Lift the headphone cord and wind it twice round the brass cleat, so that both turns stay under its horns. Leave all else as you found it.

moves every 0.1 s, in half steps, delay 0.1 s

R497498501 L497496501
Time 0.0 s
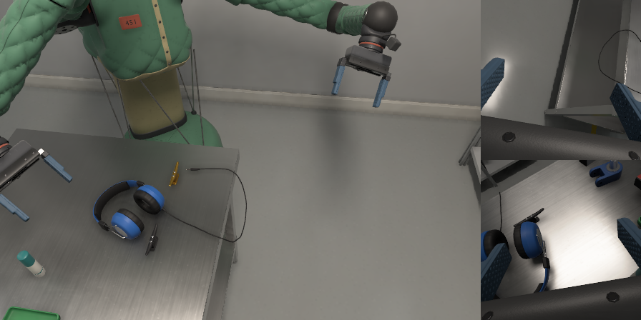C550 R392672372569558457447499415110e428563460 L572673447470566431406467510110e588698595

L496498500
L489500495500502500500
L479502489501504498500
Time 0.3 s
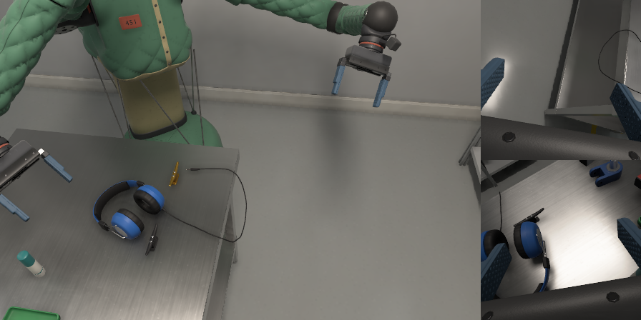C550 R392672372569558457447499415110e428563460 L572674447470566431406467510110e588698594

L466506484501508498500e499506471
L451510476502512496500e499504465
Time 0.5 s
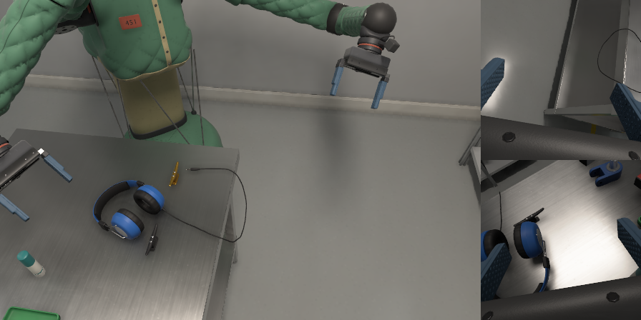C550 R391672372569558457447499415110e428563460 L569674445469566432406468512110e588699592

L439512471502514496500e498506458
L424514465500516496500e495508448
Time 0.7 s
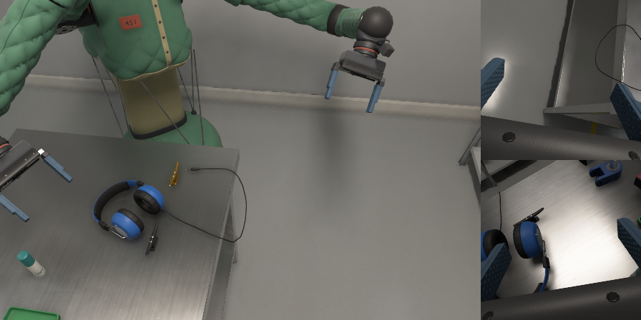C550 R391672372569558457447499415110e428563460 L564676442467567433406469516110e588699588

L413518460500520494500e494506439
L401520457501524492500e494504431
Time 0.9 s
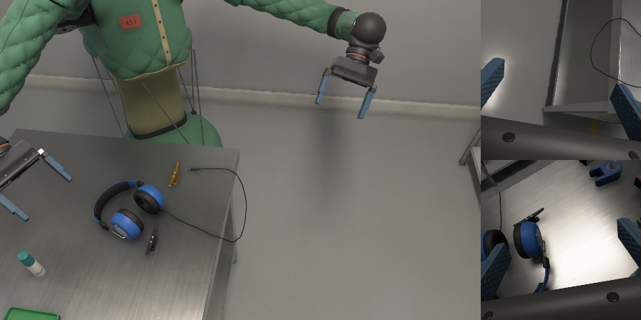C550 R391672372569558457447499415110e428563460 L556678438464567436407470521110e587699583

L390520457503526493500e493500426
L380520460501528492500e493496422
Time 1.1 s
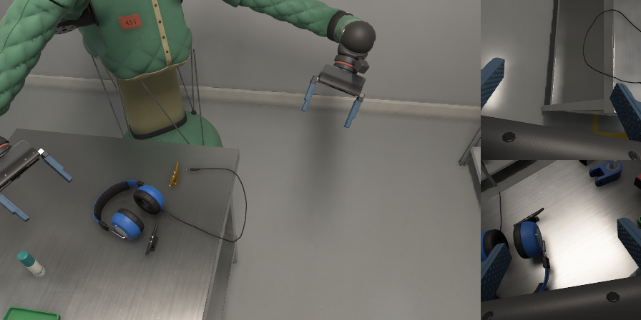C550 R391672372569558457447499415110e428563460 L546680434460569439408473529110e587698576

L372522463502530490500e491492416
L366522467501532487500e488488413
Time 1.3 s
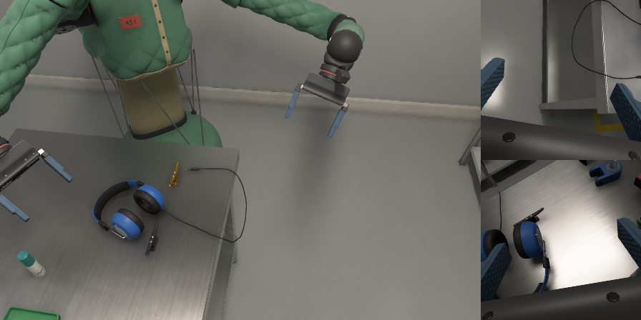C550 R391672372569558457447499415110e428563461 L533683429456571444411475538110e586697567

L365522471502532486500e487480410
L363524477502532486500e485476410
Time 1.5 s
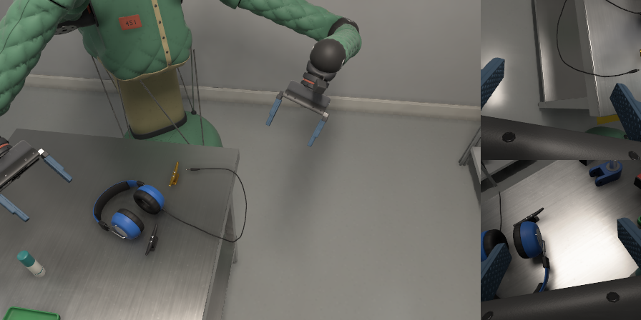C550 R391672372569558457447499415110e428562461 L520686426454573450415479548110e585695559

L368526485502532484500e484472412
L369526492502534484500e483466413
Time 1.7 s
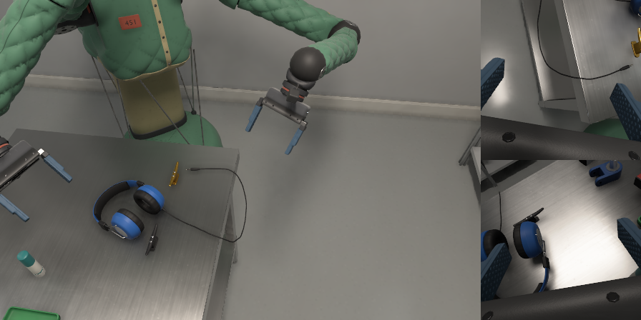C550 R391672372569558457447500415110e428562461 L506689423452576456420483557110e584692550

L377528500503532482500e484462418
L387528506503532482500e480460421
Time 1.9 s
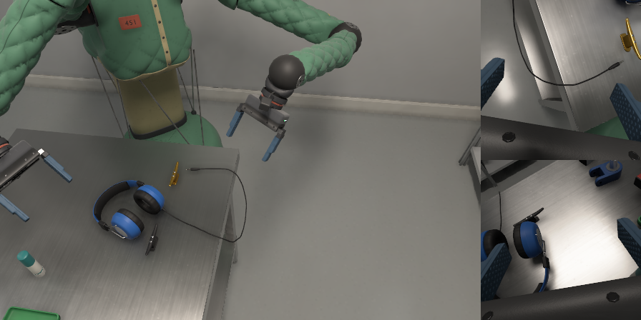C550 R391672372569558457447500415110e428562461 L493692422452579462427487567110e583687541

L397530510503530482500e479460424
L410528513502528484500e480460433
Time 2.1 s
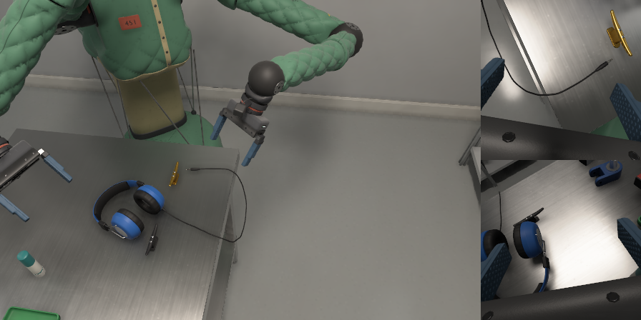C550 R391672372569558457447500415110e428562461 L482695423454583469434491574110e581683534

L420530515502526484500e478462437
L431528515502522484500e480462444
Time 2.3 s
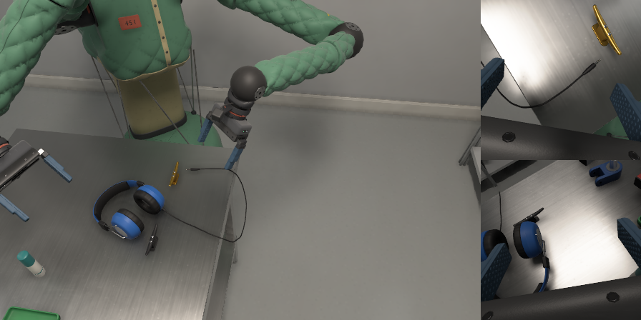C550 R391672372569558457447500415110e428562461 L473699424456586474441494580110e579678528

L444526516502520486500e479466450
L452522517501518487500e482466458
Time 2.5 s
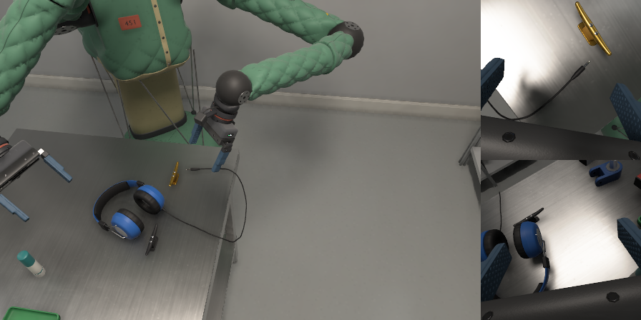C550 R391672372569558457447499415110e428562461 L466702426459589477447497585110e577674523

L464518515503514488500e486474466
L473512513502510490500e489478474
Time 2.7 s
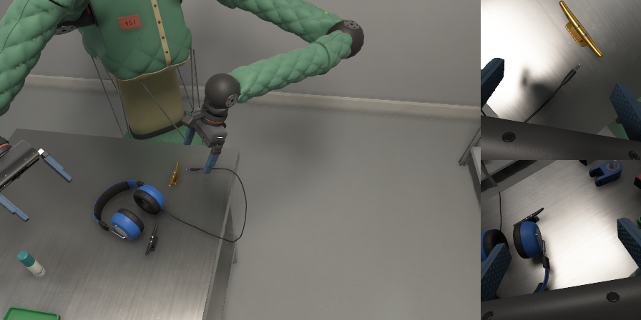C550 R391672372569558457447500415110e428562461 L462705427462590480452499588110e576671519

L481508510500508494500e490486481
L489504506
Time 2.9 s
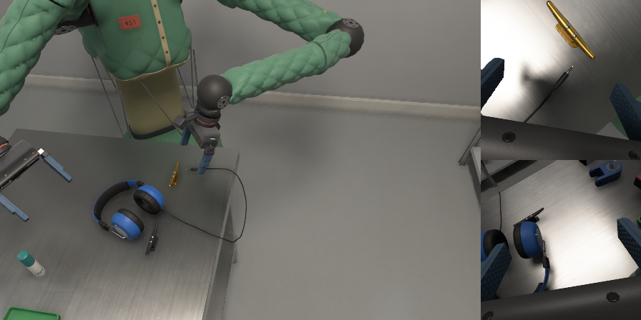C550 R391672372569558457447500415110e428562461 L460706428464592482455500589110e575668518

L495500502501502498500
hold
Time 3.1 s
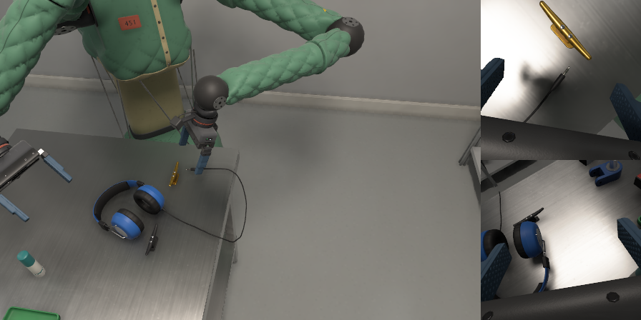C550 R391672372569558457447500415110e428562461 L459707429464592482456500590110e575668517

hold
hold
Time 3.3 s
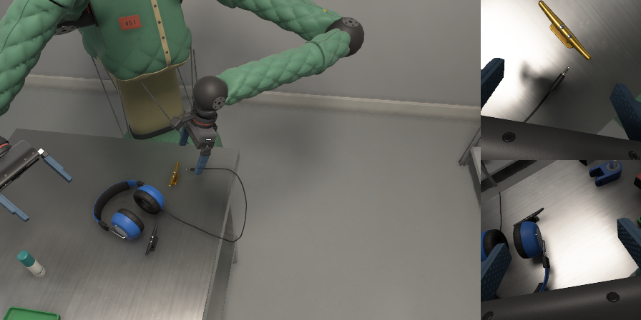C550 R391672372569558457447500415110e428562461 L459707429465592483456500590110e575668517

hold
hold
L497494503
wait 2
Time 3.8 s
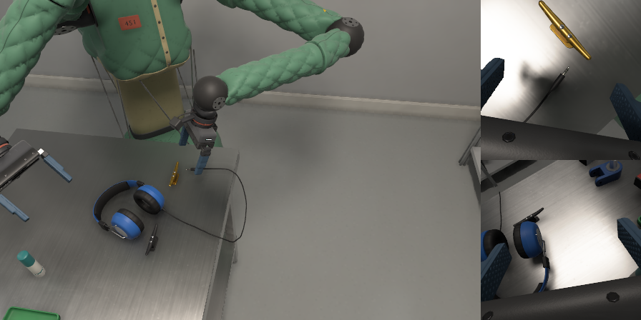C550 R391672372569558457447500415110e428562461 L459706429465592483456500590110e575668517

hold
L497522501500500500460
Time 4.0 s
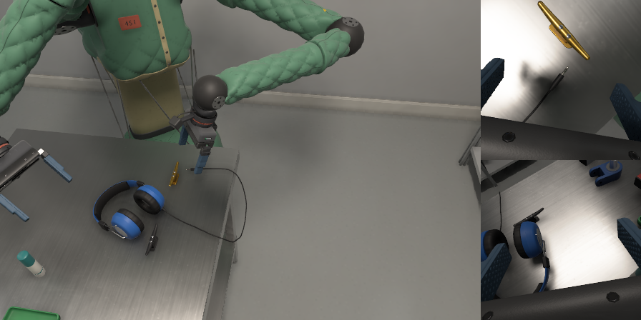C550 R391672372569558457447500415110e428562461 L459706429465592483456500590110e575668517

L497546501500502500460
L497554501500502500460
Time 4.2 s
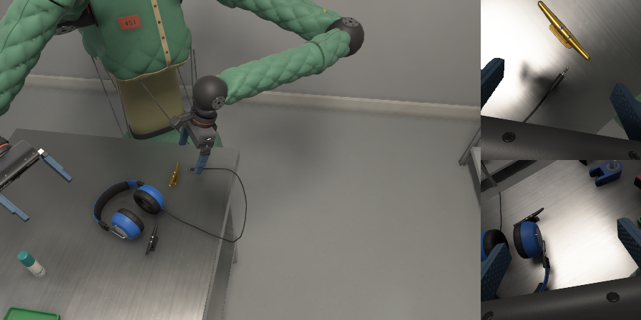C550 R391672372569558457447500415110e428562461 L459709429465592483456500590108e575670517

L497546501500502500460
L497530501500500500466
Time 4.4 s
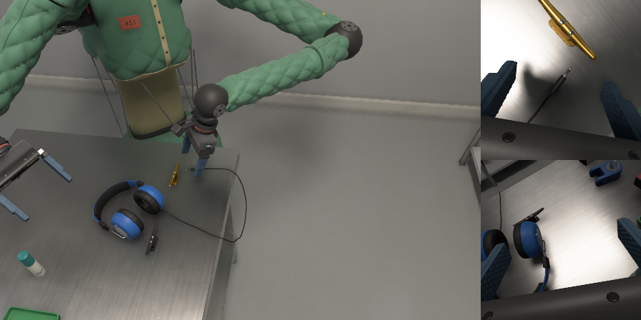C550 R391672372569558457447500415110e428562461 L459715429465592484457500590065e574673518

L497520501
L497510501
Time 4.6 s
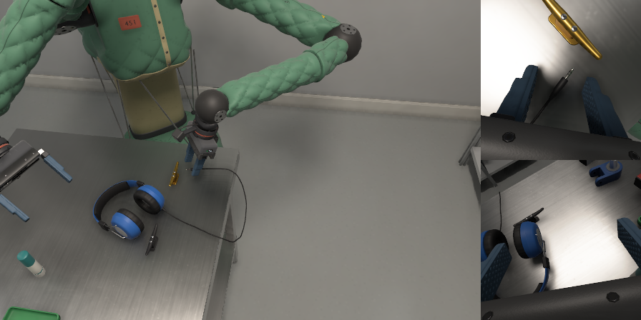C550 R391672372569558457447500415110e428562461 L459718429465592484457500590042e574675518

hold
hold
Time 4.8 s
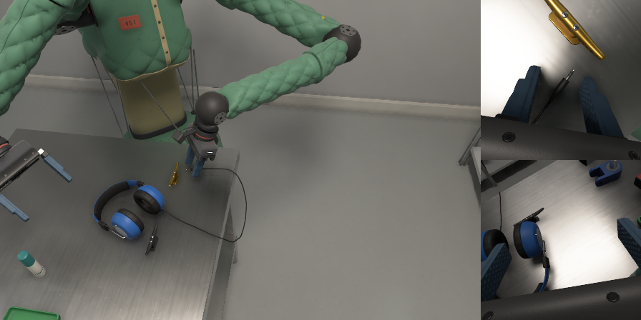C550 R391672372569558457447500415110e428562461 L459719429465592484457500590042e574675518

hold
L497498501
L497504501
L499508502
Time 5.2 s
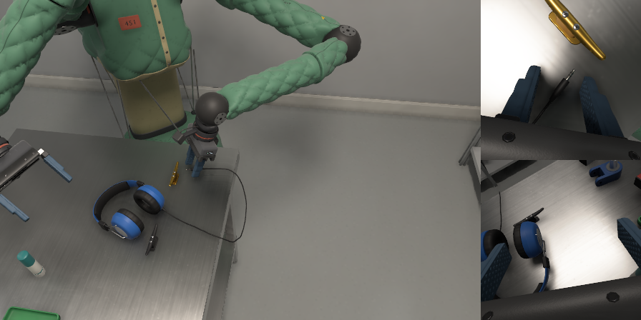C550 R391672372569558457447500415110e428562461 L458720429465592484457500590042e574675518

L499508502
L497498501
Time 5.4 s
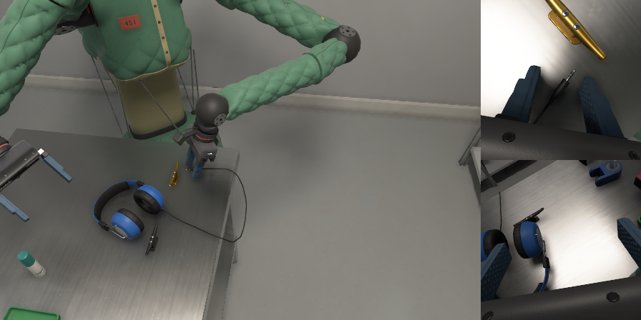C550 R391672372569558457447500415110e428562461 L458720429464592484457500590042e574676518

hold
hold
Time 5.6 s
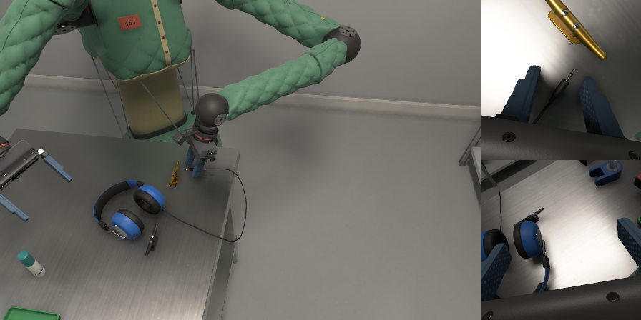C550 R391672372569558457447500415110e428562461 L458720429465592483457500590042e574676518

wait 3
L499498502500500500460
L499498502500500500460
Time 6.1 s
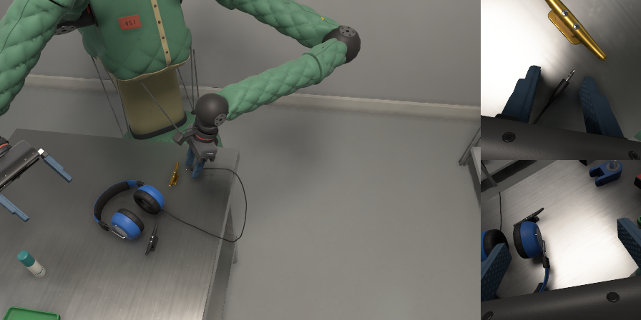C550 R391672372569558457447500415110e428562461 L458720429465592484457500590042e574676518

L500498500500500500460
L499498502500500500461
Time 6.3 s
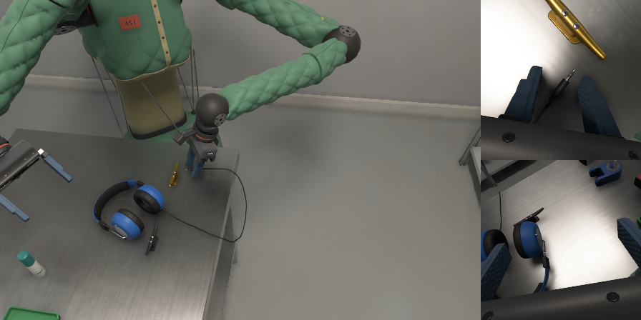C550 R391672372569558457447500415110e428562461 L459720429465592483457500590017e574676518

L497498501
hold
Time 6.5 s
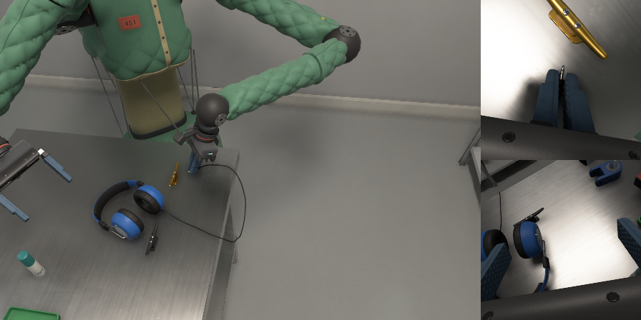C550 R391672372569558457447500415110e428562461 L459720429464592483457500590006e574676518

hold
hold
L493488517497484501500
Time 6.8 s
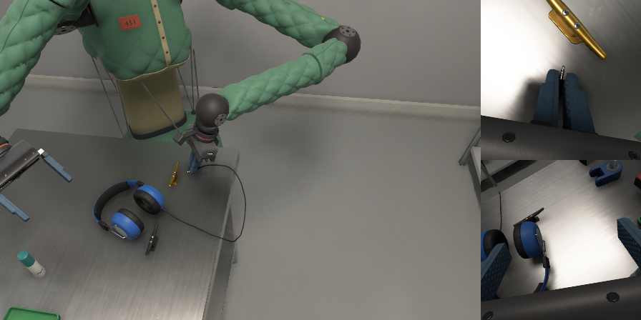C550 R391672372569558457447500415110e428562461 L459720429464592483457500590006e574676518

L489480532497468503500
L484478539497460503500
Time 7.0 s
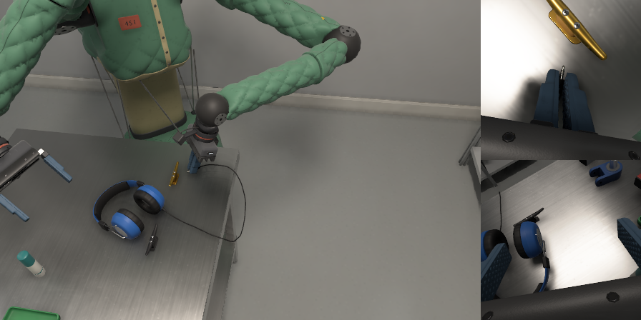C550 R391672372569558457447500415110e428562461 L458719431465592480451500587006e575676520

L481482536498460504500
L475490529498460504500
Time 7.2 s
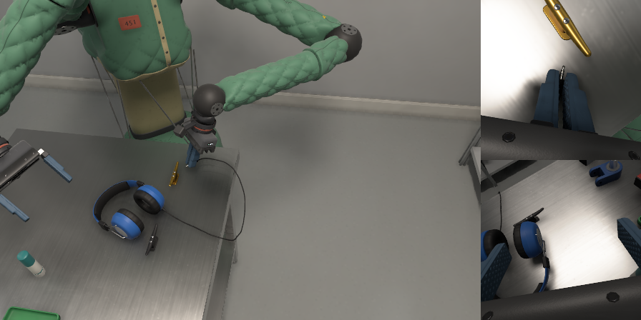C550 R391672372569558457447499415110e428562461 L456717435467591474439500579006e576676521

L471494525498460504500
L465496518498460504500
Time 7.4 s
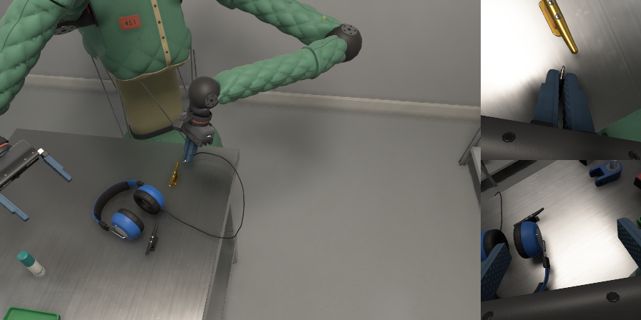C550 R391672372569558457447500415110e428562461 L454717438470590469428500569006e575678521

L462496513498460504500
L460498508498458504500
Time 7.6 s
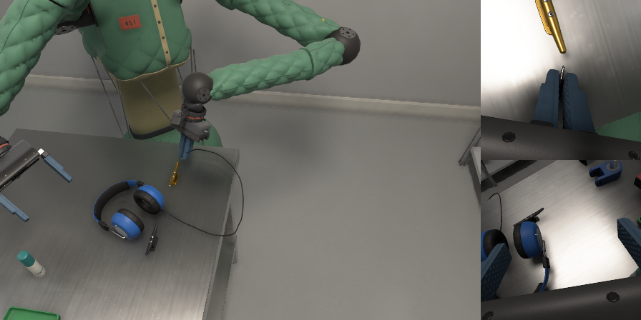C550 R391672372569558457447500415110e428562461 L451717439473590465419499559006e573680518

L458496502498460506500e466524462
L457496493500460506500e463522457
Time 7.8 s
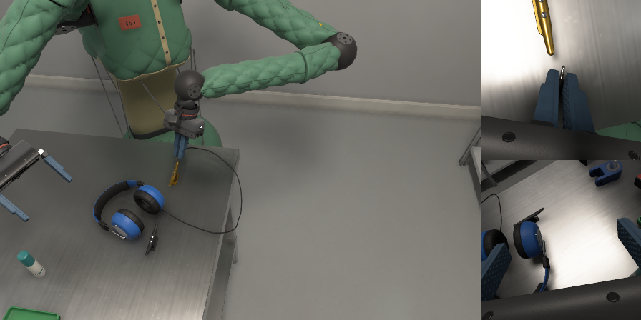C550 R391672372569558457447500415110e428562461 L447717440478589461411498546006e570683514

L458496485501460507500
L462498478501460507500
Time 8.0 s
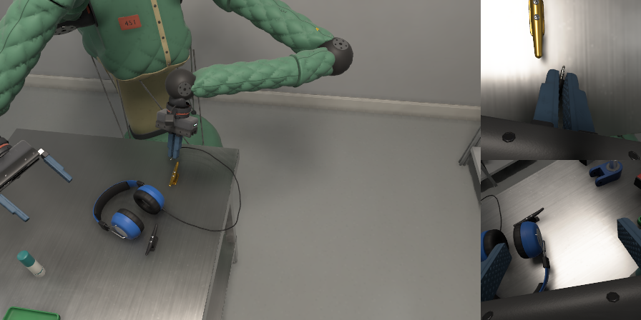C550 R391672372569558457447500415110e428563461 L442716439481589458406495533006e565685509

L466496473501462509500
L472496467498462510500
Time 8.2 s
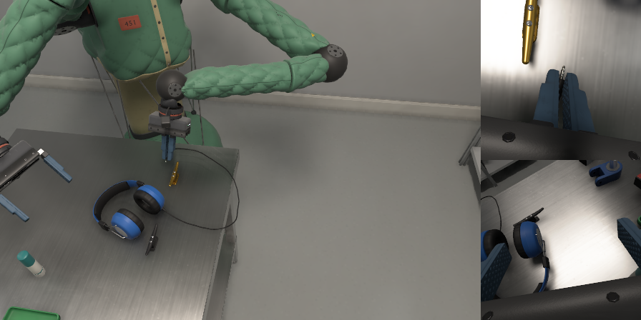C550 R391672372569558457447500415110e428563461 L439716436485588456402492519006e560687505

L478496465498462510500
L481496462497460512500
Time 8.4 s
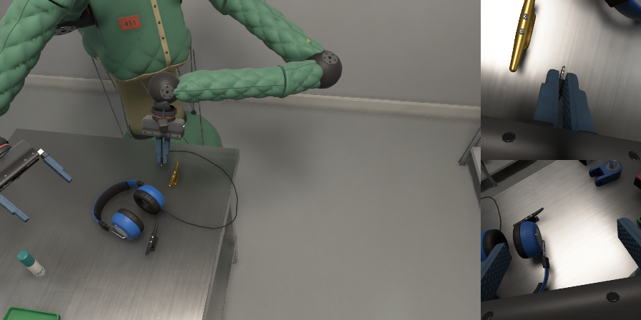C550 R391672372569558457447500415110e428563461 L436716432487588454401488506006e556690502

L489494459497460512500
L497492460495462511500
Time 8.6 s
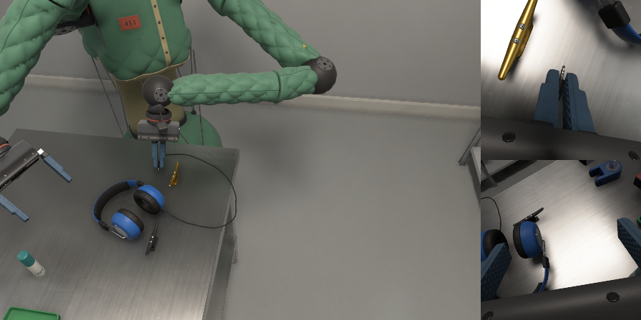C550 R391672372569558457447500415110e428563461 L434716428490587452402484491006e553693499

L499492461495460511500e474518485
L503490460494462510500
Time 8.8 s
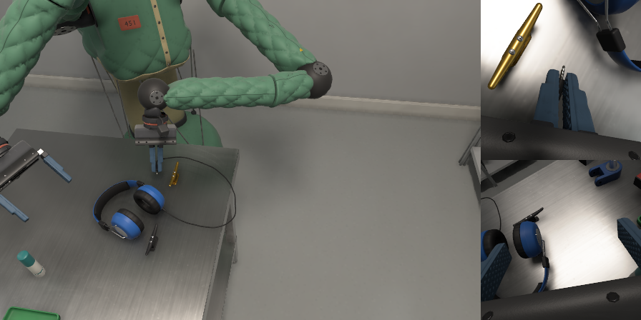C550 R391672372569558457447500415110e428562461 L434715424494586450405480478006e550695497

L507488455494462510500
L514486454494462510500
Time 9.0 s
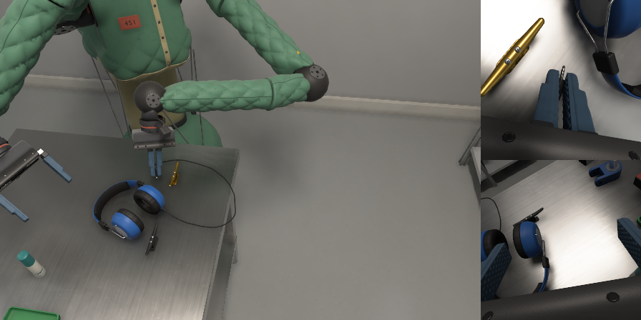C550 R391672372569558457447500415110e428562461 L435715419497585447409476466006e547696496

L520482450494462510500
L528482453492468510500
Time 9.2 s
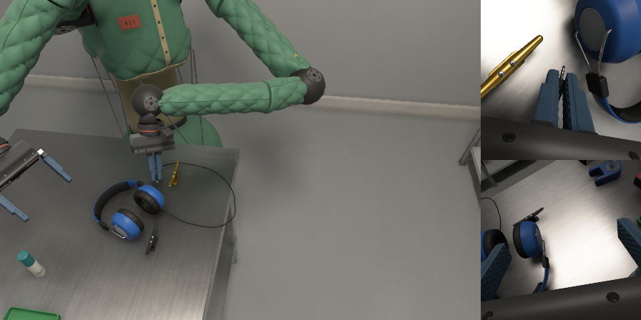C550 R391673372569558457447500415110e428562461 L436713414501584446416472454006e545698494

L535486456494474509500
L543492463496484505500
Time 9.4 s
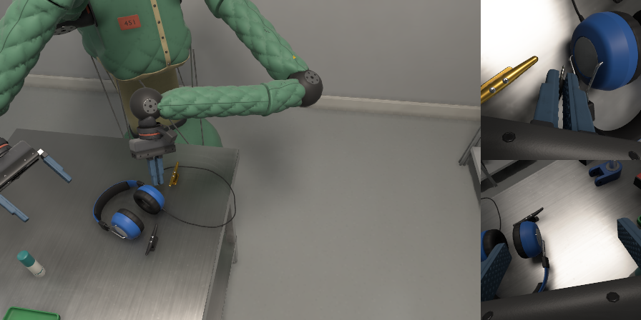C550 R391673372569558457447500415110e428562461 L439712409505583444422468446006e545699495

L546496467497490501500
L543510468
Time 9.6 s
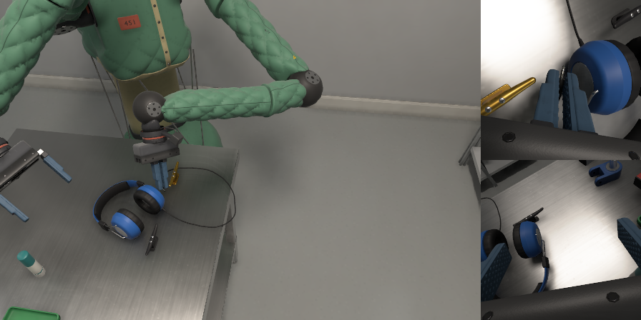C550 R391672372569558457447500415110e428562461 L444712405506582444426466442006e546698496

L540520465e517500516
L549522455501502498500
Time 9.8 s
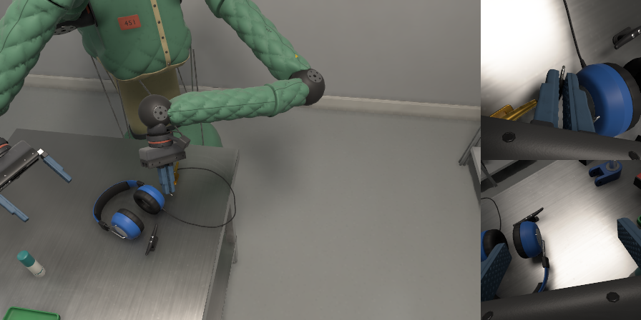C550 R391672372569558457447500415110e428562461 L448713402507582443426466441006e548698497

L560516449504506495500
L579508450506514490500
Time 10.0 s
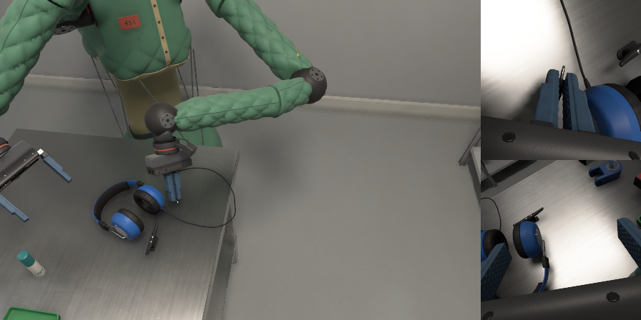C550 R391672372569558457447500415110e428562461 L454716397508582444426467442006e550697498

L596500459510520485500
L609490471512522481500
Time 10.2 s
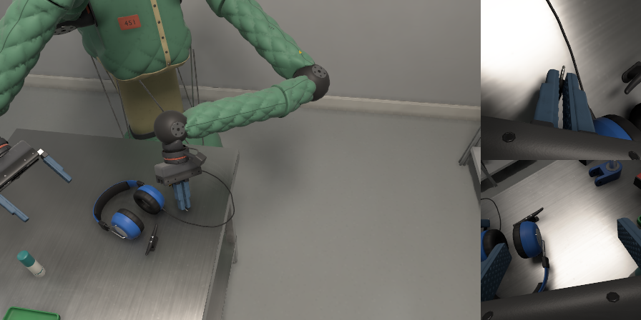C550 R391673372569558457447500415110e428562461 L462717391508584446421472445006e554693500

L613484477510522480500
L615482482509520482500
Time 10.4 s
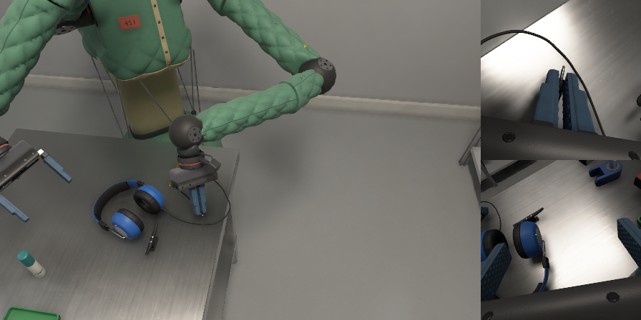C550 R391672372569558457447500415110e428562461 L474716389510586449415480451006e559688503

L616480487509520484500e547456534
L614482490505520487500
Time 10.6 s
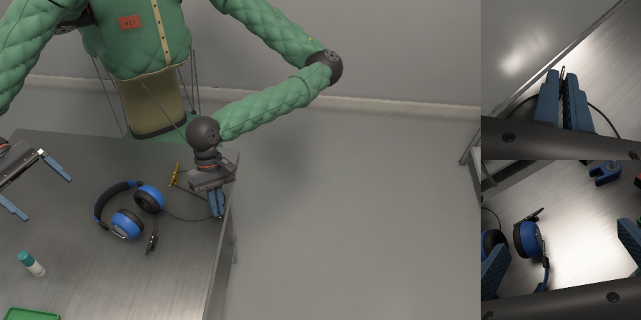C550 R391672372569558457447500415110e428562461 L486714387511587451411487457006e564683507

L615486493504520491500
L616490495504520491500
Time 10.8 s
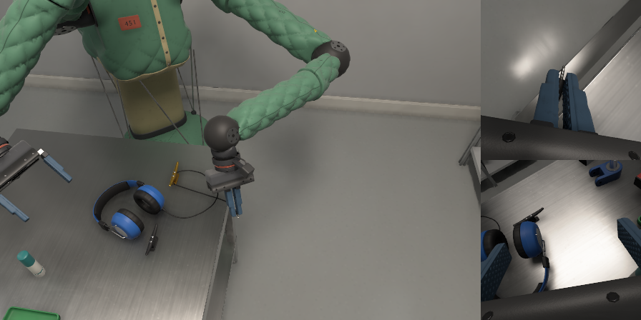C550 R391672372569558457447500415110e428562461 L498713386511587452407492463006e569680512

L618490496501520492500
L617490500499520491500
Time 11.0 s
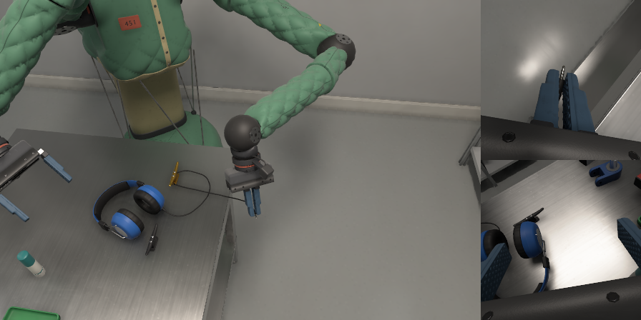C550 R391672372569558457447500415110e428562461 L510712385511587453405495470006e573678518

L616492502499518493500
L610492501500518494500
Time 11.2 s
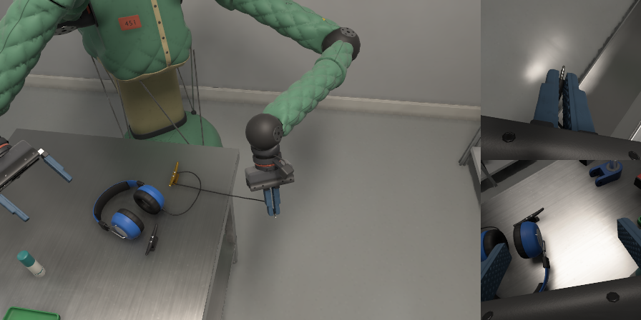C550 R391672372569558457447500415110e428562461 L522712385510587452403498477006e577677524

L599494501500518496500
L584494502499516497500e518492531
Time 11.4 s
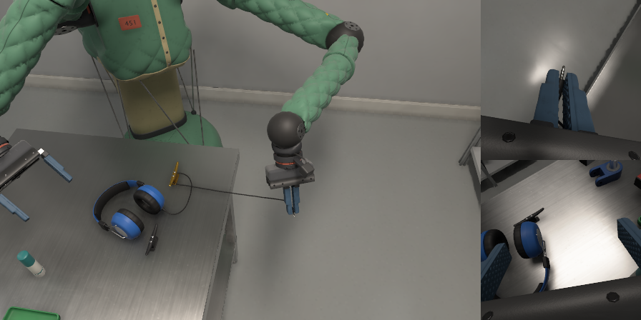C550 R391672372569558457447499415110e428562461 L533711385508587451401499483006e580675528

L566496503498512499500e513494522
L536496502
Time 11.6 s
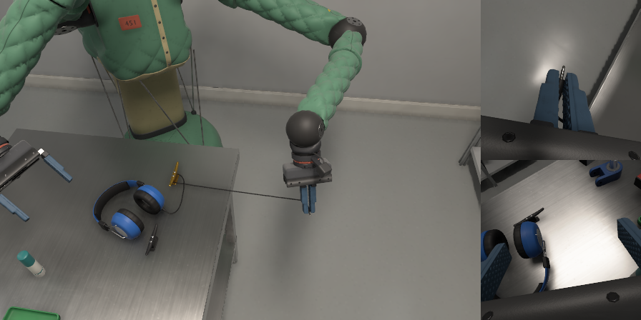C550 R391672372569558457447499415110e428562461 L542711385505587450401500489006e582674532

L513498501
hold
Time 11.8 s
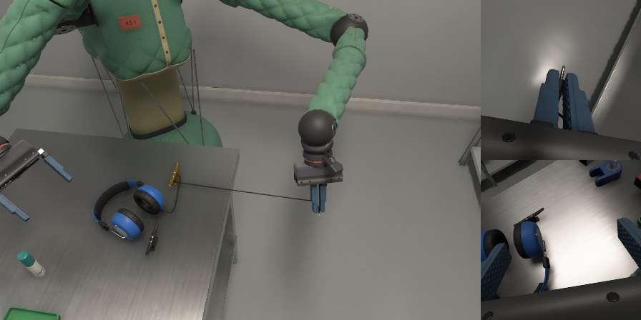C550 R391672372569558457447499415110e428562461 L545711386505586450400499490006e582674532

hold
hold
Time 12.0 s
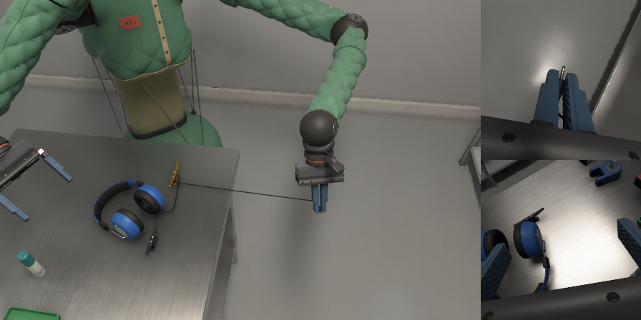C550 R391672372569558457447500415110e428562461 L545711386505586450401500490006e582674533

hold
L473478534
L448462570501502498500
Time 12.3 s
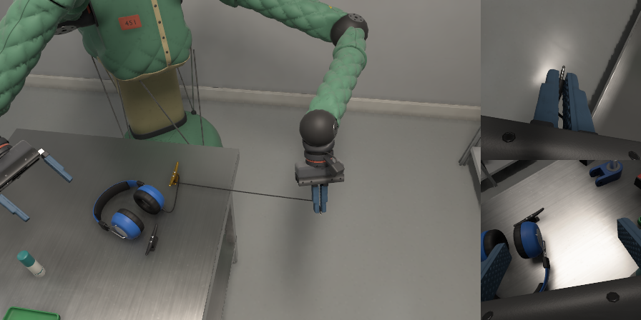C550 R392672372569558457447500415110e428562461 L545711386505586450401500490006e583674534

L433454591503502499500
L429460590504504500500
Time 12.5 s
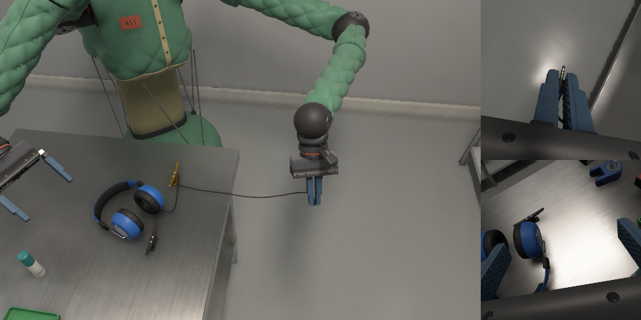C550 R391672372569558457447500415110e428562461 L539707394505586450400501490006e585672538

L423470589
L419480588502506501500e511496526
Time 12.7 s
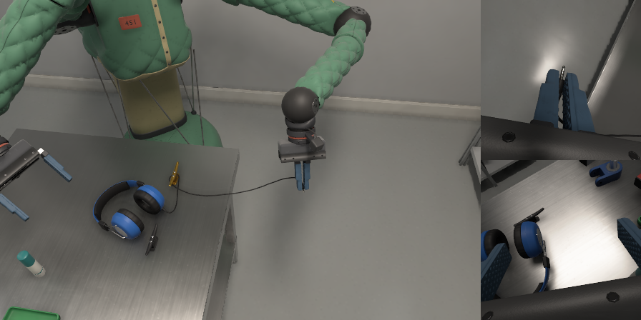C550 R391672373569558456447499415110e428562461 L531703404505587451400501492006e587672542

L416492585502508501500e506498517
L412498583504508502500
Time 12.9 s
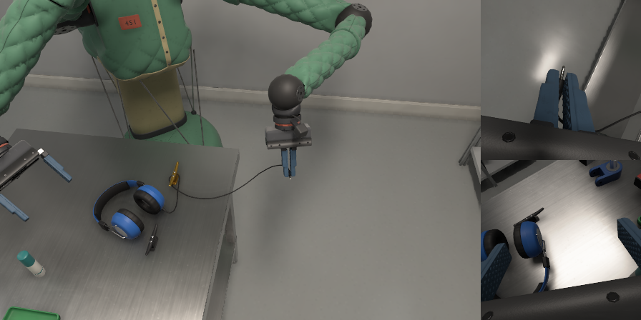C550 R391672372569558457447500415110e428563461 L523702412504587451400501494006e588671545

L405504580504510500500
L400508576503512499500
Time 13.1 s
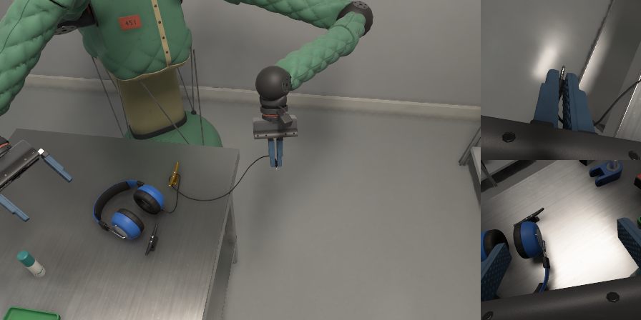C550 R391672372569558457447499415110e428562461 L514702421502588452400500497006e588672546

L400512571502512501500
L396514570502510501500e490516481
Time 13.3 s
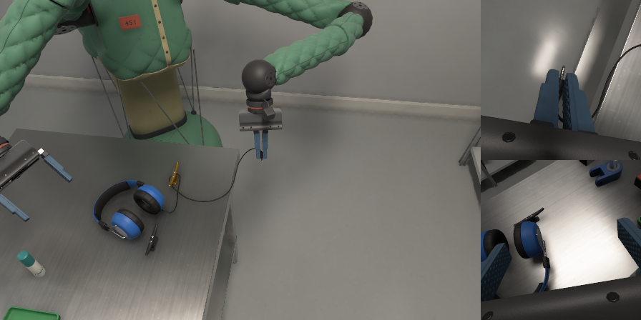C550 R391672372569558457447500415110e428562461 L504703428501588452400501501006e588674546

L398514564502508501500e484516470
L393516562502508501500e481522462
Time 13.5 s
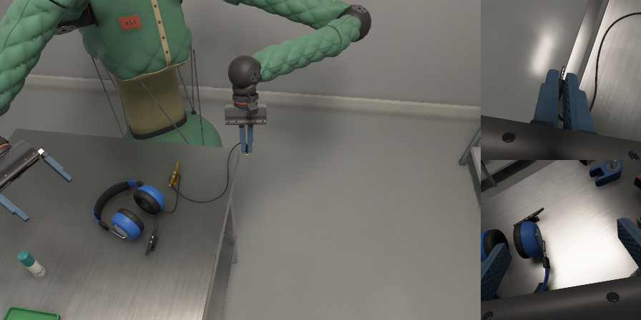C550 R391672372569558457447500415110e428563461 L494705435499588452400501504006e587675543

L394520554502506501500e476528453
L392524549
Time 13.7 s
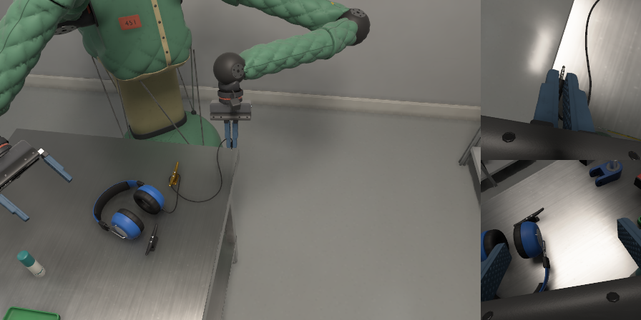C550 R391672372569558457447500415110e428563461 L484707441497588453400500507006e584677538

L386524540500504500500
L385524529500504500500
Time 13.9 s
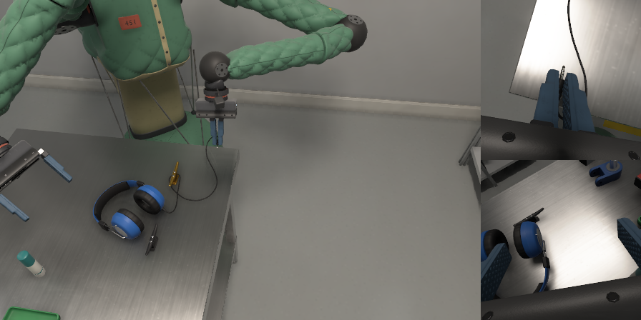C550 R391672372569558457447499415110e428563461 L472710446497588453400500508006e580681531

L385520512
L385514496501496503500e426534401
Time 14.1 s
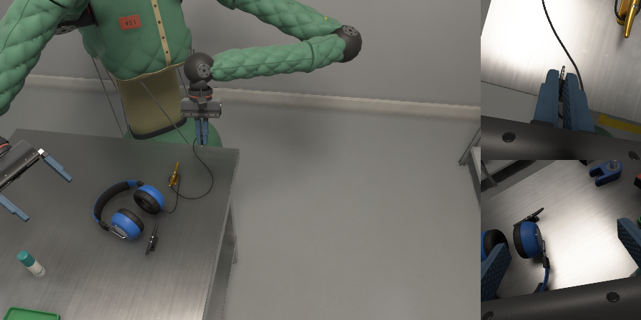C550 R391672372569558457447500415110e428563461 L461712448496588453400501509006e573685521

L388512478501486509500e416538403
L397508460501476513500e414544413
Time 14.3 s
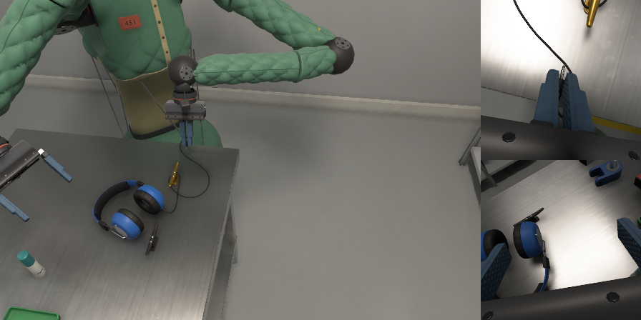C550 R391672372569558457447500415110e428562461 L449714447496588453400499507006e564688510

L426506444500468517500e427540436
L451500430497466518500e440538456
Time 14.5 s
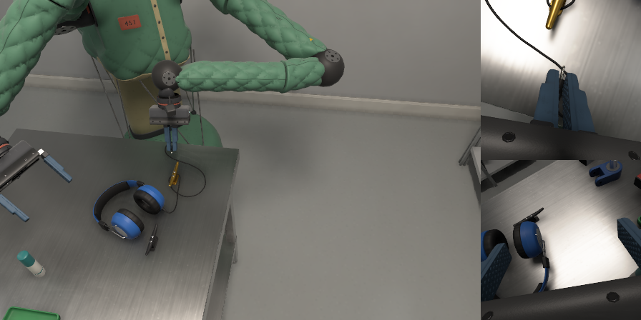C550 R391672372569558457447500415110e428562461 L439715442496588454400494497006e556692502

L475500429495464517500e457534474
R501496503 L488498439496466516500
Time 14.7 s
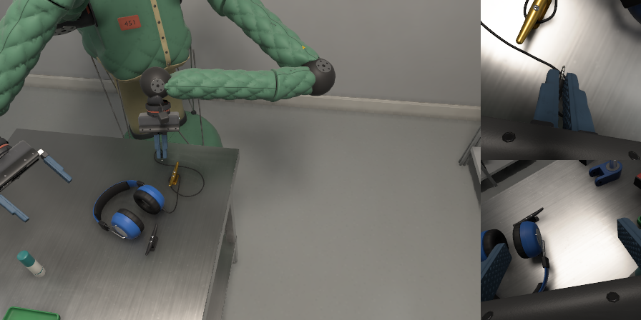C550 R391672372569558457447500415110e428562461 L435716434496588452402487484006e551696499

L498496462496478509500
hold
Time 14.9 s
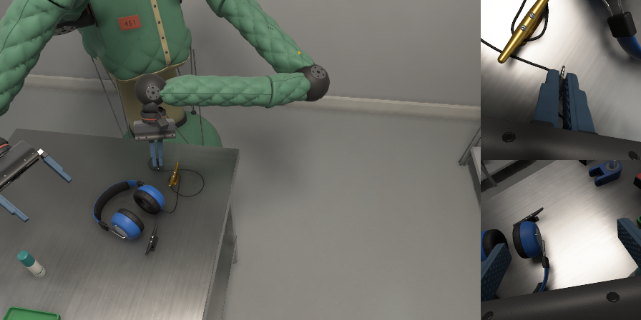C550 R391672372569558457447500415110e428562461 L434716428497587451405482473006e549698497

hold
hold
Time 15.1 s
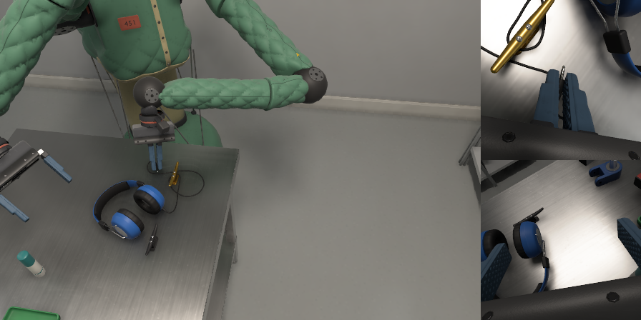C550 R391672372569558457447500415110e428562461 L434716427498587450406482472006e549698498

R499498502 L499498502
L499498497499498502500
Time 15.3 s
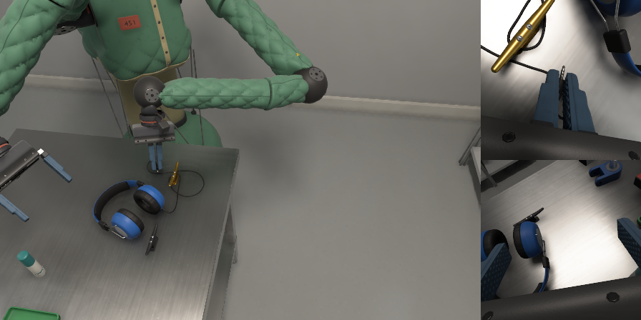C550 R391672372569558457447500415110e428562461 L434716428498587450406482472006e549697498

L502496475498484506500
R499496502 L506492448494472510500
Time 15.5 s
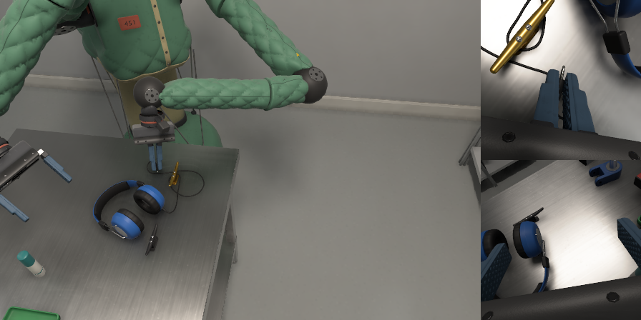C550 R391672372569558457447500415110e428563461 L434716425498586450407480468006e548698497

L512486434490464513500
L518482430490464513500
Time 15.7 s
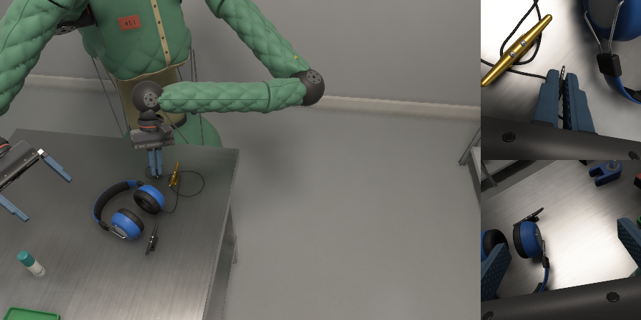C550 R391672372569558457447500415110e428563461 L435715419501585447413475458006e545700496

L525480439491468511500
L532480448493472508500
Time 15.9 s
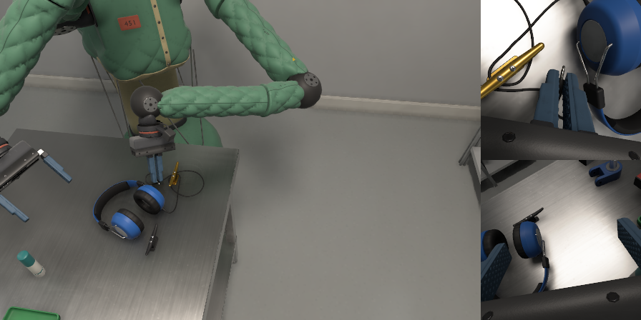C550 R391672372569558457447500415110e428562461 L438713412503584445420470448006e544701495

L540486460495480507500
L545494464497486503500
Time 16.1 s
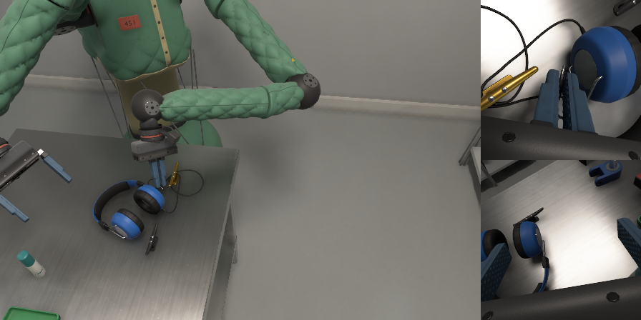C550 R391672372569558457447500415110e428562461 L442712407506583444425467443006e544701495

L545506469e521498517
L543516468e521498517
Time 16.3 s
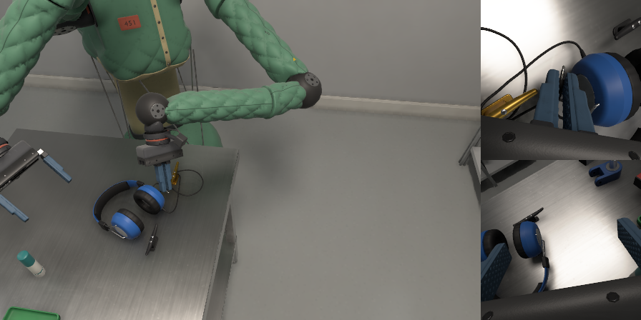C550 R391672372569558457447500415110e428562461 L446712404507582444427466441006e546701497

L544518460e517500516
L551516449500502500500e514498512
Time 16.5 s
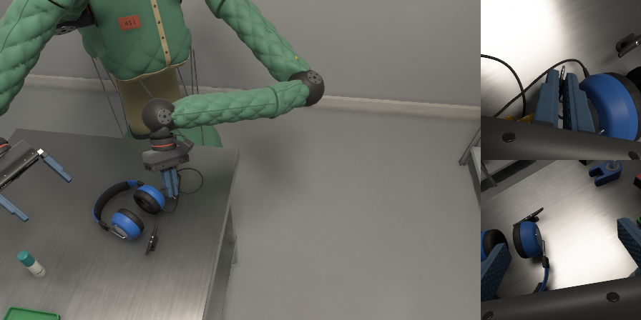C550 R391672372569558457447500415110e428562461 L451715399507582444426466441006e547701498

L566510449505510493500
L583506454510518485500
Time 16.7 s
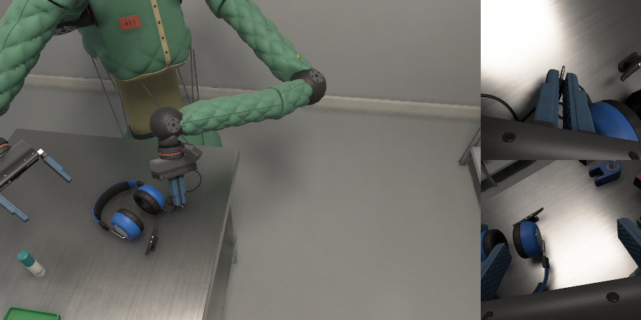C550 R391672372569558457447500415110e428562461 L457716394507583445424469443006e550699499

L600500465512524481500
L612496474512526481500
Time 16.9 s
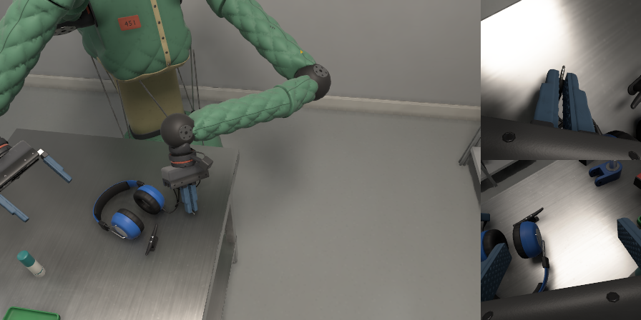C550 R391672372569558457447500415110e428562461 L468717390509585448418477448006e554694501

L616494487510526480500
L617494494508526481500
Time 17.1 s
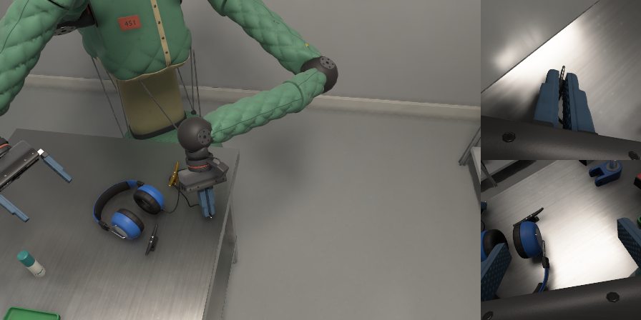C550 R391672372569558457447500415110e428562461 L480717388510586451412484455006e559690505

L618496503506528485500
L618498507505528487500
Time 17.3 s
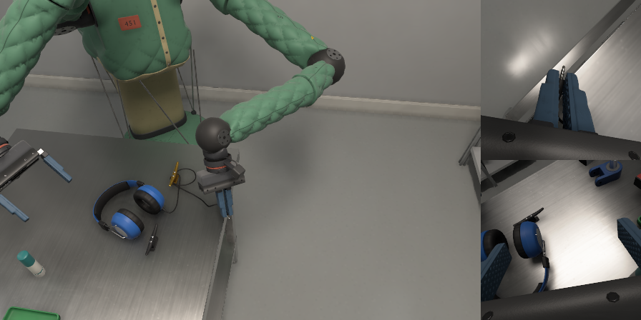C550 R391672372569558457447500415110e428562461 L492717388510587452407490464006e566686511

L615498510503528488500e551474560
L611500513500530489500e550476563
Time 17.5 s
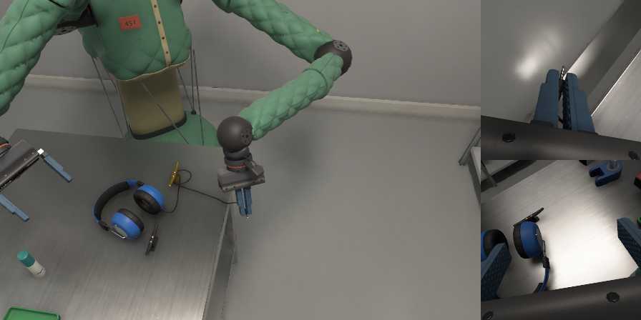C550 R391672372569558457447500415110e428562461 L504717389509587452404495474006e571683517

L602498514499528491500
L592500514499524493500
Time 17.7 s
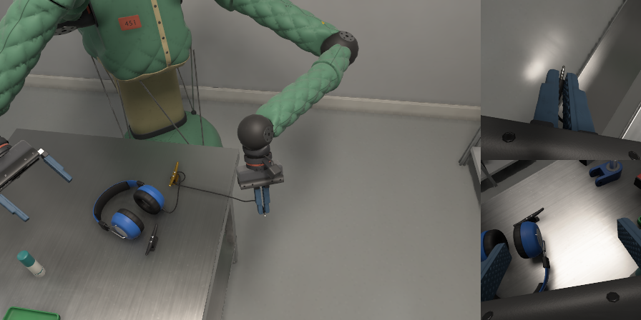C550 R391672372569558457447500415110e428562461 L515717390506587451401498484006e576681524

L571498512499520497500
L555500509499516497500
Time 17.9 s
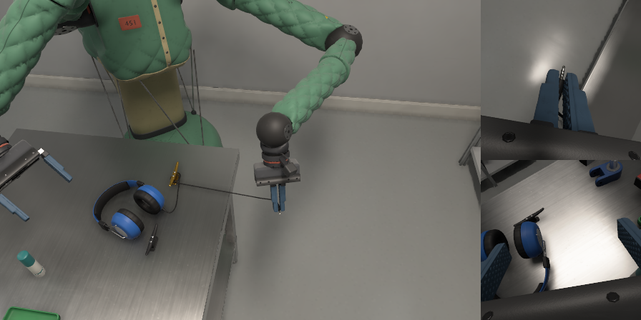C550 R391672372569558457447499415110e428562461 L523717392503587451400499491006e579680530

L533498505
L513498501
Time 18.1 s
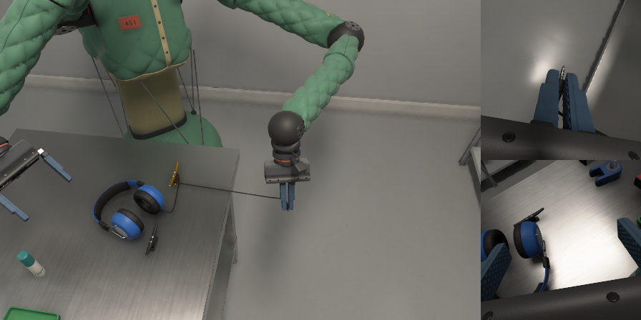C550 R391672372569558457447500415110e428562461 L527718392502587450400500495006e581680532

hold
hold
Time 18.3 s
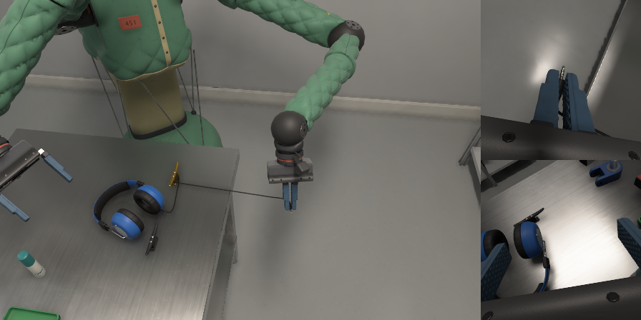C550 R392672372569558457447500415110e428563461 L527718392502587450400500495006e581680532

L458496487498510499500
L420496474497518501500
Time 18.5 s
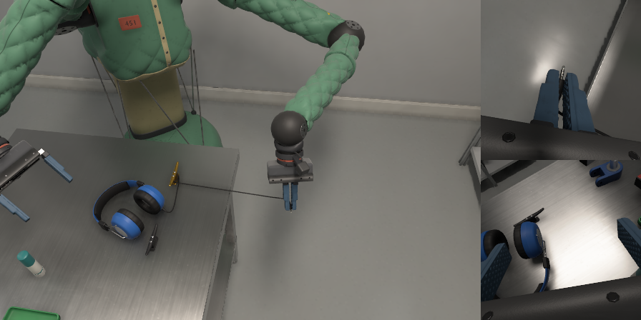C550 R392672372569558457447499415110e428563461 L525717391501586450400500497006e580680531

L395496462496522500500
L400494455496522500500e458510433
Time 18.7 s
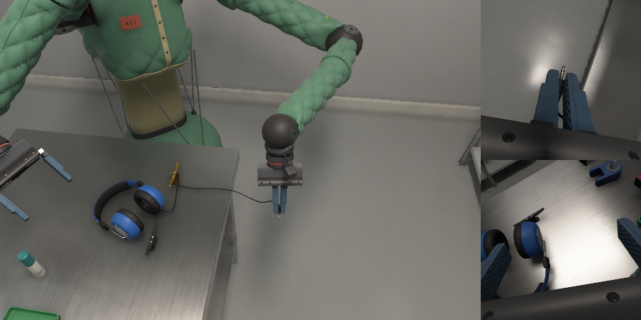C550 R391672372569558457447500415110e428563461 L515717387497586449400500505006e577682525

L405496446496522500500e452506427
L410496440496522500500
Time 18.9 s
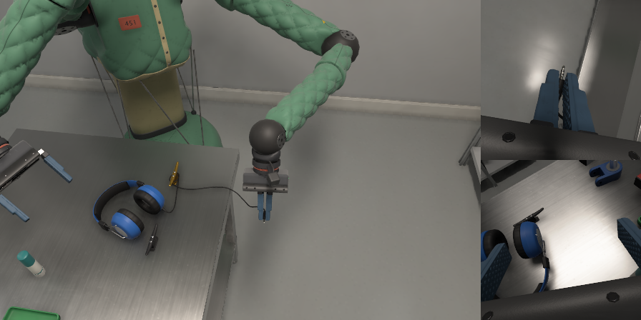C550 R391672372569558457447500415110e428562461 L505717382493585448401500513006e573681518

L415496433496522500500
L414496430496524500500
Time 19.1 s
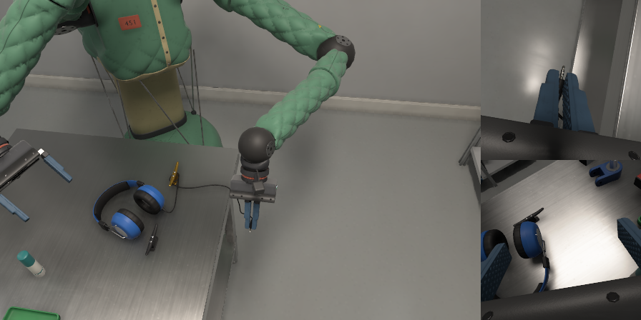C550 R391672372569558457447499415110e428562461 L496717375489585448402500521006e567682511

L414496435495522502500
L409498437495522502500
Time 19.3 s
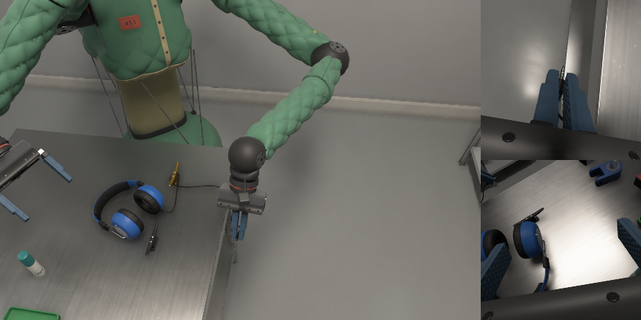C550 R391672372569558457447500415110e428562461 L488717367484584448404499529006e561683504

L413500448496520500500
L414502456496520500500
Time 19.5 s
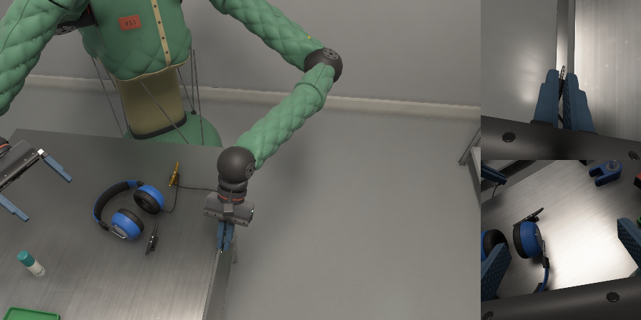C550 R391672372569558457447500415110e428562461 L479718361480583448407499536006e555683497

L427504468496514500500
L439504475497510501500
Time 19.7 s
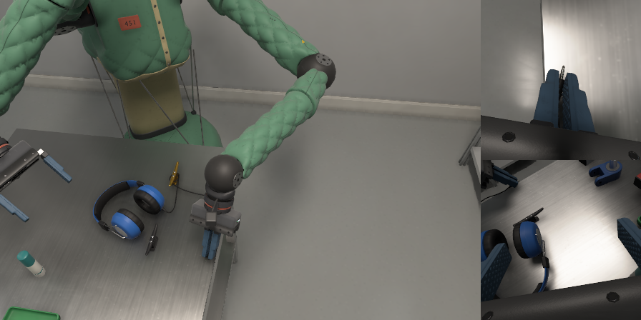C550 R391672372569558457447500415110e428562461 L471718358477582448409500541006e550684493

L451502482
L464500488
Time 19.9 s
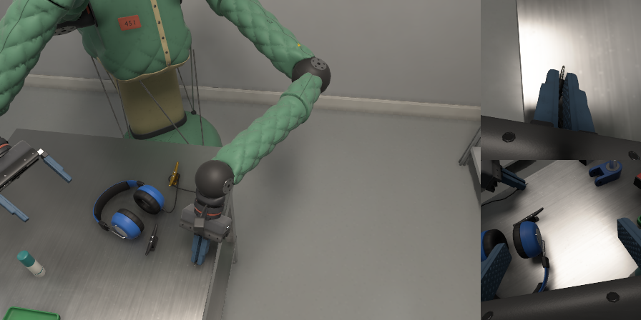C550 R391672372569558457447500415110e428562461 L466719355475582449410500543006e547684490

L481500494
hold
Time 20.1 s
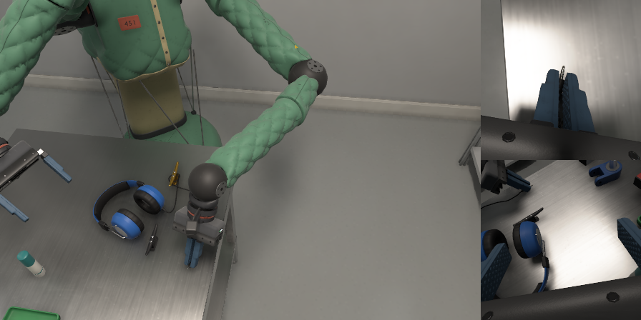C550 R391672372569558457447500415110e428562461 L463719354475582449410500543006e545684488

hold
hold
hold
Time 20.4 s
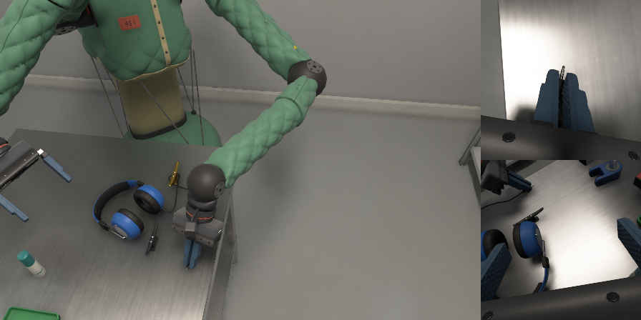C550 R391672372569558457447500415110e428562461 L463719354475582448410500543006e545684488

hold
L501496503
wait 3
L499498502500500500540
L499498502500500500540
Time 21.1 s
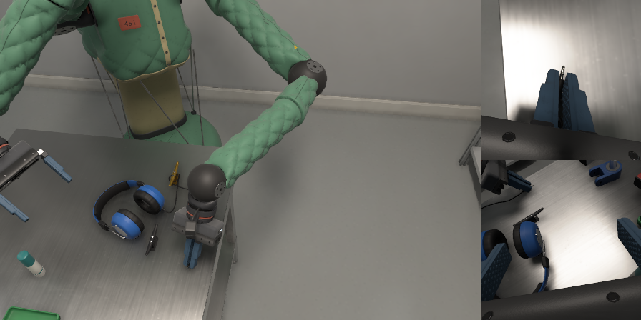C550 R391672372569558457447500415110e428562461 L463719354475582448410500543010e545684488

L499496502500500500540
L499496502500500500523
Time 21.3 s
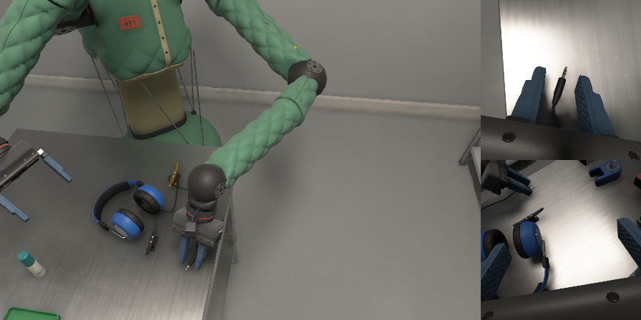C550 R391672372569558457447500415110e428562461 L463720354475582449410500543046e545684488

hold
hold
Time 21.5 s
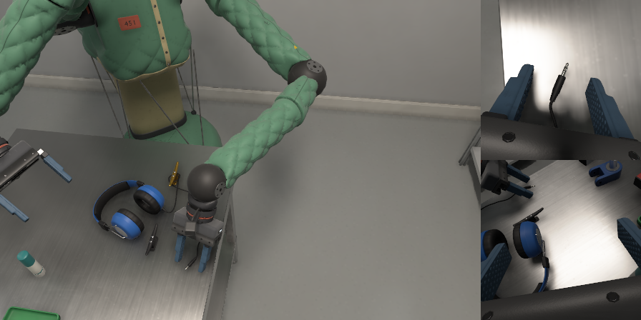C550 R391672372569558457447500415110e428562461 L463720354475582449410500543054e545684488

hold
hold
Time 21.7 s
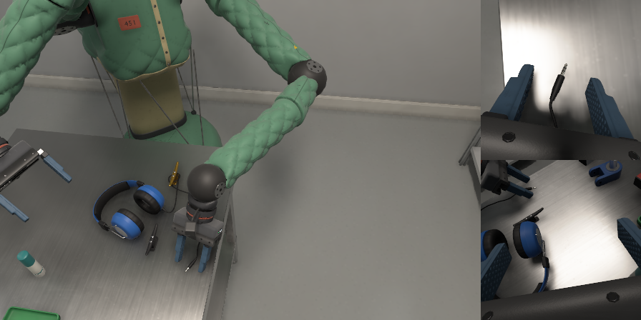C550 R391672372569558457447500415110e428562461 L463720354475582449410500543054e545684488

L503482508
L509458521
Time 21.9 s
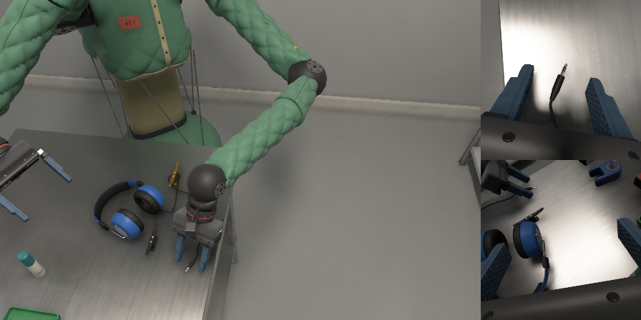C550 R391672372569558457447500415110e428562461 L463719355475582449410500543054e545684489

L515428532
L519408542e533460515
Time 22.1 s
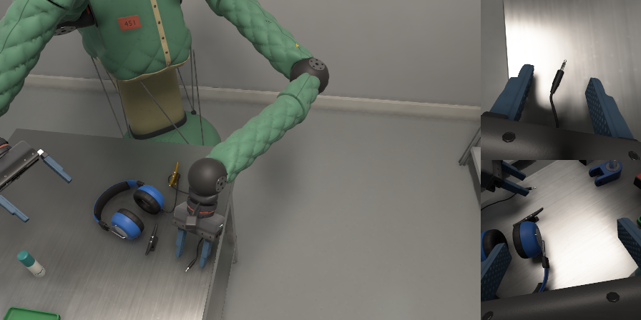C550 R391672372569558457447500415110e428562461 L465713358475582449410500543054e548682490

L521398545
L519406542
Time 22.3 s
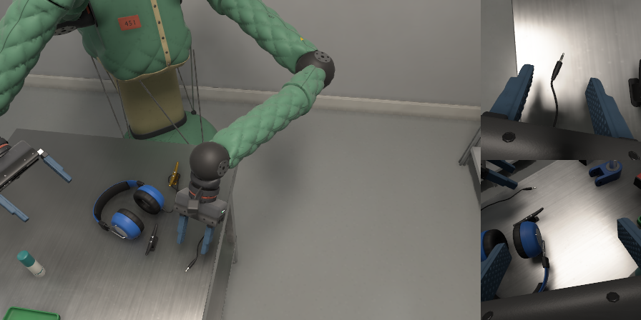C550 R391672372569558457447500415110e428562461 L467702362475582448410500543054e553676492

L516424535
L514440525
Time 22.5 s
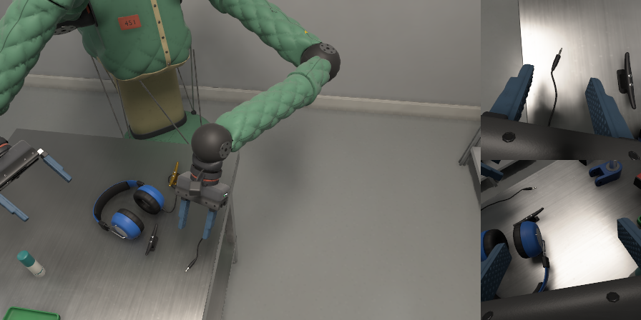C550 R391672372569558457447500415110e428562461 L469694366475582448410500543054e556672494

L506462517
L503480510
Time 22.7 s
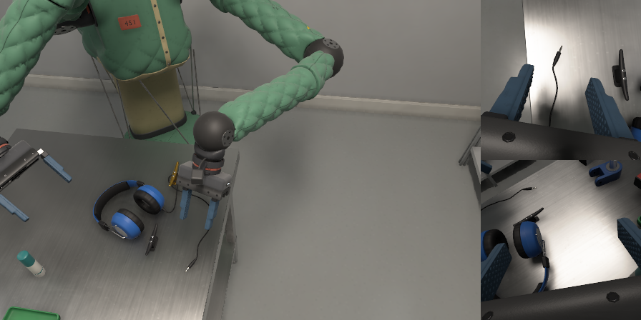C550 R391672372569558457447500415110e428562461 L470690368475582448410500543054e557670495

hold
hold
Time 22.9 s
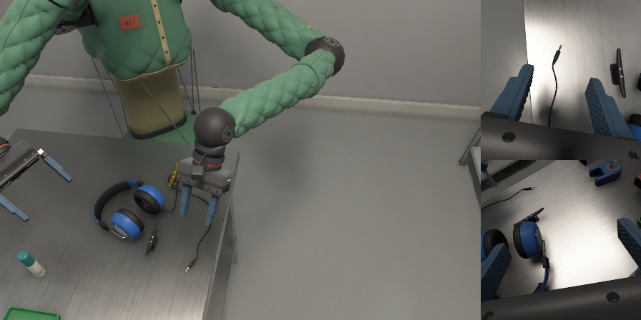C550 R391672372569558457447500415110e428562461 L470689368475582449410500543054e557670495

hold
hold
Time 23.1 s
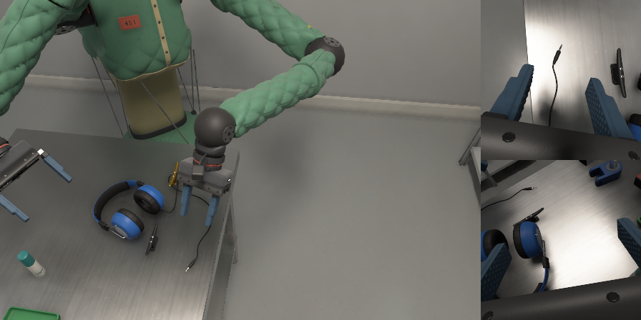C550 R391672372569558457447500415110e428562461 L470690368475582449410500543054e557670495

hold
hold
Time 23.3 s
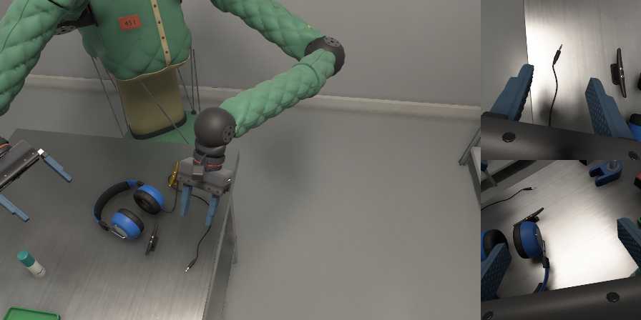C550 R391672372569558457447500415110e428562461 L470689368475582449410500543054e557670495

hold
hold
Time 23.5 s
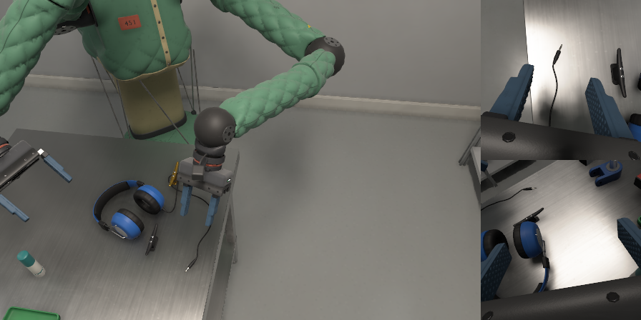C550 R391672372569558457447500415110e428562461 L470690368475582449410500543054e557670495

hold
hold
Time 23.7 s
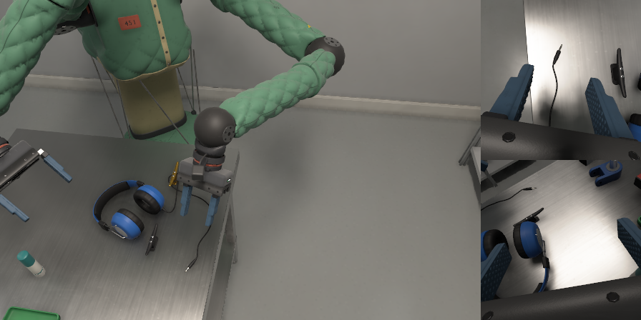C550 R391672372569558457447500415110e428562461 L470690368475582449410500543054e557670495

done
